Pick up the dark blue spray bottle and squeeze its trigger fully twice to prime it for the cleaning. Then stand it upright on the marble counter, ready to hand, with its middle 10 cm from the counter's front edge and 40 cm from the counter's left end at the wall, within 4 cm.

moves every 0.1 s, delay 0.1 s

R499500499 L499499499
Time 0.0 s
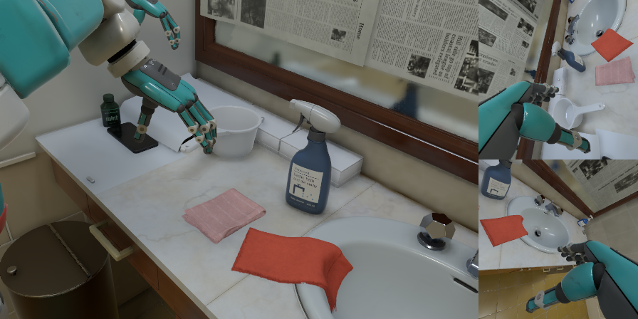C532 R485556346500600500600500498064t510492581i514569582m503570583r492570580l481569568e461522292 L464555428500600500400500502063t510508581i514431582m503430583r492430580l481431568e394530427

L504505497500499499500
L512514495500497498500
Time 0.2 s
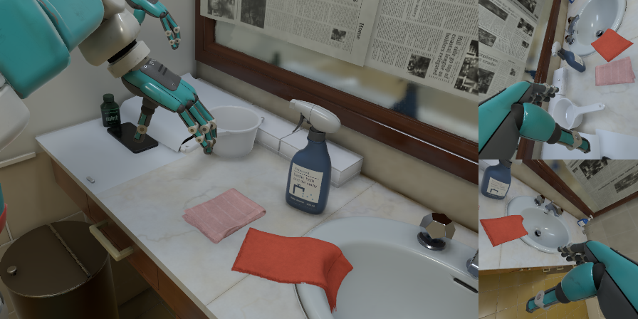C532 R485556346500600500600500498064t510492581i514569582m503570583r492570580l481569568e461522292 L465555428500600500400500501063t510508581i514431582m503430583r492430580l481431568e394530427

L523522492500494496500
L532527489500490494500
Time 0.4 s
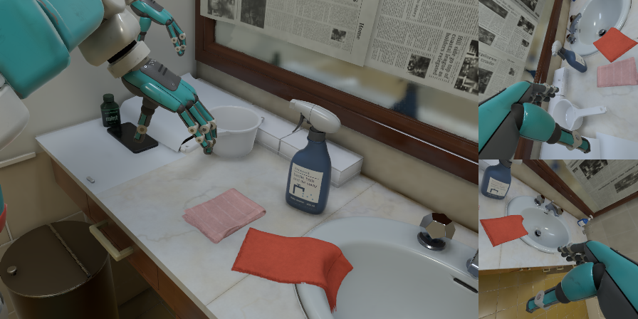C532 R485556346500600500600500498064t510492581i514569582m503570583r492570580l481569568e461522292 L468559427502600500400502498063t510508581i514431582m503430583r492430580l481431568e396530428

L538525486500487492500
L540520485500485491500
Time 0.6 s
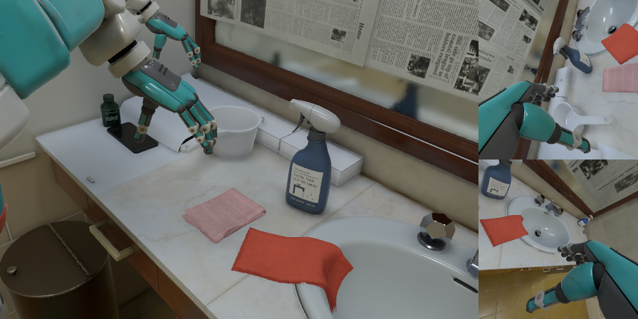C532 R485556346500600500600500498064t510492581i514569582m503570583r492570580l481569568e461522292 L476565425506600500401506490063t510508581i514431582m503430583r492430580l481431568e401530429

R498499498 L540513485500484490500
L540507486500482489500
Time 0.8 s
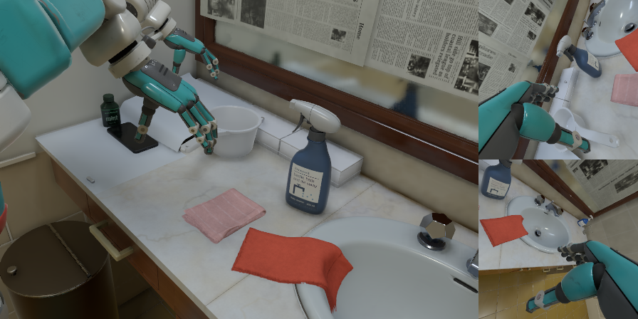C532 R485556346500600500600500498064t510492581i514569582m503570583r492570580l481569568e461522292 L485569422513599501403513480063t510508581i514431582m503430583r492430580l481431568e409534432

R498499499 L540503487500481488500
L539500487499481488500
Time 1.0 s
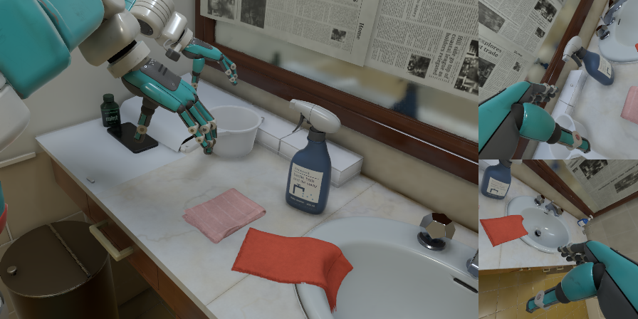C532 R485556346500600500600500498064t510492581i514569582m503570583r492570580l481569568e461522292 L495571420520598504408520467063t510508581i514431582m503430583r492430580l481431568e418542433

L539497486499481488500e549537480
L539494485500481488500
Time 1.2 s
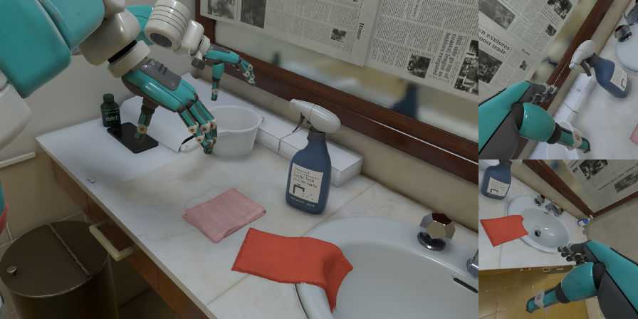C532 R485556346500600500600500498064t510492581i514569582m503570583r492570580l481569568e461522292 L504570418528596506416528454063t510508581i514431582m503430583r492430580l481431568e428552431

L539493485501482489500
L538494485500482489500
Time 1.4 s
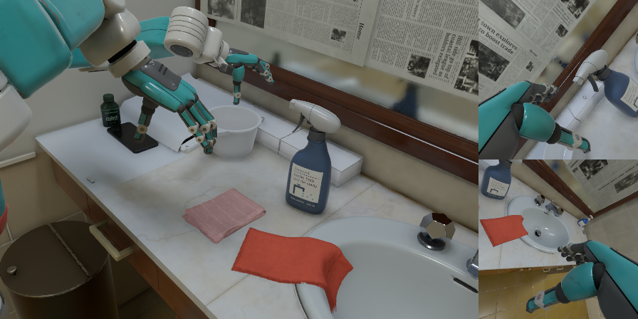C532 R485556346500600500600500498064t510492581i514569582m503570583r492570580l481569568e461522292 L513569415535593511426535443063t510508581i514431582m503430583r492430580l481431568e438558426

L539496485500482489500
L540498485500482489500
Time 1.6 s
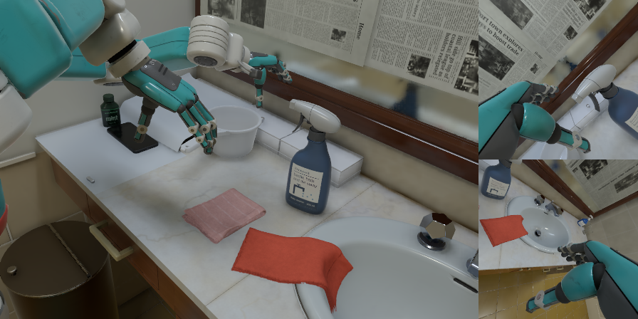C532 R485556346500600500600500498064t510492581i514569582m503570583r492570580l481569568e461522292 L521568413540590516437540433063t510508581i514431582m503430583r492430580l481431568e448561419

L537501485500485490500
L529504488501489493500
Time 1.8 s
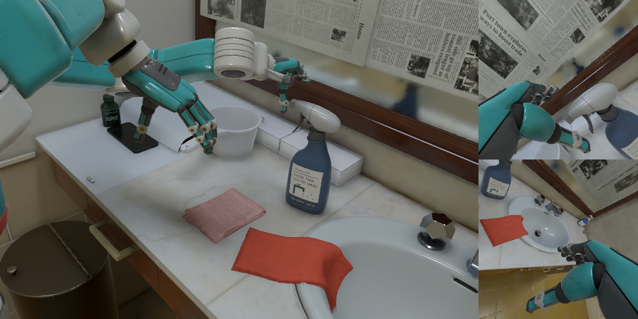C532 R485556346500600500600500498064t510492581i514569582m503570583r492570580l481569568e461522293 L531568410545587521449544426063t510508581i514431582m503430583r492430580l481431568e456562411

L517504493501494496500
L506501497
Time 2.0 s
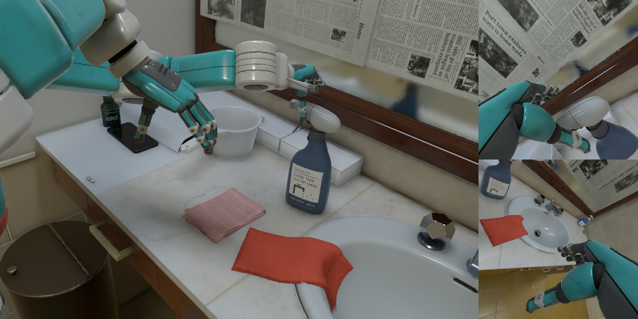C532 R485556345500600500600500498064t510492581i514569582m503570583r492570580l481569568e461522293 L537569408547585525456547423063t510508581i514431582m503430583r492430580l481431568e461561403

hold
hold
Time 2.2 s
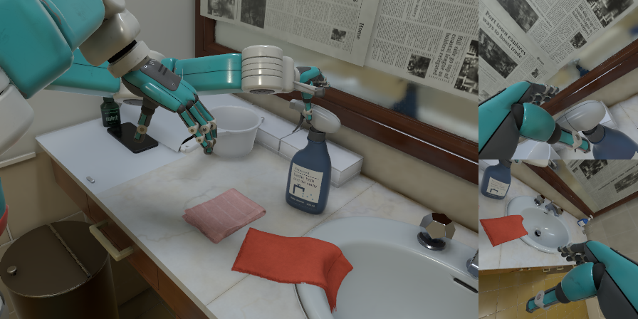C532 R485556346500600500600500498064t510492581i514569582m503570583r492570580l481569568e461522293 L538569408547584526458547423063t510508581i514431582m503430583r492430580l481431568e463561400

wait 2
L497499499
L496499498
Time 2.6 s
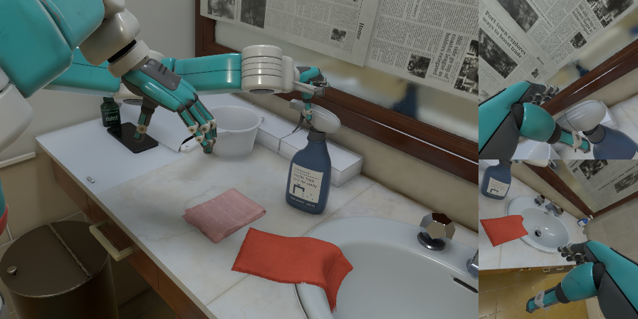C532 R485556346500600500600500498064t510492581i514569582m503570583r492570580l481569568e461522293 L538569408547584525457547423063t510508581i514431582m503430583r492430580l481431568e463561400

L495499498
hold
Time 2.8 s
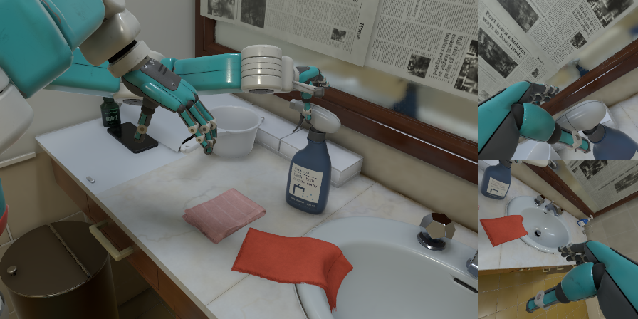C532 R485556346500600500600500498064t510492581i514569582m503570583r492570580l481569568e461522293 L538569408547585525457547423063t510508581i514431582m503430583r492430580l481431568e462561400

hold
hold
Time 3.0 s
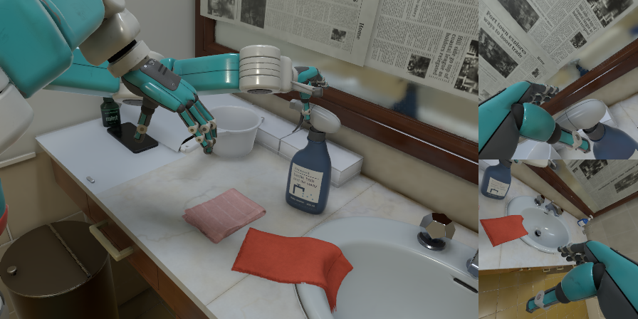C532 R485556346500600500600500498064t510492581i514569582m503570583r492570580l481569568e461522293 L537569408547584525457547423063t510508581i514431582m503430583r492430580l481431568e462561401

L504508502500499500500t500495501i500505501m500505500r500505500l500503502
L510517504500498500500
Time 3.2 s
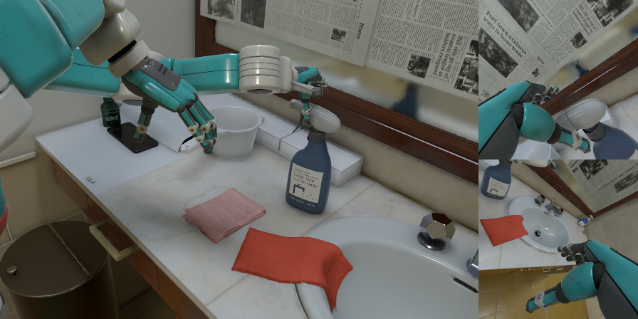C532 R485556346500600500600500498064t510492581i514569582m503570583r492570580l481569568e461522293 L537569408547584525458547423063t510508581i514431582m503430583r492430580l481431568e462561401

L511521505t500494500i500506500m500505500r500505500l500504502
L510520505500499499500t500495500i500504500m500505500r500505500l500504502
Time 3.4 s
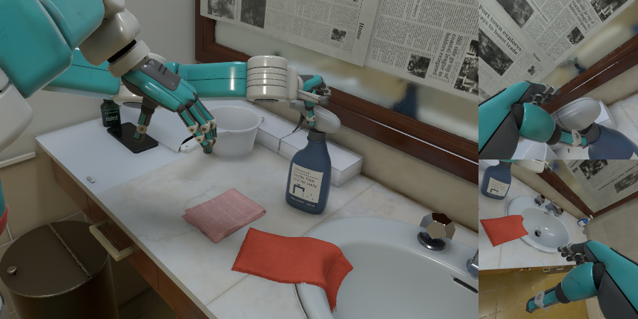C532 R485556346500600500600500498064t510492581i514569582m503570583r492570580l481569568e461522293 L540574409546585526459547422058t510503582i514435583m503434583r492434580l481434569e463561398

L507517504t500496500i500504500m500505500r500505500
L504512503t500495500i500505500m500505500r500505500l500503501
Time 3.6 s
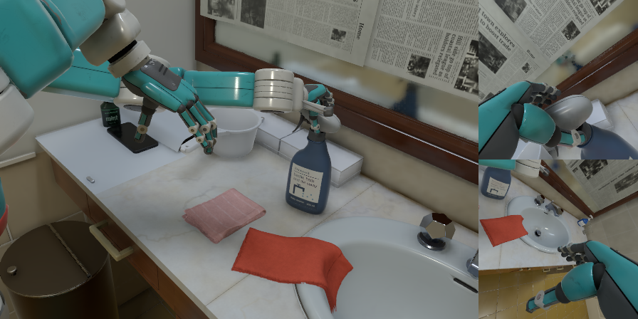C532 R485556346500600500600500498064t510492581i514569582m503570583r492570580l481569568e461522293 L543578411547584526459547422053t510500582i514438583m503437583r492437580l481436570e465561395

L501506501t500495500m500505500r500505500l501504501
Li500504500m500505500r500505500l500499500
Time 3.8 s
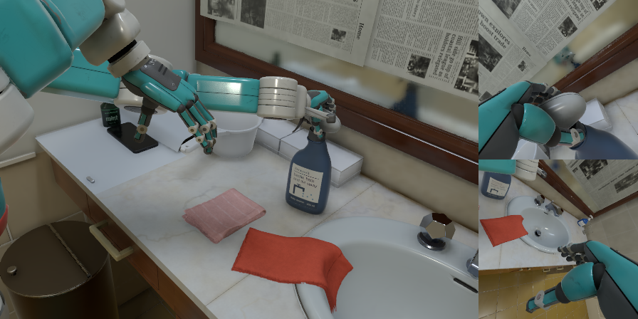C532 R485556346500600500600500498064t510492581i514569582m503570583r492570580l481569568e461522293 L545581412547584526460547422047t510498582i514441583m503440583r492440580l482438571e466560392

Lt500495500i500504500m500505500r500505500
Lt500495500i500504500m500505500r500505500
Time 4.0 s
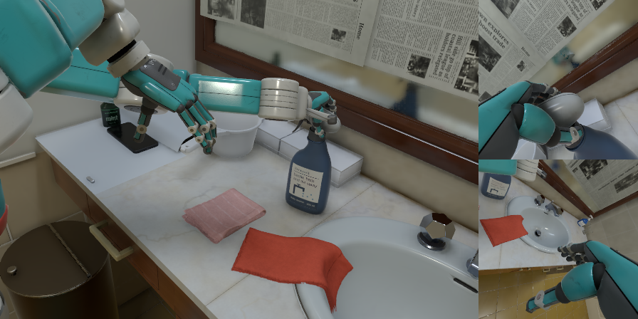C532 R485556346500600500600500498064t510492581i514569582m503570583r492570580l481569568e461522293 L545581412547584526459547422042t510495582i514443583m503443583r492443580l482438571e466559390

Li500504500m500505500r500505500l500499499
Lt500496500i500505500m500505500r500505500
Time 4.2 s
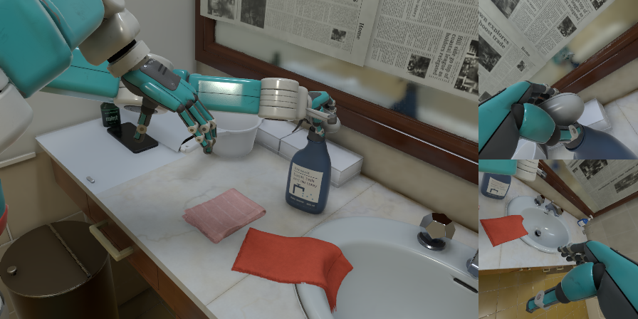C532 R485556346500600500600500498064t510492581i514569582m503570583r492570580l481569568e461522293 L545581412547584526459547422036t510492582i514446583m503446583r492446580l481436570e466559390

Lt500496500i500505500m500505500r500505500l500499499
Lt500496500i500505500m500505500r500505500l500498499
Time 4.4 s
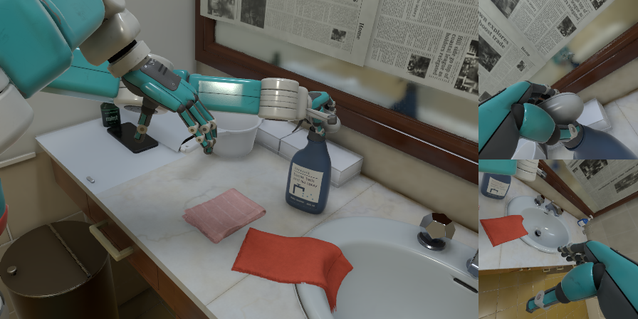C532 R485556346500600500600500498064t510492581i514569582m503570583r492570580l481569568e461522293 L545581411547584526459547422032t510491582i514449583m503449583r492449580l481436570e466559390

Rr500495501l500499501 Lt500496500i500505500m500505500r500505500
Ri501500500m501500500r500475497l501487504 Lt500501500i500506500m500505500r500505500
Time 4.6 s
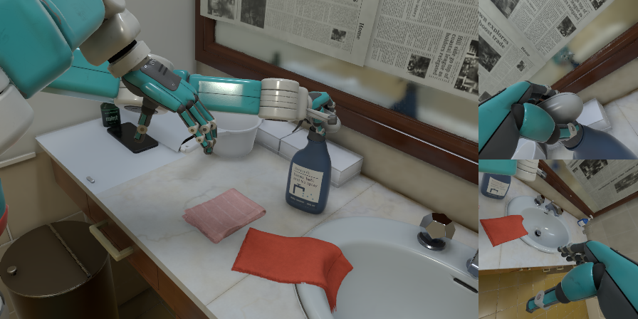C532 R485556346500600500600500498064t510492581i514569582m503570583r492570580l481569568e461522293 L545581411547584526459547422028t510490582i514451583m503452583r492452580l481435569e466559390

Ri502500500r501459480l504466499 Lt500497499i500502499m500501499r500505500l501508503
Rm501500500r502464467l505459481 Lt500493499i500502499
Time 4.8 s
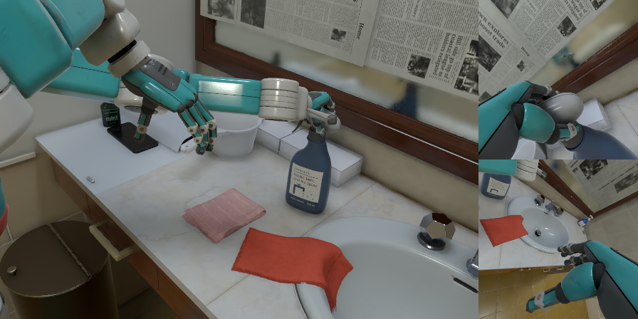C532 R485556346500600500600500498064t510492581i514569582m503570583r492554580l482561571e461522293 L545581412547584526459547422028t510491582i514453583m503454583r492455580l481435569e466559390

Rm501500500r501482469l503472469 Lt500491499i500502499m500500499r500503500
Rr501496481l501490475 Lt500492499m500501500r500501500l500503501
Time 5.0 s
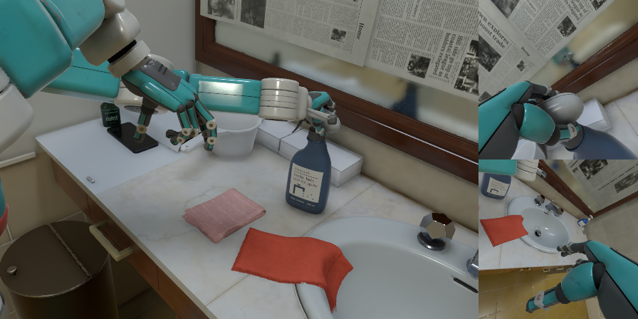C532 R485556346500600500600500498064t510492581i516569582m504570583r493527556l485529560e461522293 L545581412547584526459547422027t510490582i514452583m503453582r492456581l482441572e466559390

Rr500500493l500500487 Li500503500r500502499l500501500
Rr500500497l500500498
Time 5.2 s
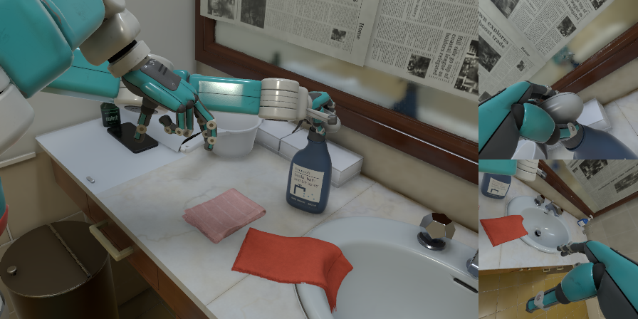C532 R485556346500600500600500498064t510492581i516569582m504570583r493526545l486525543e461522293 L545581412547584526459547422027t510489582i514452583m503453582r492457581l482442572e466559390

R499500500502500500500l500500498 L494494499t500484497i500508498m500504499r500503499
R501502502504499500500 L493485498t502475492i499514496m500506498l500501500
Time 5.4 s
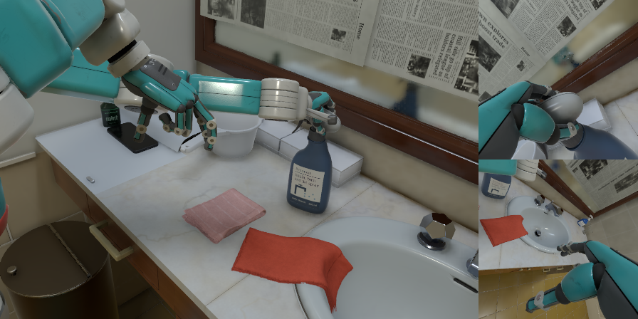C532 R485556346500600500600500498064t510492581i516569582m504570583r493526544l486525541e461522293 L545581411547584526459547422027t510489582i514452583m503453583r492457580l482442572e466559390

R503503504508498501500 L490478497500504500500t502472490i499514496m500507498r501504499l500503501
R504504506512498502500 L484475496500512500500t502472490i500514496
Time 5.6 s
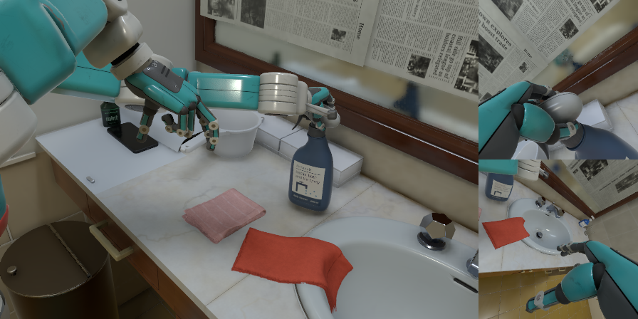C532 R486557347499600504600501499064t510492581i516569582m504570583r493526544l485526540e461522292 L544578411547584526459547422024t510488582i513453583m503454582r491457580l482443572e466559392

R504505508515497502500 L479477495500520500500t502474491i500515496m500507498r501505498e482507539
R504506509518497502500 L477480494500527500500t501474491e478503541
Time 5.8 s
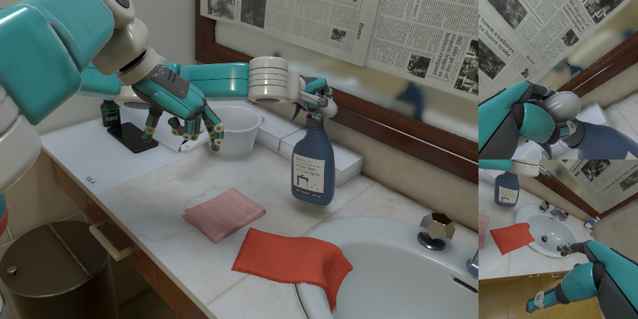C532 R487558349497599514600503501064t510492581i516569582m504570583r493526544l485526540e461525291 L541573410549585521451547427023t511487582i514453583m502455582r492457581l482445572e463561399

R505506509520497503500 L476484493500531500500l500499500e475500538
R505506508521496503500 L475486492500532499500r500504499e474498534
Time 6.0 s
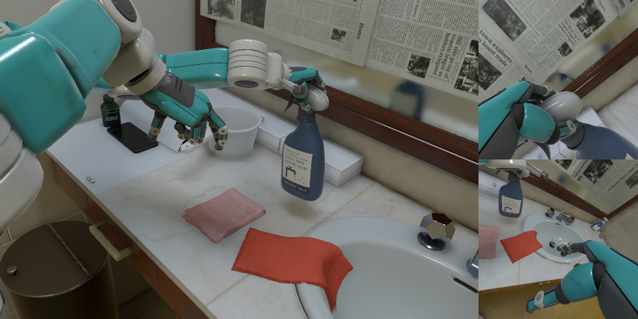C532 R488559351495596527600505504064t510492581i516569582m504570583r493526544l485526540e462528289 L536570409552585510436546439023t511487582i513454583m502455582r492457580l482445573e457562408

R505506508521496503500 L476488491500532499500e474494529
R504506508520496503500 L476491492500532500500e475491525
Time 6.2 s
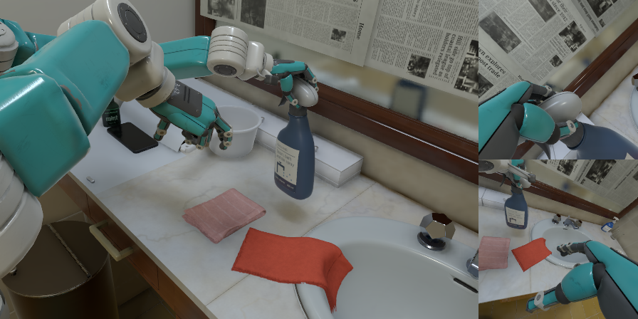C532 R489560354491591541599507508064t510492581i516569582m504570583r493526544l485526540e463532286 L532568407553585498424547456023t511487582i513454583m502455582r492457580l482444572e451562416

R504506509520496502500 L475492492500532500500e477488521
R503506509521496502500 L474493492500532500500
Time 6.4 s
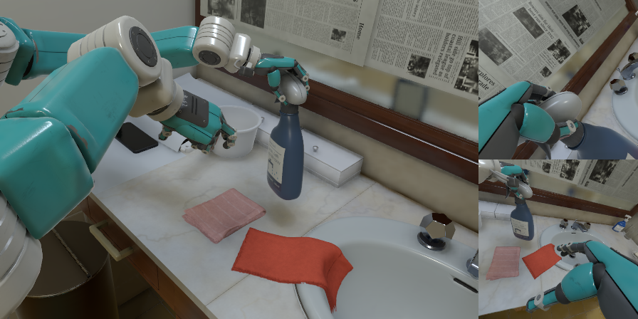C532 R490561356487583554599508512064t510492581i516569582m504570583r493526544l485526540e463537284 L527566405551585485415547475023t511487582i513454583m502455583r492457580l482443572e445560422

R503506509521496503500 L474494492499531500500
R503506509521496503500 L475495492499531500500t500474490m501506498
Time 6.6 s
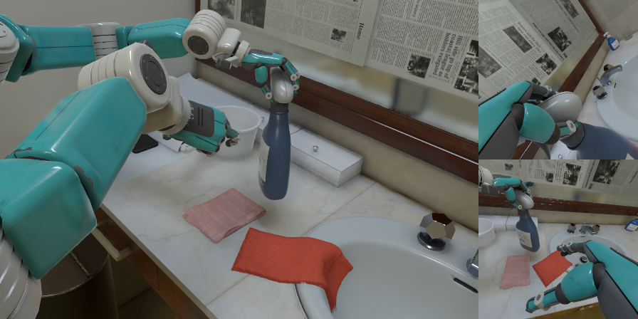C532 R491562359484574565598508516064t510492581i516569582m504570583r493526544l485526540e463542282 L521565403546585474412547495023t511487582i513454583m502455583r492457580l482443572e440557426

R503506511520496503500 L475496492500531500500
R503507511520496503500 L473496491500531500500
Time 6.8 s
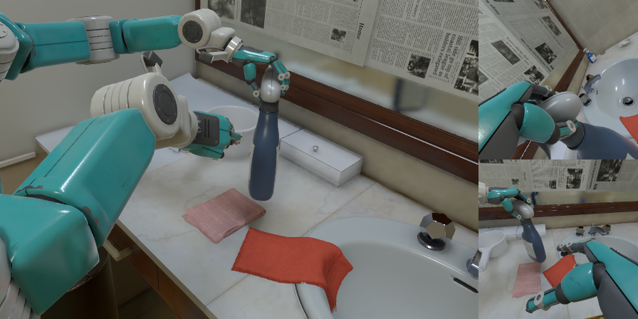C532 R492564361479562575598508520064t510492581i516569582m504570583r493526544l485526540e463547281 L516565402539585464413546515023t511487582i513454583m502455583r492457580l482443572e436555428

R503507512520497503500 L472495490499532500500
R503506513521497503500 L471496489499532499500
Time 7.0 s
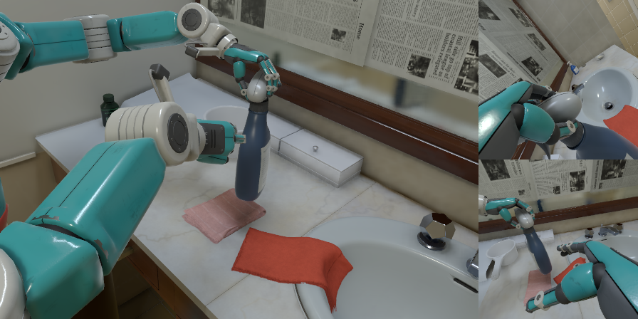C532 R493565364476550583597507524064t510492581i516569582m504570583r493526544l485526540e463552281 L511564400530585457418546534023t510487582i513454583m503455583r492457580l482443572e435555429

R502507514520496503500 L471497489499531499500
R502507515520496503500 L470497489500530500500t499474490r501505498
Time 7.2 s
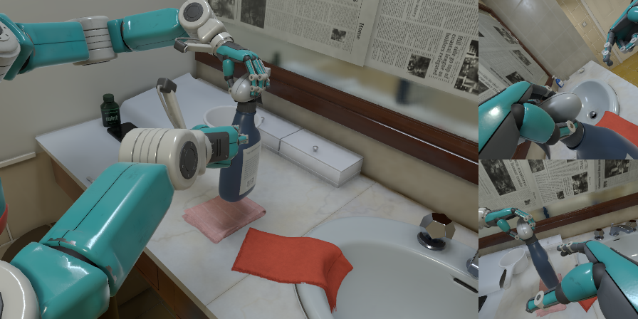C532 R494566368472536589596506528064t510492581i516569582m504570583r493526544l485526540e462557283 L505564397520584450428547552023t510487582i513454583m503455583r492457580l482443572e435556429

R502507517519496502500 L468498488500530500500
R502507519518497502500 L466498487500529500500
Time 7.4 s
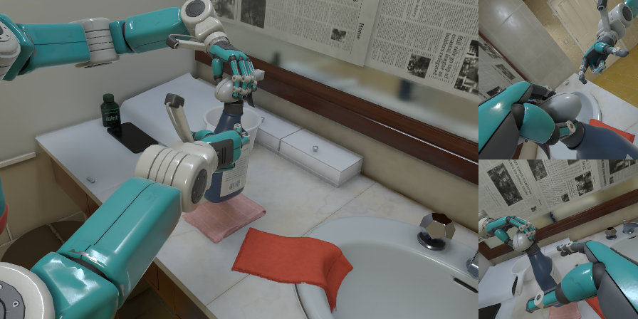C532 R495567371468522592595504532064t510492581i516569582m504570583r493526544l485526540e462561285 L498564395508584447442547566023t510487582i513454583m503455583r492457580l482443572e435557428

R501507518516498502500 L467498488500525500500
R500505516513498502500 L471499490500519500500
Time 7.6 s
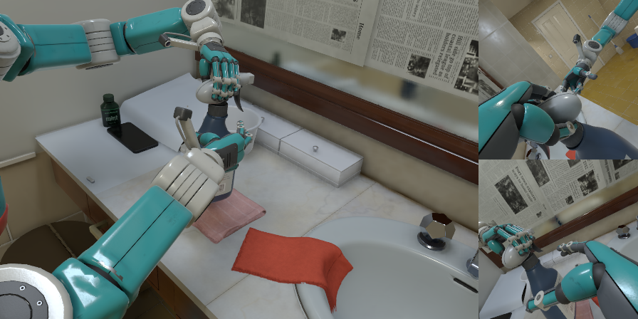C532 R496569376466510594594502534064t510492581i516569582m504570583r493526544l485526540e462566290 L491564392497584446457547577023t510488582i513454583m503455583r492457580l482443572e436557428

R499503510508498501500 L480499493500512500500
R498501504504499500500 L490498496
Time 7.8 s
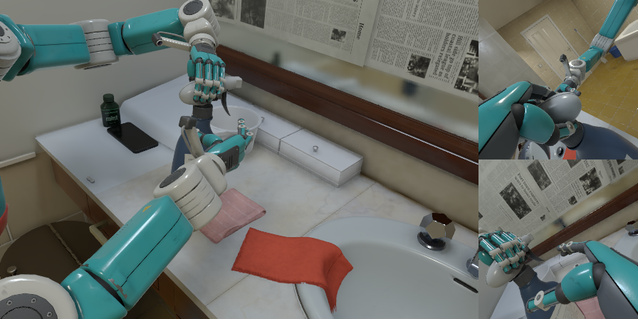C532 R496570379465501594594501535064t510492581i516569582m504570583r493526544l485526540e459575296 L486564391490584447466547582023t510488582i513454583m503455583r492457580l482443572e435557428

hold
hold
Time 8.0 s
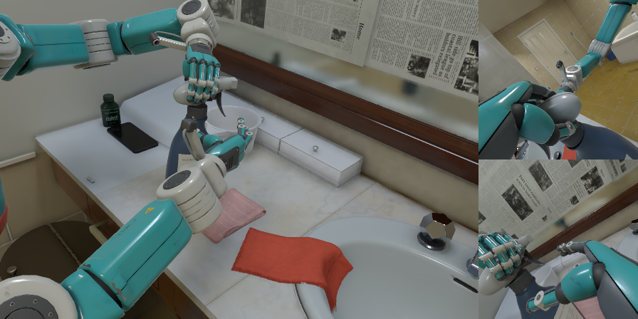C532 R496570380464499593593500536064t510492581i516569582m504570583r493526544l485526540e458577299 L485563390489584447468547582023t510488582i513454583m503455583r492457580l482443572e435557428

hold
R498498499 L498499499
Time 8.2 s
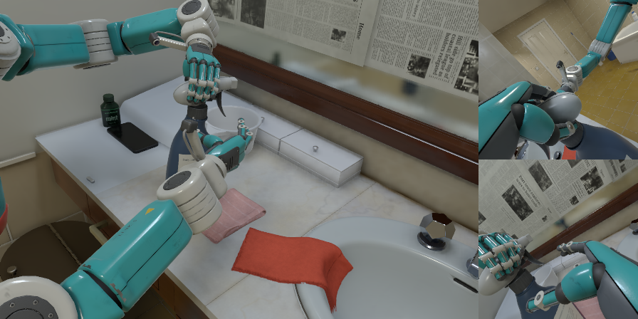C532 R496570379464499593593500536064t510492581i516569582m504570583r493526544l485526540e458577299 L485563390489584447468547582023t510488582i513454583m503455583r492457580l482443572e435557428

hold
R497497498
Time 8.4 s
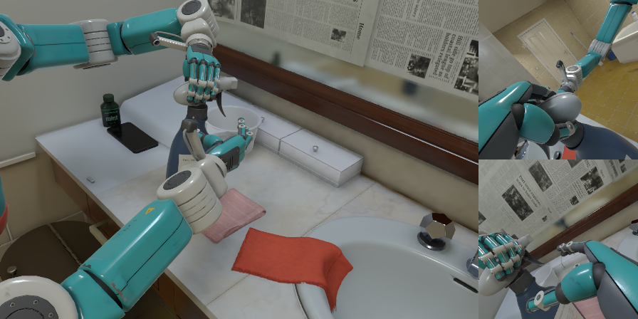C532 R496570380464500593593500536064t510492581i516569582m504570583r493526544l485526540e458577299 L485564390489584447468547582023t510488582i513454583m503455583r492457580l482443572e435557428

R496497498
L498499499500501500500
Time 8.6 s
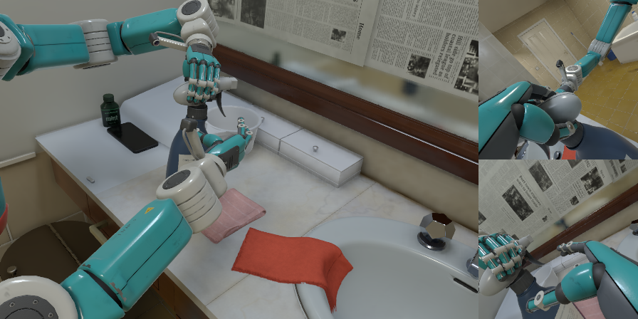C532 R496570379464500593593500536064t510492581i516569582m504570583r493526544l485526540e458577299 L485564390489584447468547582023t510488582i513454583m503455583r492457580l482443572e435557428

hold
hold
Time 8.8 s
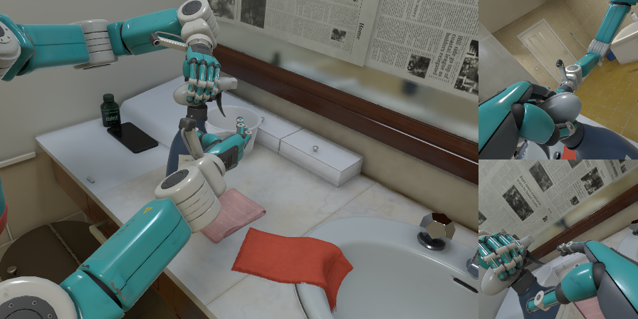C532 R496570379464500593593500536064t510492581i516569582m504570583r493526544l485526540e458577298 L485564390489584447469547582023t510488582i513454583m503455583r492457580l482443572e435557428

hold
R495498508498501501500 L498498499
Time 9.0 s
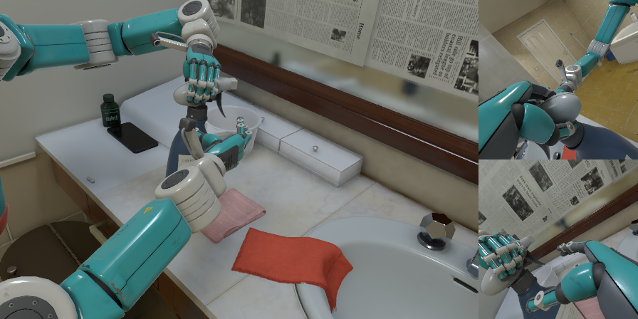C532 R496570379464500593593500536064t510492581i516569582m504570583r493526544l485526540e458577298 L485564390488584447469547582023t510488582i513454583m503455583r492457580l482443572e435557428

R492497517496501503500
R489497523496501504500
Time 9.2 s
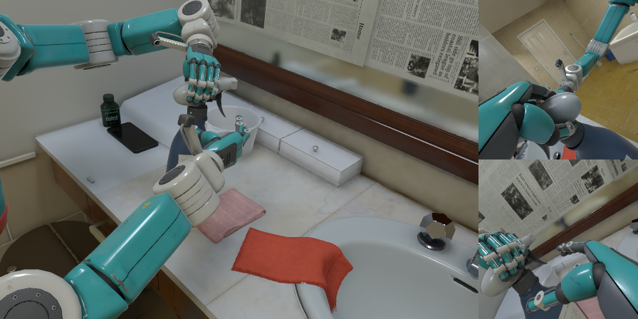C532 R495570382465501594594502535064t510492581i516569582m504570583r493526544l485526540e459576299 L485564390488584447469547582023t510488582i513454583m503455583r492457580l482443572e435557428

R488498523497501503500
R490498518498501501500
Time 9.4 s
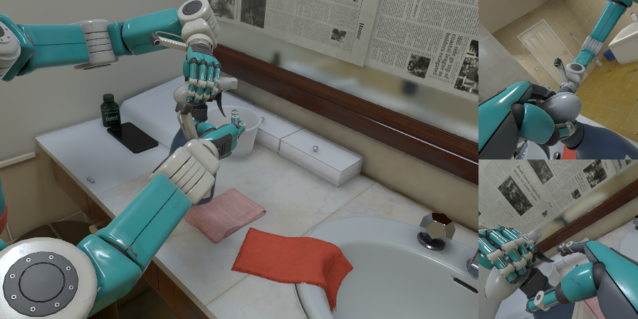C532 R493569387465503594594506534064t510492581i516569582m504570583r493526544l485526540e462569300 L485564390488584447469547582023t510488582i513454583m503455583r492457580l482443572e435557428

R492499512 Lt501474491i500513496m500505499r500504499l499500500
R494499506
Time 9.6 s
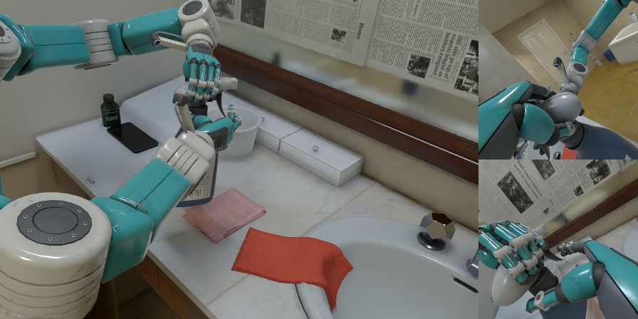C532 R492569391466504594594506534064t510492581i516569582m504570583r493526544l485526540e466560303 L485564390488584447469547582023t510488582i513454583m503455583r492457580l482443572e435557428

hold
hold
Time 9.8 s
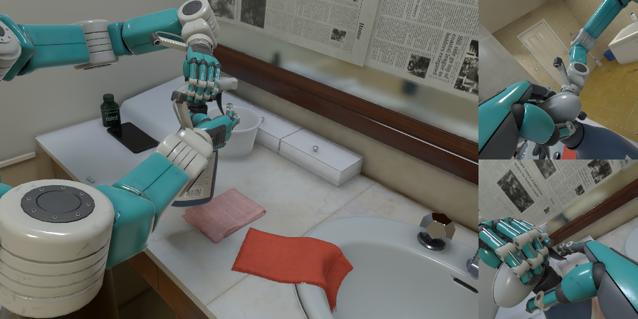C532 R491569392466504594594506534064t510492581i516569582m504570583r493526544l485526540e466558305 L485564390488584447469547582023t510488582i513454583m503455583r491457580l481443572e435557428

hold
hold
R495499500
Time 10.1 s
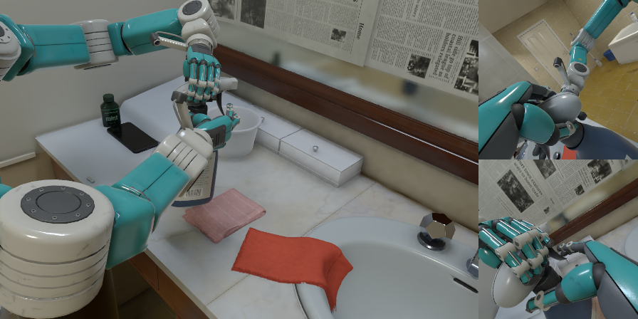C532 R491570392466504594594506534064t510492581i516569582m504570583r493526544l485526540e466558305 L485564390488584447469547582023t510488582i513454583m503455583r491457580l481443572e435557428

hold
hold
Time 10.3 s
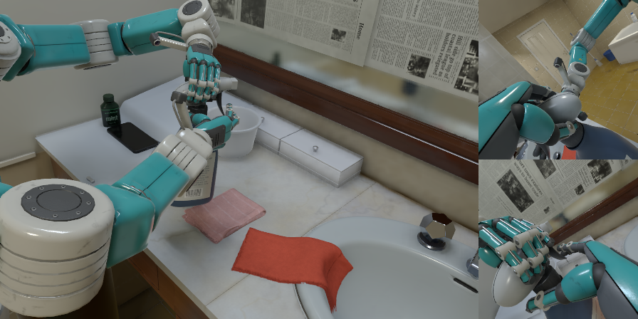C532 R491570392466504594594507534064t510492581i516569582m504570583r493526544l485526540e466558305 L485564390488584447469547582023t510488582i513454583m503455583r491457580l481443572e435557428

hold
R495498498t500507501i500495501m500494500
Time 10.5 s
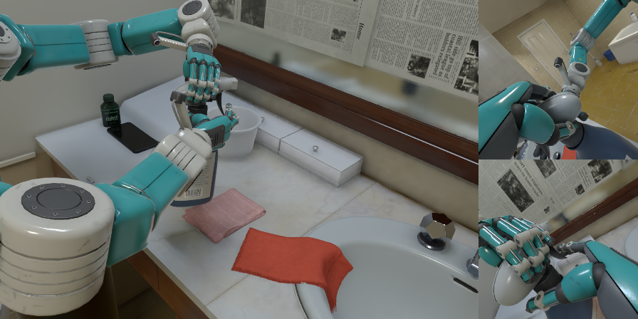C532 R491570392466504594594507534064t510492581i516569582m504570583r493526544l485526540e466557305 L485564390488584447469547582023t510488582i513454583m503455583r491457580l481443572e435557428

R494498498t500514501i500486501m500488500
R494498498t500513500m500492500
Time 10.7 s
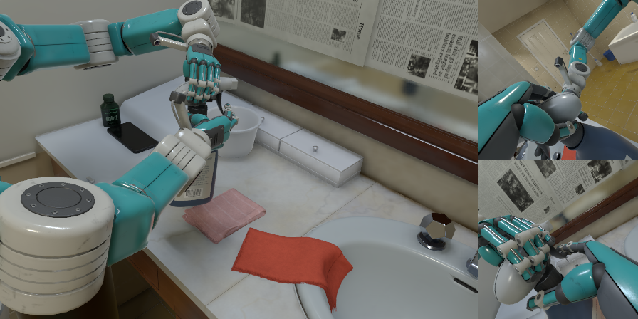C532 R491570392466504594594507534062t510496582i516566583m504568583r493526544l485526540e466557305 L485564390488584447469547582023t510488582i513454583m503455583r491457580l481443572e435557428

R494498498t500510500i500490500m500501500
R494498498t500513501i499496501m500494501r500500499l501500499 Lt500474491m500506497r501505498l501501500
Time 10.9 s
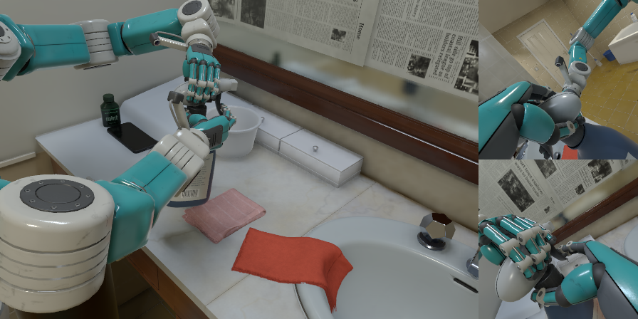C532 R490570392466504594594507534052t510501582i516561583m504565583r493526544l485526540e467556304 L485564390488584447469547582023t510487582i513454583m503455583r491457581l481443572e435557428

Rt501529497i498487501m500483499r500500498l501500498
R495498498500500500500t503540489i498477499m499474496
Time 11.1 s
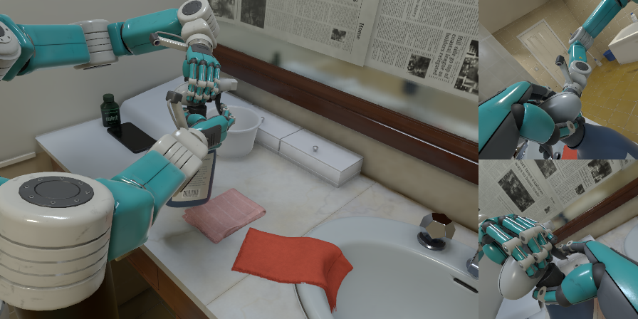C532 R489570392466504594594507534051t510504583i516563583m504566583r493526543l486526539e467555304 L485564390488584447469547582023t510487582i513454583m502455583r492457580l482443572e435557428

Ri498477498r500500498l501500498
Rt505536484i498477495m500481495r500500498
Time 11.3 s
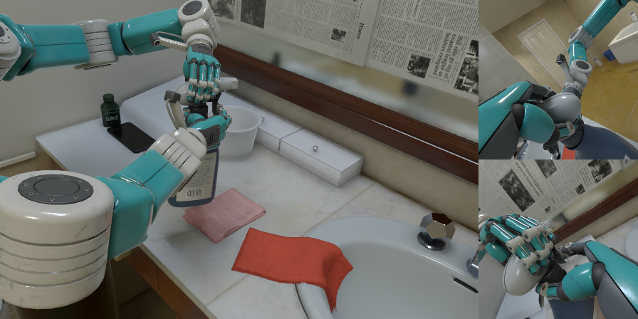C532 R489569392466504594594507534039t509509583i516558584m504558583r493526542l486526538e467555304 L485564390488584447469547582023t509488582i513454583m502455583r492457580l482443572e435557428

Rt505537482i498473492m500478493l500500498 Lm501505498l499501500
R498499499t503526492i499482497m500485497l500500499
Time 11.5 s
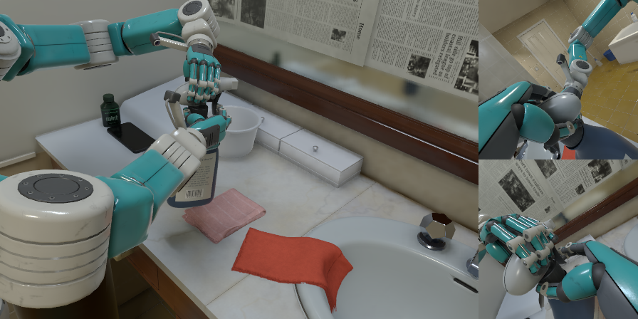C532 R489569392466504594594507533039t509509583i515557584m504558583r493526541l486526537e467554304 L485564390488584447469547582023t509487582i513454583m502455583r492457580l482443572e435557428

R499499499t501510499i500494500m499495500l500500501
R500499500t500500501i500503501m499503501r500500501
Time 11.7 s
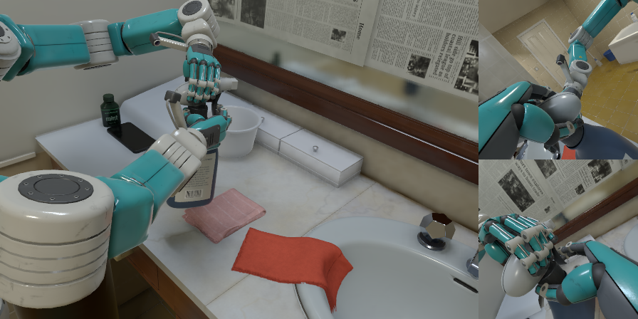C532 R489569392466504594594507533039t510507582i516556583m504556582r493526540l486526536e467555304 L485564390488584447469547582023t509487582i513454583m503455583r492457580l481444572e435557428

R500499500t500499500m499505500
R500499500t500499500i499503501m500504500
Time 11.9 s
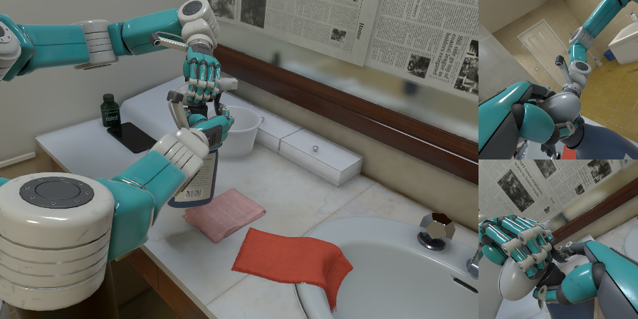C532 R490570392466504594594507533050t510502583i516560584m504563583r493526541l486526538e467556305 L485564390488584447469547582023t510487582i513454583m503455583r492457580l481444572e435557428

Rt500486497i500506500m500507500r500500501l500500501 Ll501502500
Ri500508498m500506500r500500501
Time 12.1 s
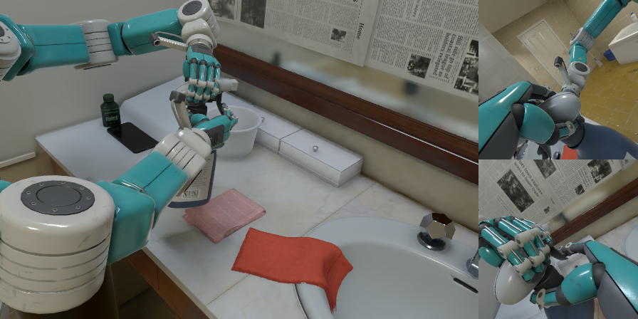C532 R491570392466504594594507533056t510499582i516562584m504566583r493526541l486526538e466557305 L485564390488584447469547582023t510487582i513454583m503455583r492457580l481444572e435557428

Ri500508497r500500501l500500501
Rt500499500i500507498m500501500r500500501
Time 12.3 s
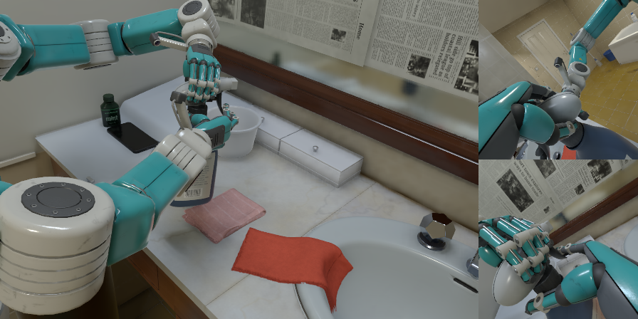C532 R491570392466504594594507533064t510489580i516566583m504571583r493526542l486526538e466557305 L485564390488584447469547582023t510487582i513454583m503455583r492457580l482446572e435557428

Rt500510502i500499500m500493500r500500501l500500501
R495498498t500516502i500489500m500486500r500500501
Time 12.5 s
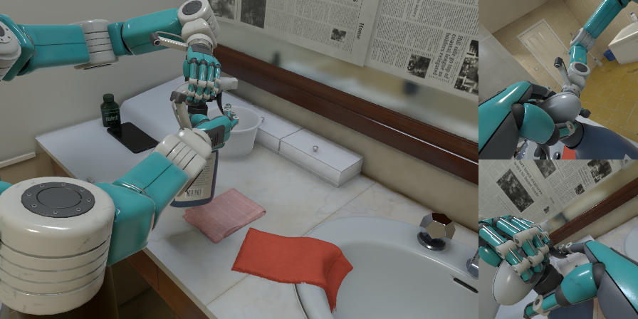C532 R491570392466504594594507533064t510489580i516570582m504571583r493526543l486526539e466557305 L485564390488584447469547582023t509487582i513454583m503455583r492457580l482446572e435557428

R494498498i500487501m500488500
R494498498t500508501i500489500m500502500
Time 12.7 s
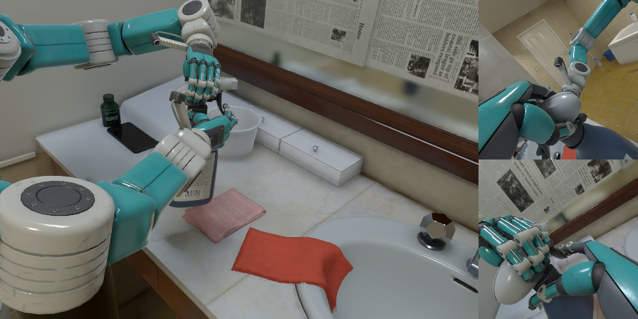C532 R491570392466504594594507533059t510496581i516562583m504566583r493526543l486525539e466557305 L485564390488584447469547582023t509487582i513454583m503455583r492457580l482446572e435557428

R494498498t500507503i500499500m500498500
Rt502519502i499492501m500489500r500500499l501500498
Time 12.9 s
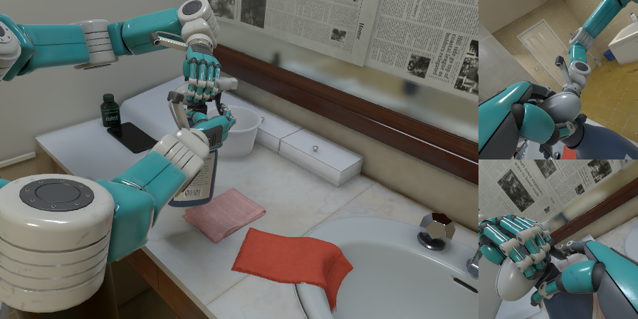C532 R490570392466504594594507534055t509500583i516562583m504567583r493526543l486526540e467556304 L485564390488584447469547583023t510487582i513454583m503455583r492457580l482446572e435557428

R495498498t502531497i498481500m500477497r500500498
R495498498t502538493i498475499m500474496
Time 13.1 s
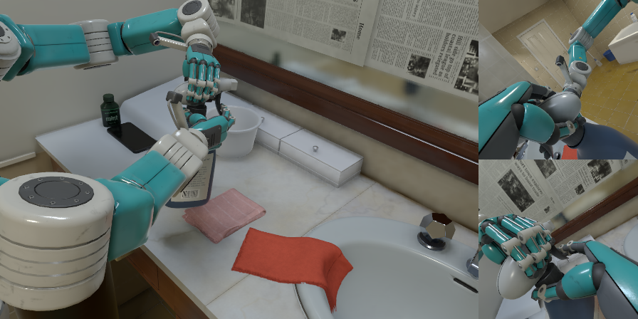C532 R490570392466504594594507533050t510504584i516561583m504565583r494526543l486525539e467555304 L485564390488584447469547582023t510487582i513454583m503455583r492457580l482446572e435557428

Rt502536491i498478497m500480496r500500498l500500498
Rt504536487i499477495m500483496r500500498
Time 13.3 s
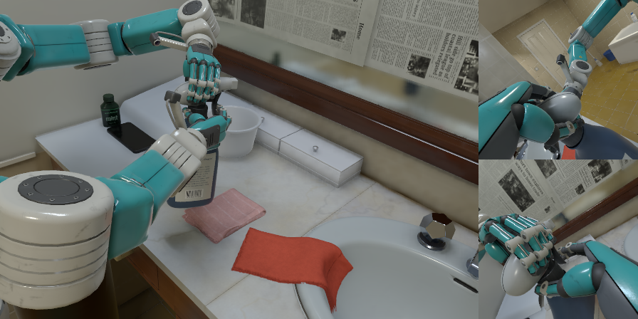C532 R489569392466504594594507534039t509508584i515557584m504557583r494526542l486526538e467555304 L485564390488584447469547582023t509487582i513454583m503455583r492457580l482446572e435557428

hold
Rt502528492i499483497m500487497
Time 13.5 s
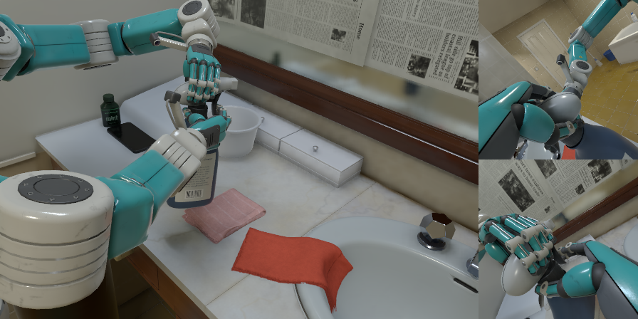C532 R489569392466504594594507533039t509508584i516556584m504557583r494526540l486526536e467555304 L485564390489584447469547582023t509487582i513454583m503455583r492457580l482446572e435557428

R499499499t500510500i499494500m500495500
R500499500t500499501i499501500m500501500r500500501l500500501
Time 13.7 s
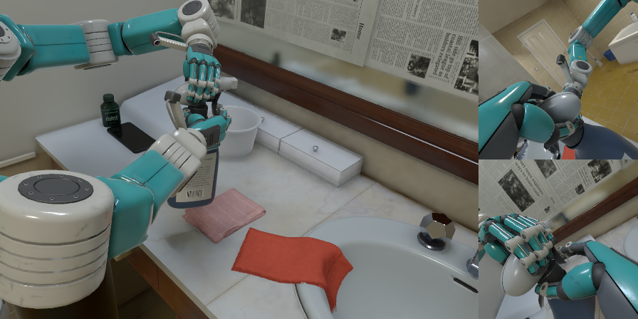C532 R489570392466504594594507533039t509508583i516556583m504557583r494526540l486526536e467555304 L485564390489584447469547582023t509487582i513454583m503455583r492457580l482446572e435557428

R500499500t500498501i499504501m500504500
R500498499500500500500i499504501m499503500
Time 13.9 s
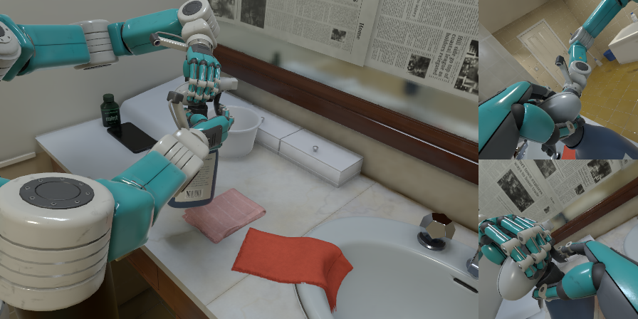C532 R490570392466504594594507533049t510501584i516559583m504562583r494526540l486526537e467556305 L485564390488584447469547582023t510487582i513454583m503455583r492457580l482446572e435557428

R500498494t500499500i500507499m499508500r500500501l500500501 L496498503
R501498488t500496499i500508498m499507500r500500501 L494499509
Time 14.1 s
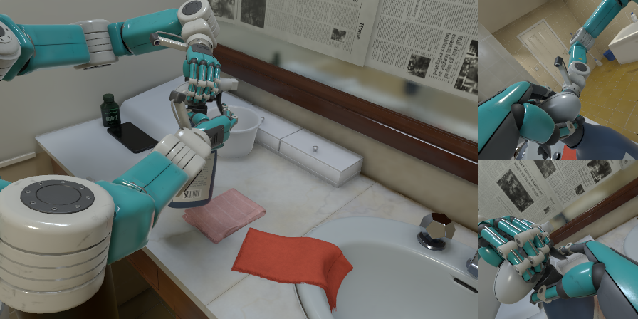C532 R491570392466504594594507533056t509499583i515563584m504566583r494526541l486526537e467557305 L485564390488584447469547582023t509487582i513454583m503455583r492457580l482446572e435557428

R502497481t500494498i500507497r500500502l500500501 L488499515t503474491i501513496l500502500
R503497478i500504498m500501499e490531484 L482499521501500499500
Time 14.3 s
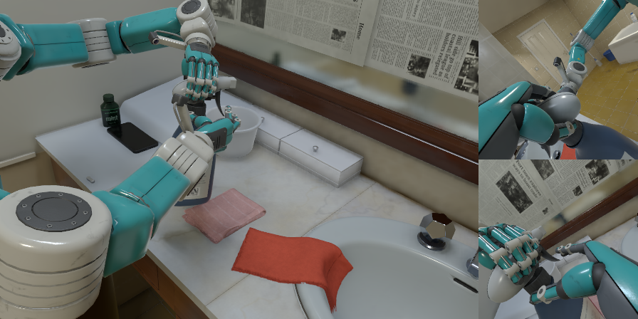C532 R492569389466504594594507533062t510498583i515567583m504571583r494526542l486525538e466558303 L483564393489584447469547582022t509487582i513455583m503455582r492456580l482446572e434557429

R503497477m501498500l500500501 L472500526502500498500
R503498477 L465502528502500498500
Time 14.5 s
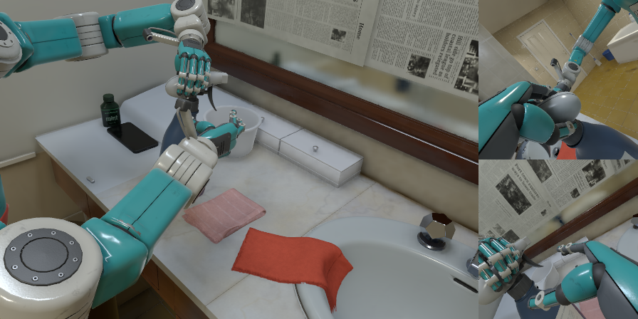C532 R494569384466504594594507533064t510494581i515568583m504572582r494526543l486525538e465563299 L479564398489585448469547583022t510487582i515455583m503455582r492456580l482447572e430555431

R500497484 L464505525503500498500i498511496l500501500e468457506
R500498489t500499500 L467508522503500497500e474471501
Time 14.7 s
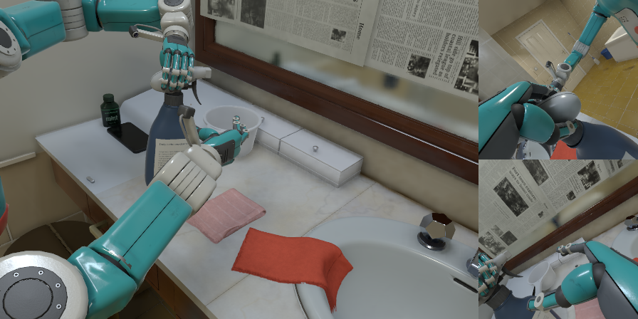C532 R495569380466504594594507533064t510493581i515567583m504570583r494526543l486525539e462569295 L472565404490586450470546584022t510487582i516455583m503455582r492457580l482447572e422546433

R500498493 L472513518502500497500e480490500
L479521513502500498500i500512496l500502500e487500500
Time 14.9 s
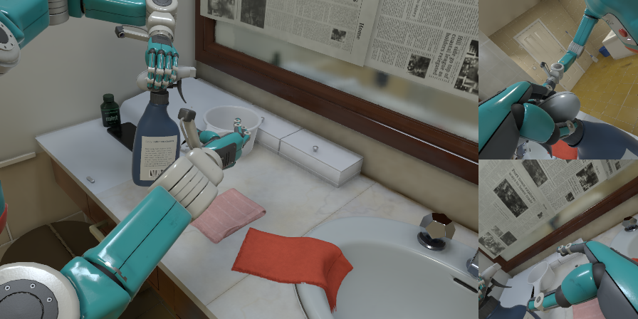C532 R495569378466504594594507533064t509492581i515567583m505570583r494526543l486525539e461570294 L465567408493587451470545584022t510487582i514455582m503455582r492457580l482448572e415539433

L486524508e496505501
L492522504
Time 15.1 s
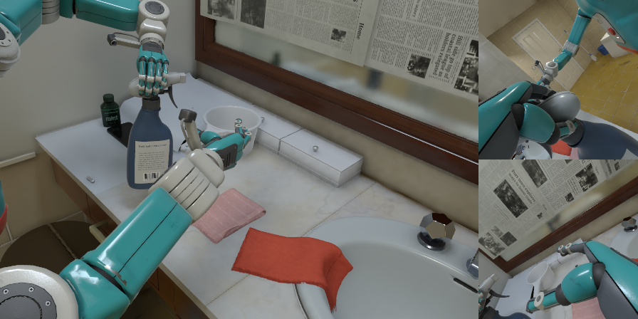C532 R496569378466504594594507533064t509492581i515567583m505570583r494526543l486525539e461570294 L462573411494588452471544585022t510487582i515455582m503455582r492457580l482449572e412538433

L496515501
L498506499l500502500
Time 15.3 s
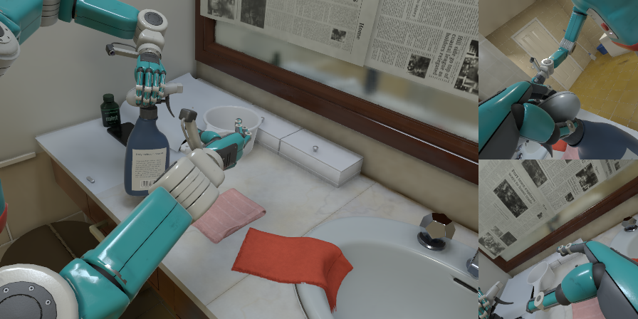C532 R496569378466504594594507533064t509492581i515567583m505570583r494526543l486525539e461570294 L460577412493588452471544585022t510487582i515455582m503455582r492457580l482449572e412539433

hold
hold
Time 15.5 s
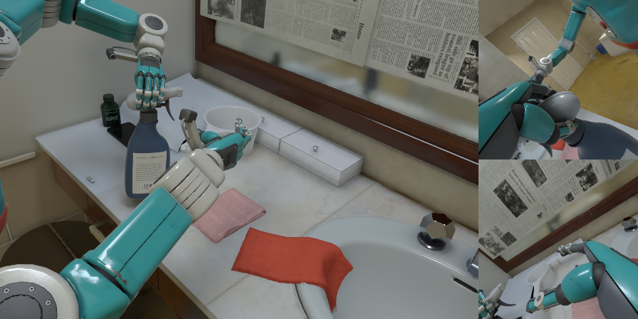C532 R496569378466504594594507533064t509492581i515567583m505570583r494526543l486525539e461570294 L460578412493588452471544585022t510487582i515455582m503455582r492457580l482450572e412539433

hold
hold
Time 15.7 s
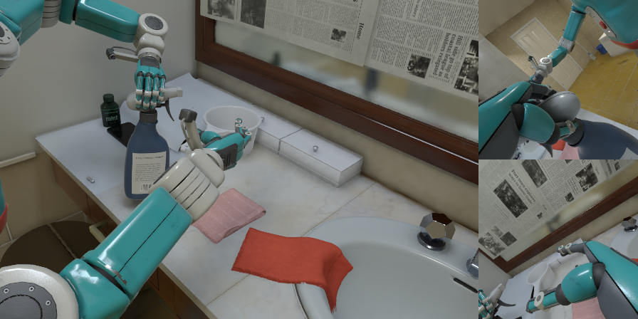C532 R496569378466504594594507533064t509492581i515567583m505570583r494526543l486525539e461570294 L460578412493588452471544585022t510487582i515455582m503455582r492457580l482451572e412539433

R499499499
L500498499
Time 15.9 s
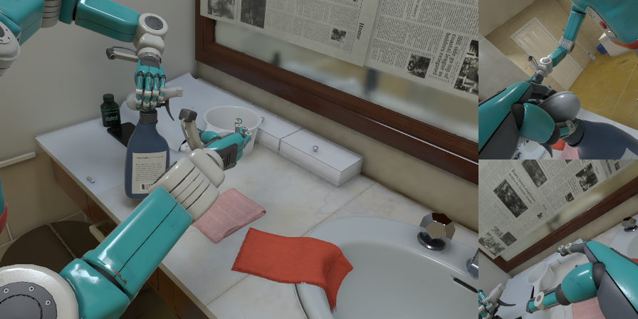C532 R496569378466504594594507533064t509492581i515567583m505570583r494526543l486525539e461570294 L460578412493588452471544585022t510487582i515455582m503455582r492457580l482451572e412539433

hold
R498499500
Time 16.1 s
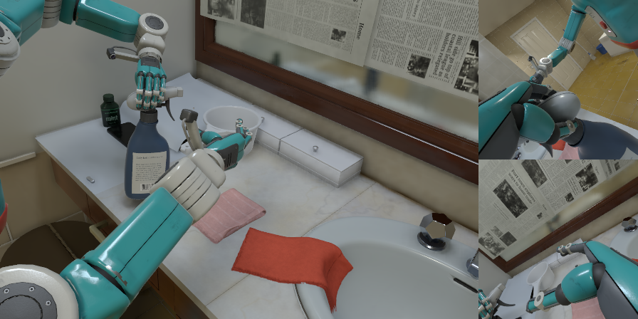C532 R496569378466504594594507533064t509492581i515567583m505570583r494526543l486525539e461571294 L461578412493588452471544585022t510487582i515455582m503455582r492457580l482451572e412540433

hold
R498499499
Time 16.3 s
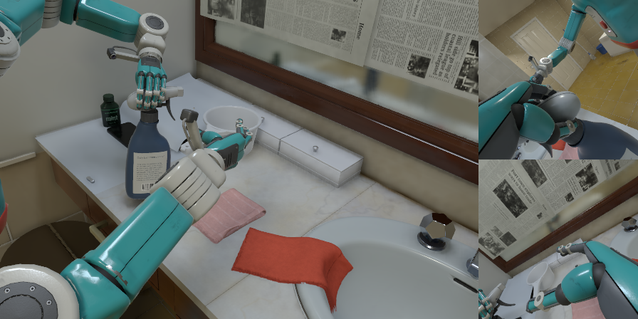C532 R496569378466504594594507533064t509492581i515567583m505570583r494526543l486525539e461571294 L461578412493588452471544585022t510487582i515455582m503455582r492457580l482451572e412540433

L498501498502500498500
L498506498505500496500
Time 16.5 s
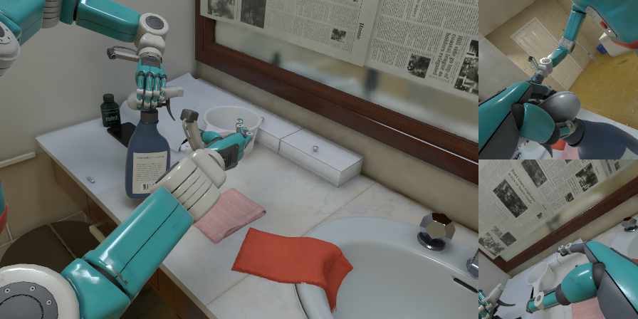C532 R496569378466504594594507533064t509492581i515567583m505570583r494526543l486525539e461571294 L461578412494588453471544585022t510487582i515455582m503455582r492457580l482451572e412540433

L498508498506500496500i498512496r500506498l501501500
L498507499
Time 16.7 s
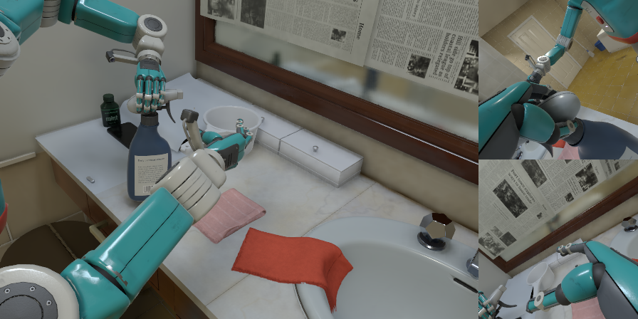C532 R496569378466504594594507533064t509492581i515567583m505570583r494526543l486525539e461571294 L461580412496590456472541587022t510487582i515455582m503455582r492457580l482451572e412539433

hold
L499500499
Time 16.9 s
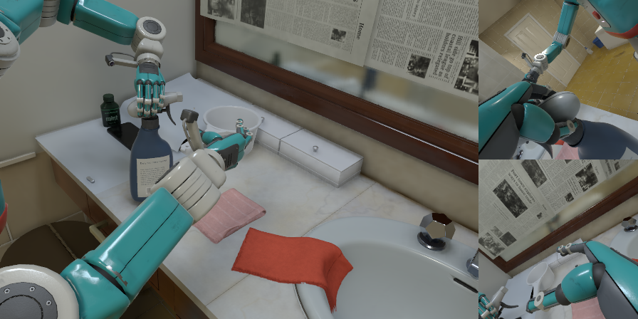C532 R496569378466504594594507533064t509492581i515567583m505570583r494526543l486525539e461571294 L461582412497591458473540588022t510487582i514455582m503455582r491457580l483451572e411539433

Lt501475492l499501500
hold
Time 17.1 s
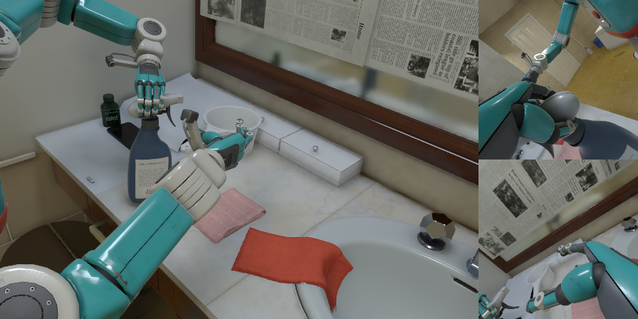C532 R496569378466504594594507533064t509492581i515567583m505570583r494526543l486525539e461571294 L461582412497591458473540588022t511487582i514455582m503455582r491457580l483452572e412539433

hold
L498499499t500487497i500506498m500503499r501503499
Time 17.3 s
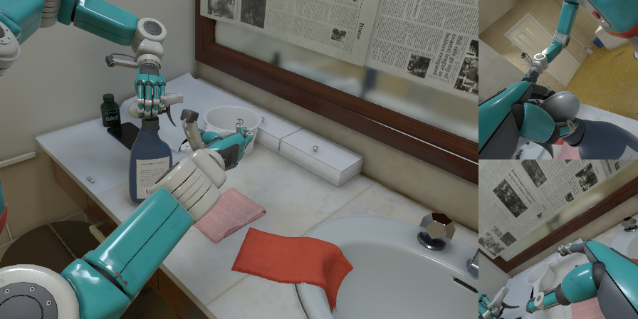C532 R496569378466504594594507533064t509492581i515567583m505570583r494526543l486525539e461571294 L461582412497591458473540588022t511487582i514455582m503455582r491457580l482452572e412539433

Lt500500499i500501500m500501500r500499500l501499500
Lt500502500i500498500m500498500r500498500l501497500
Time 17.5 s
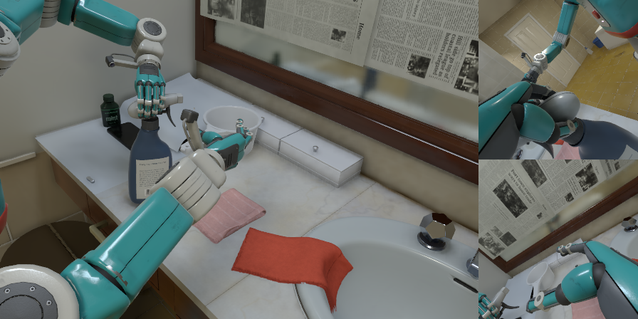C532 R496569378466504594594507533064t509492581i515567583m505570583r494526543l486525539e461571294 L461582412497591458473540588023t511487582i514454582m503455582r492457580l482452572e412539433

Lt500504500i500496500m500495500r500496500l501495500
Lt500508500i500489500m500488500r500488500l500491500
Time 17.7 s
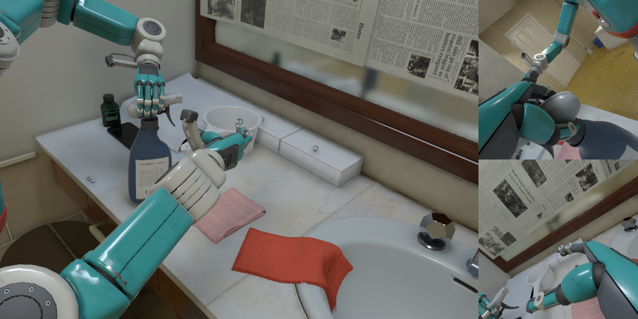C532 R496569378466504594594507533064t509492581i515567583m505570583r494526543l486525539e461571294 L461582412497591458473540588026t511490582i514453582m503454582r491455580l482451572e412539433

Lt499513499i500486500m500486500r500488501l500490499
Lt499509500i500486500r500488500
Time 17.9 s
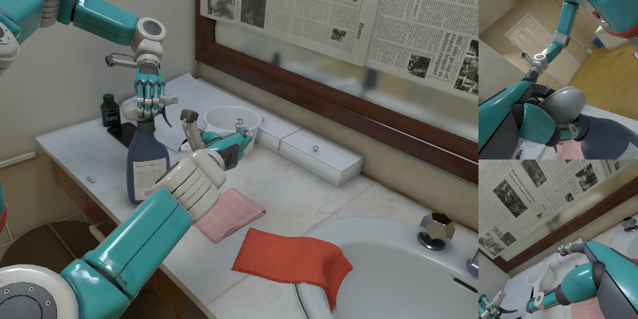C532 R496569378466504594594507533064t509492581i515567583m505570583r494526543l486525539e461571295 L461582412497591458473540588037t511494582i514447583m503447583r491449580l482445572e412539433

Lt499504500i500494500r500492500
Lt500499500i500499500
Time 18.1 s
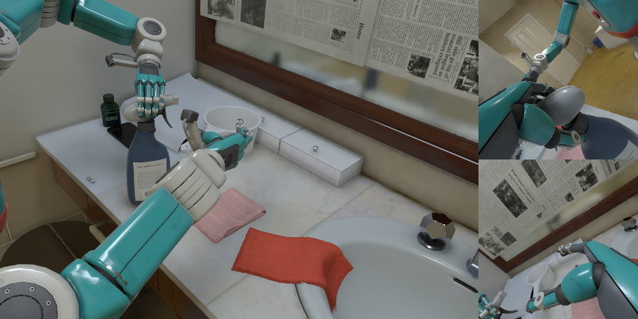C532 R496569378466504594594507533064t509492581i515567583m505570583r494526543l486525539e461571295 L461582412497591458473540588052t510501582i514437583m503440583r491442581l482440571e412539433

Li500502500
L499495501t500499500
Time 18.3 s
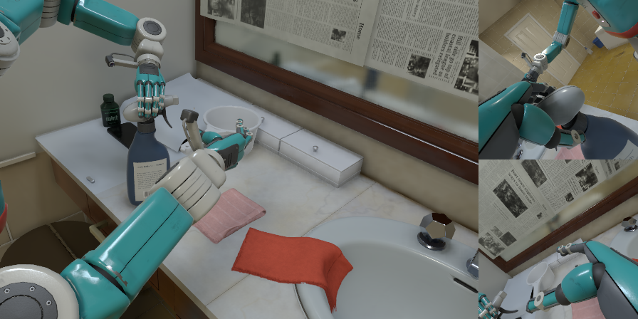C532 R496569378466504594594507533064t509492581i515567583m505570583r494526543l486525539e461571295 L461582412497591458473540588051t510500582i514438583m503439582r491439581l482440571e412539433

L499486505i500501500
L500476510
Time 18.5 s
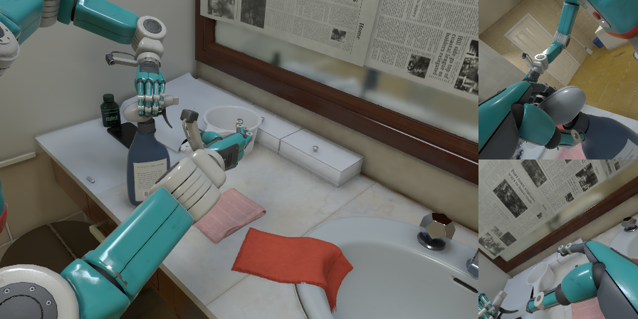C532 R496569378466504594594507533064t509492581i515567583m505570583r494526543l486525539e461571295 L461581412497591458473540588050t510499582i514439583m503439582r491439581l482440571e412539433

L502469514
L505469516
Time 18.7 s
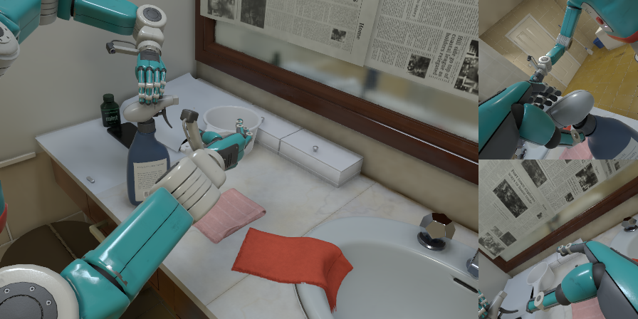C532 R496569378466504594594507533064t509492581i515567583m505570583r494526543l486525539e461571295 L461575415497591458472540588050t510499582i514439583m503439582r491439581l482440571e411538433

L508473516
L507481512
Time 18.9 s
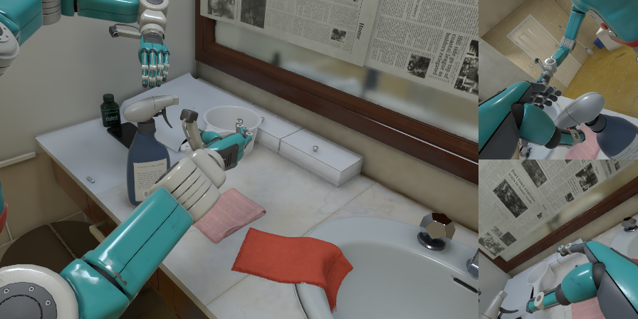C532 R496569378466504594594507533064t509492581i515567583m505570583r494526543l486525539e461571295 L463568419497591458473540588050t510499582i514439583m503439582r491439581l482440571e412539433

L503492505
L499498500
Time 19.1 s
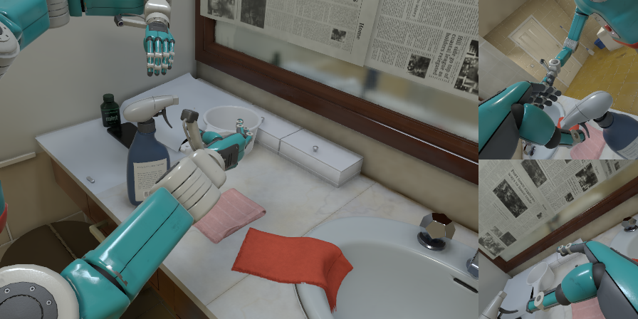C532 R496569378466504594594507533064t509492581i515567583m505570583r494526543l486525539e461571295 L464565422497591458472540588050t510499582i514439583m503439582r491439581l482440571e414540433

hold
hold
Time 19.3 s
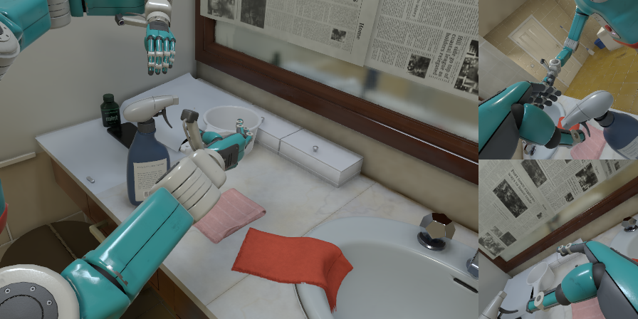C532 R496569378466504594594507533064t509492581i515567583m505570583r494526543l486525539e461571294 L464565422497591458472540588050t510499582i514439583m503439582r491439581l482440571e415541433

hold
hold
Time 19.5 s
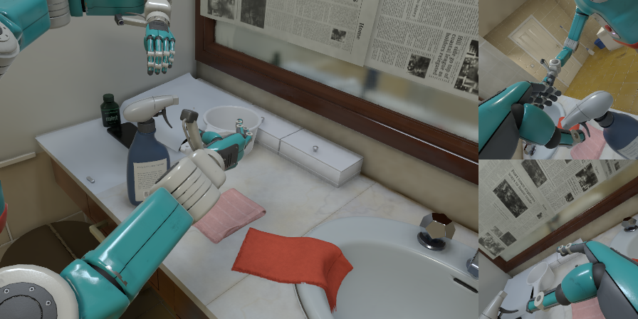C532 R496569378466504594594507533064t509492581i515567583m505570583r494526543l486525539e461571294 L464565422497591458472540588050t510499582i514439583m503439582r491439581l482440571e415541433

hold
hold
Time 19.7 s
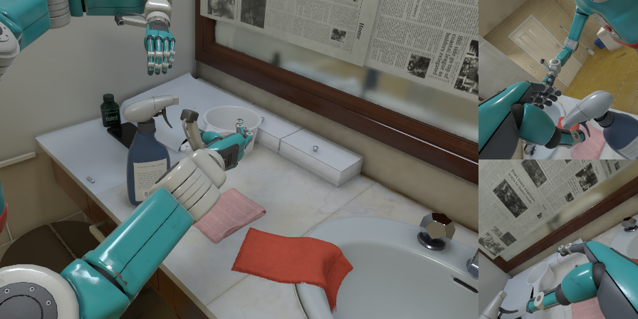C532 R496569378466504594594507533064t509492581i515567583m505570583r494526543l486525539e461571294 L464565422497591458472540588050t510499582i514439583m503439582r491439581l482440571e415541433

hold
hold
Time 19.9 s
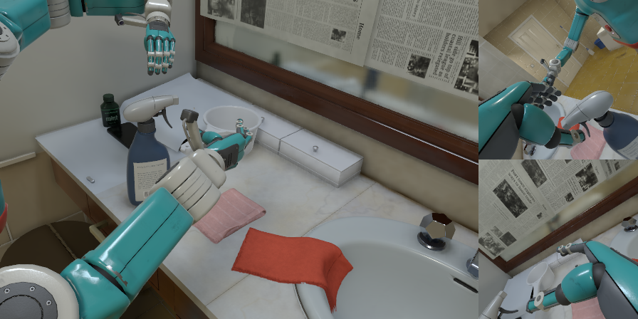C532 R496569378466504594594507533064t509492581i515567583m505570583r494526543l486525539e461571294 L464565422497591458473540588050t510499582i514439583m503439582r491439581l482440571e415541433

hold
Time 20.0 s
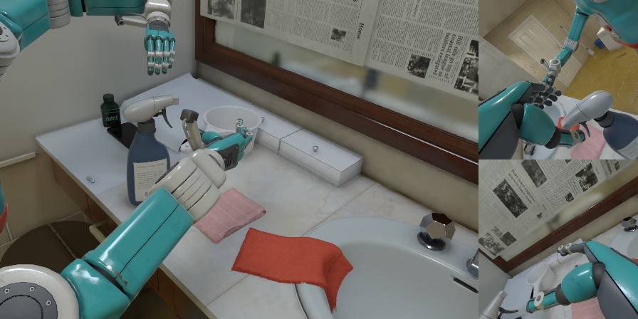C532 R496569378466504594594507533064t509492581i515567583m505570583r494526543l486525539e461571294 L464565422497591458473540588050t510499582i514439583m503439582r491439581l482440571e415541433

hold
hold
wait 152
done
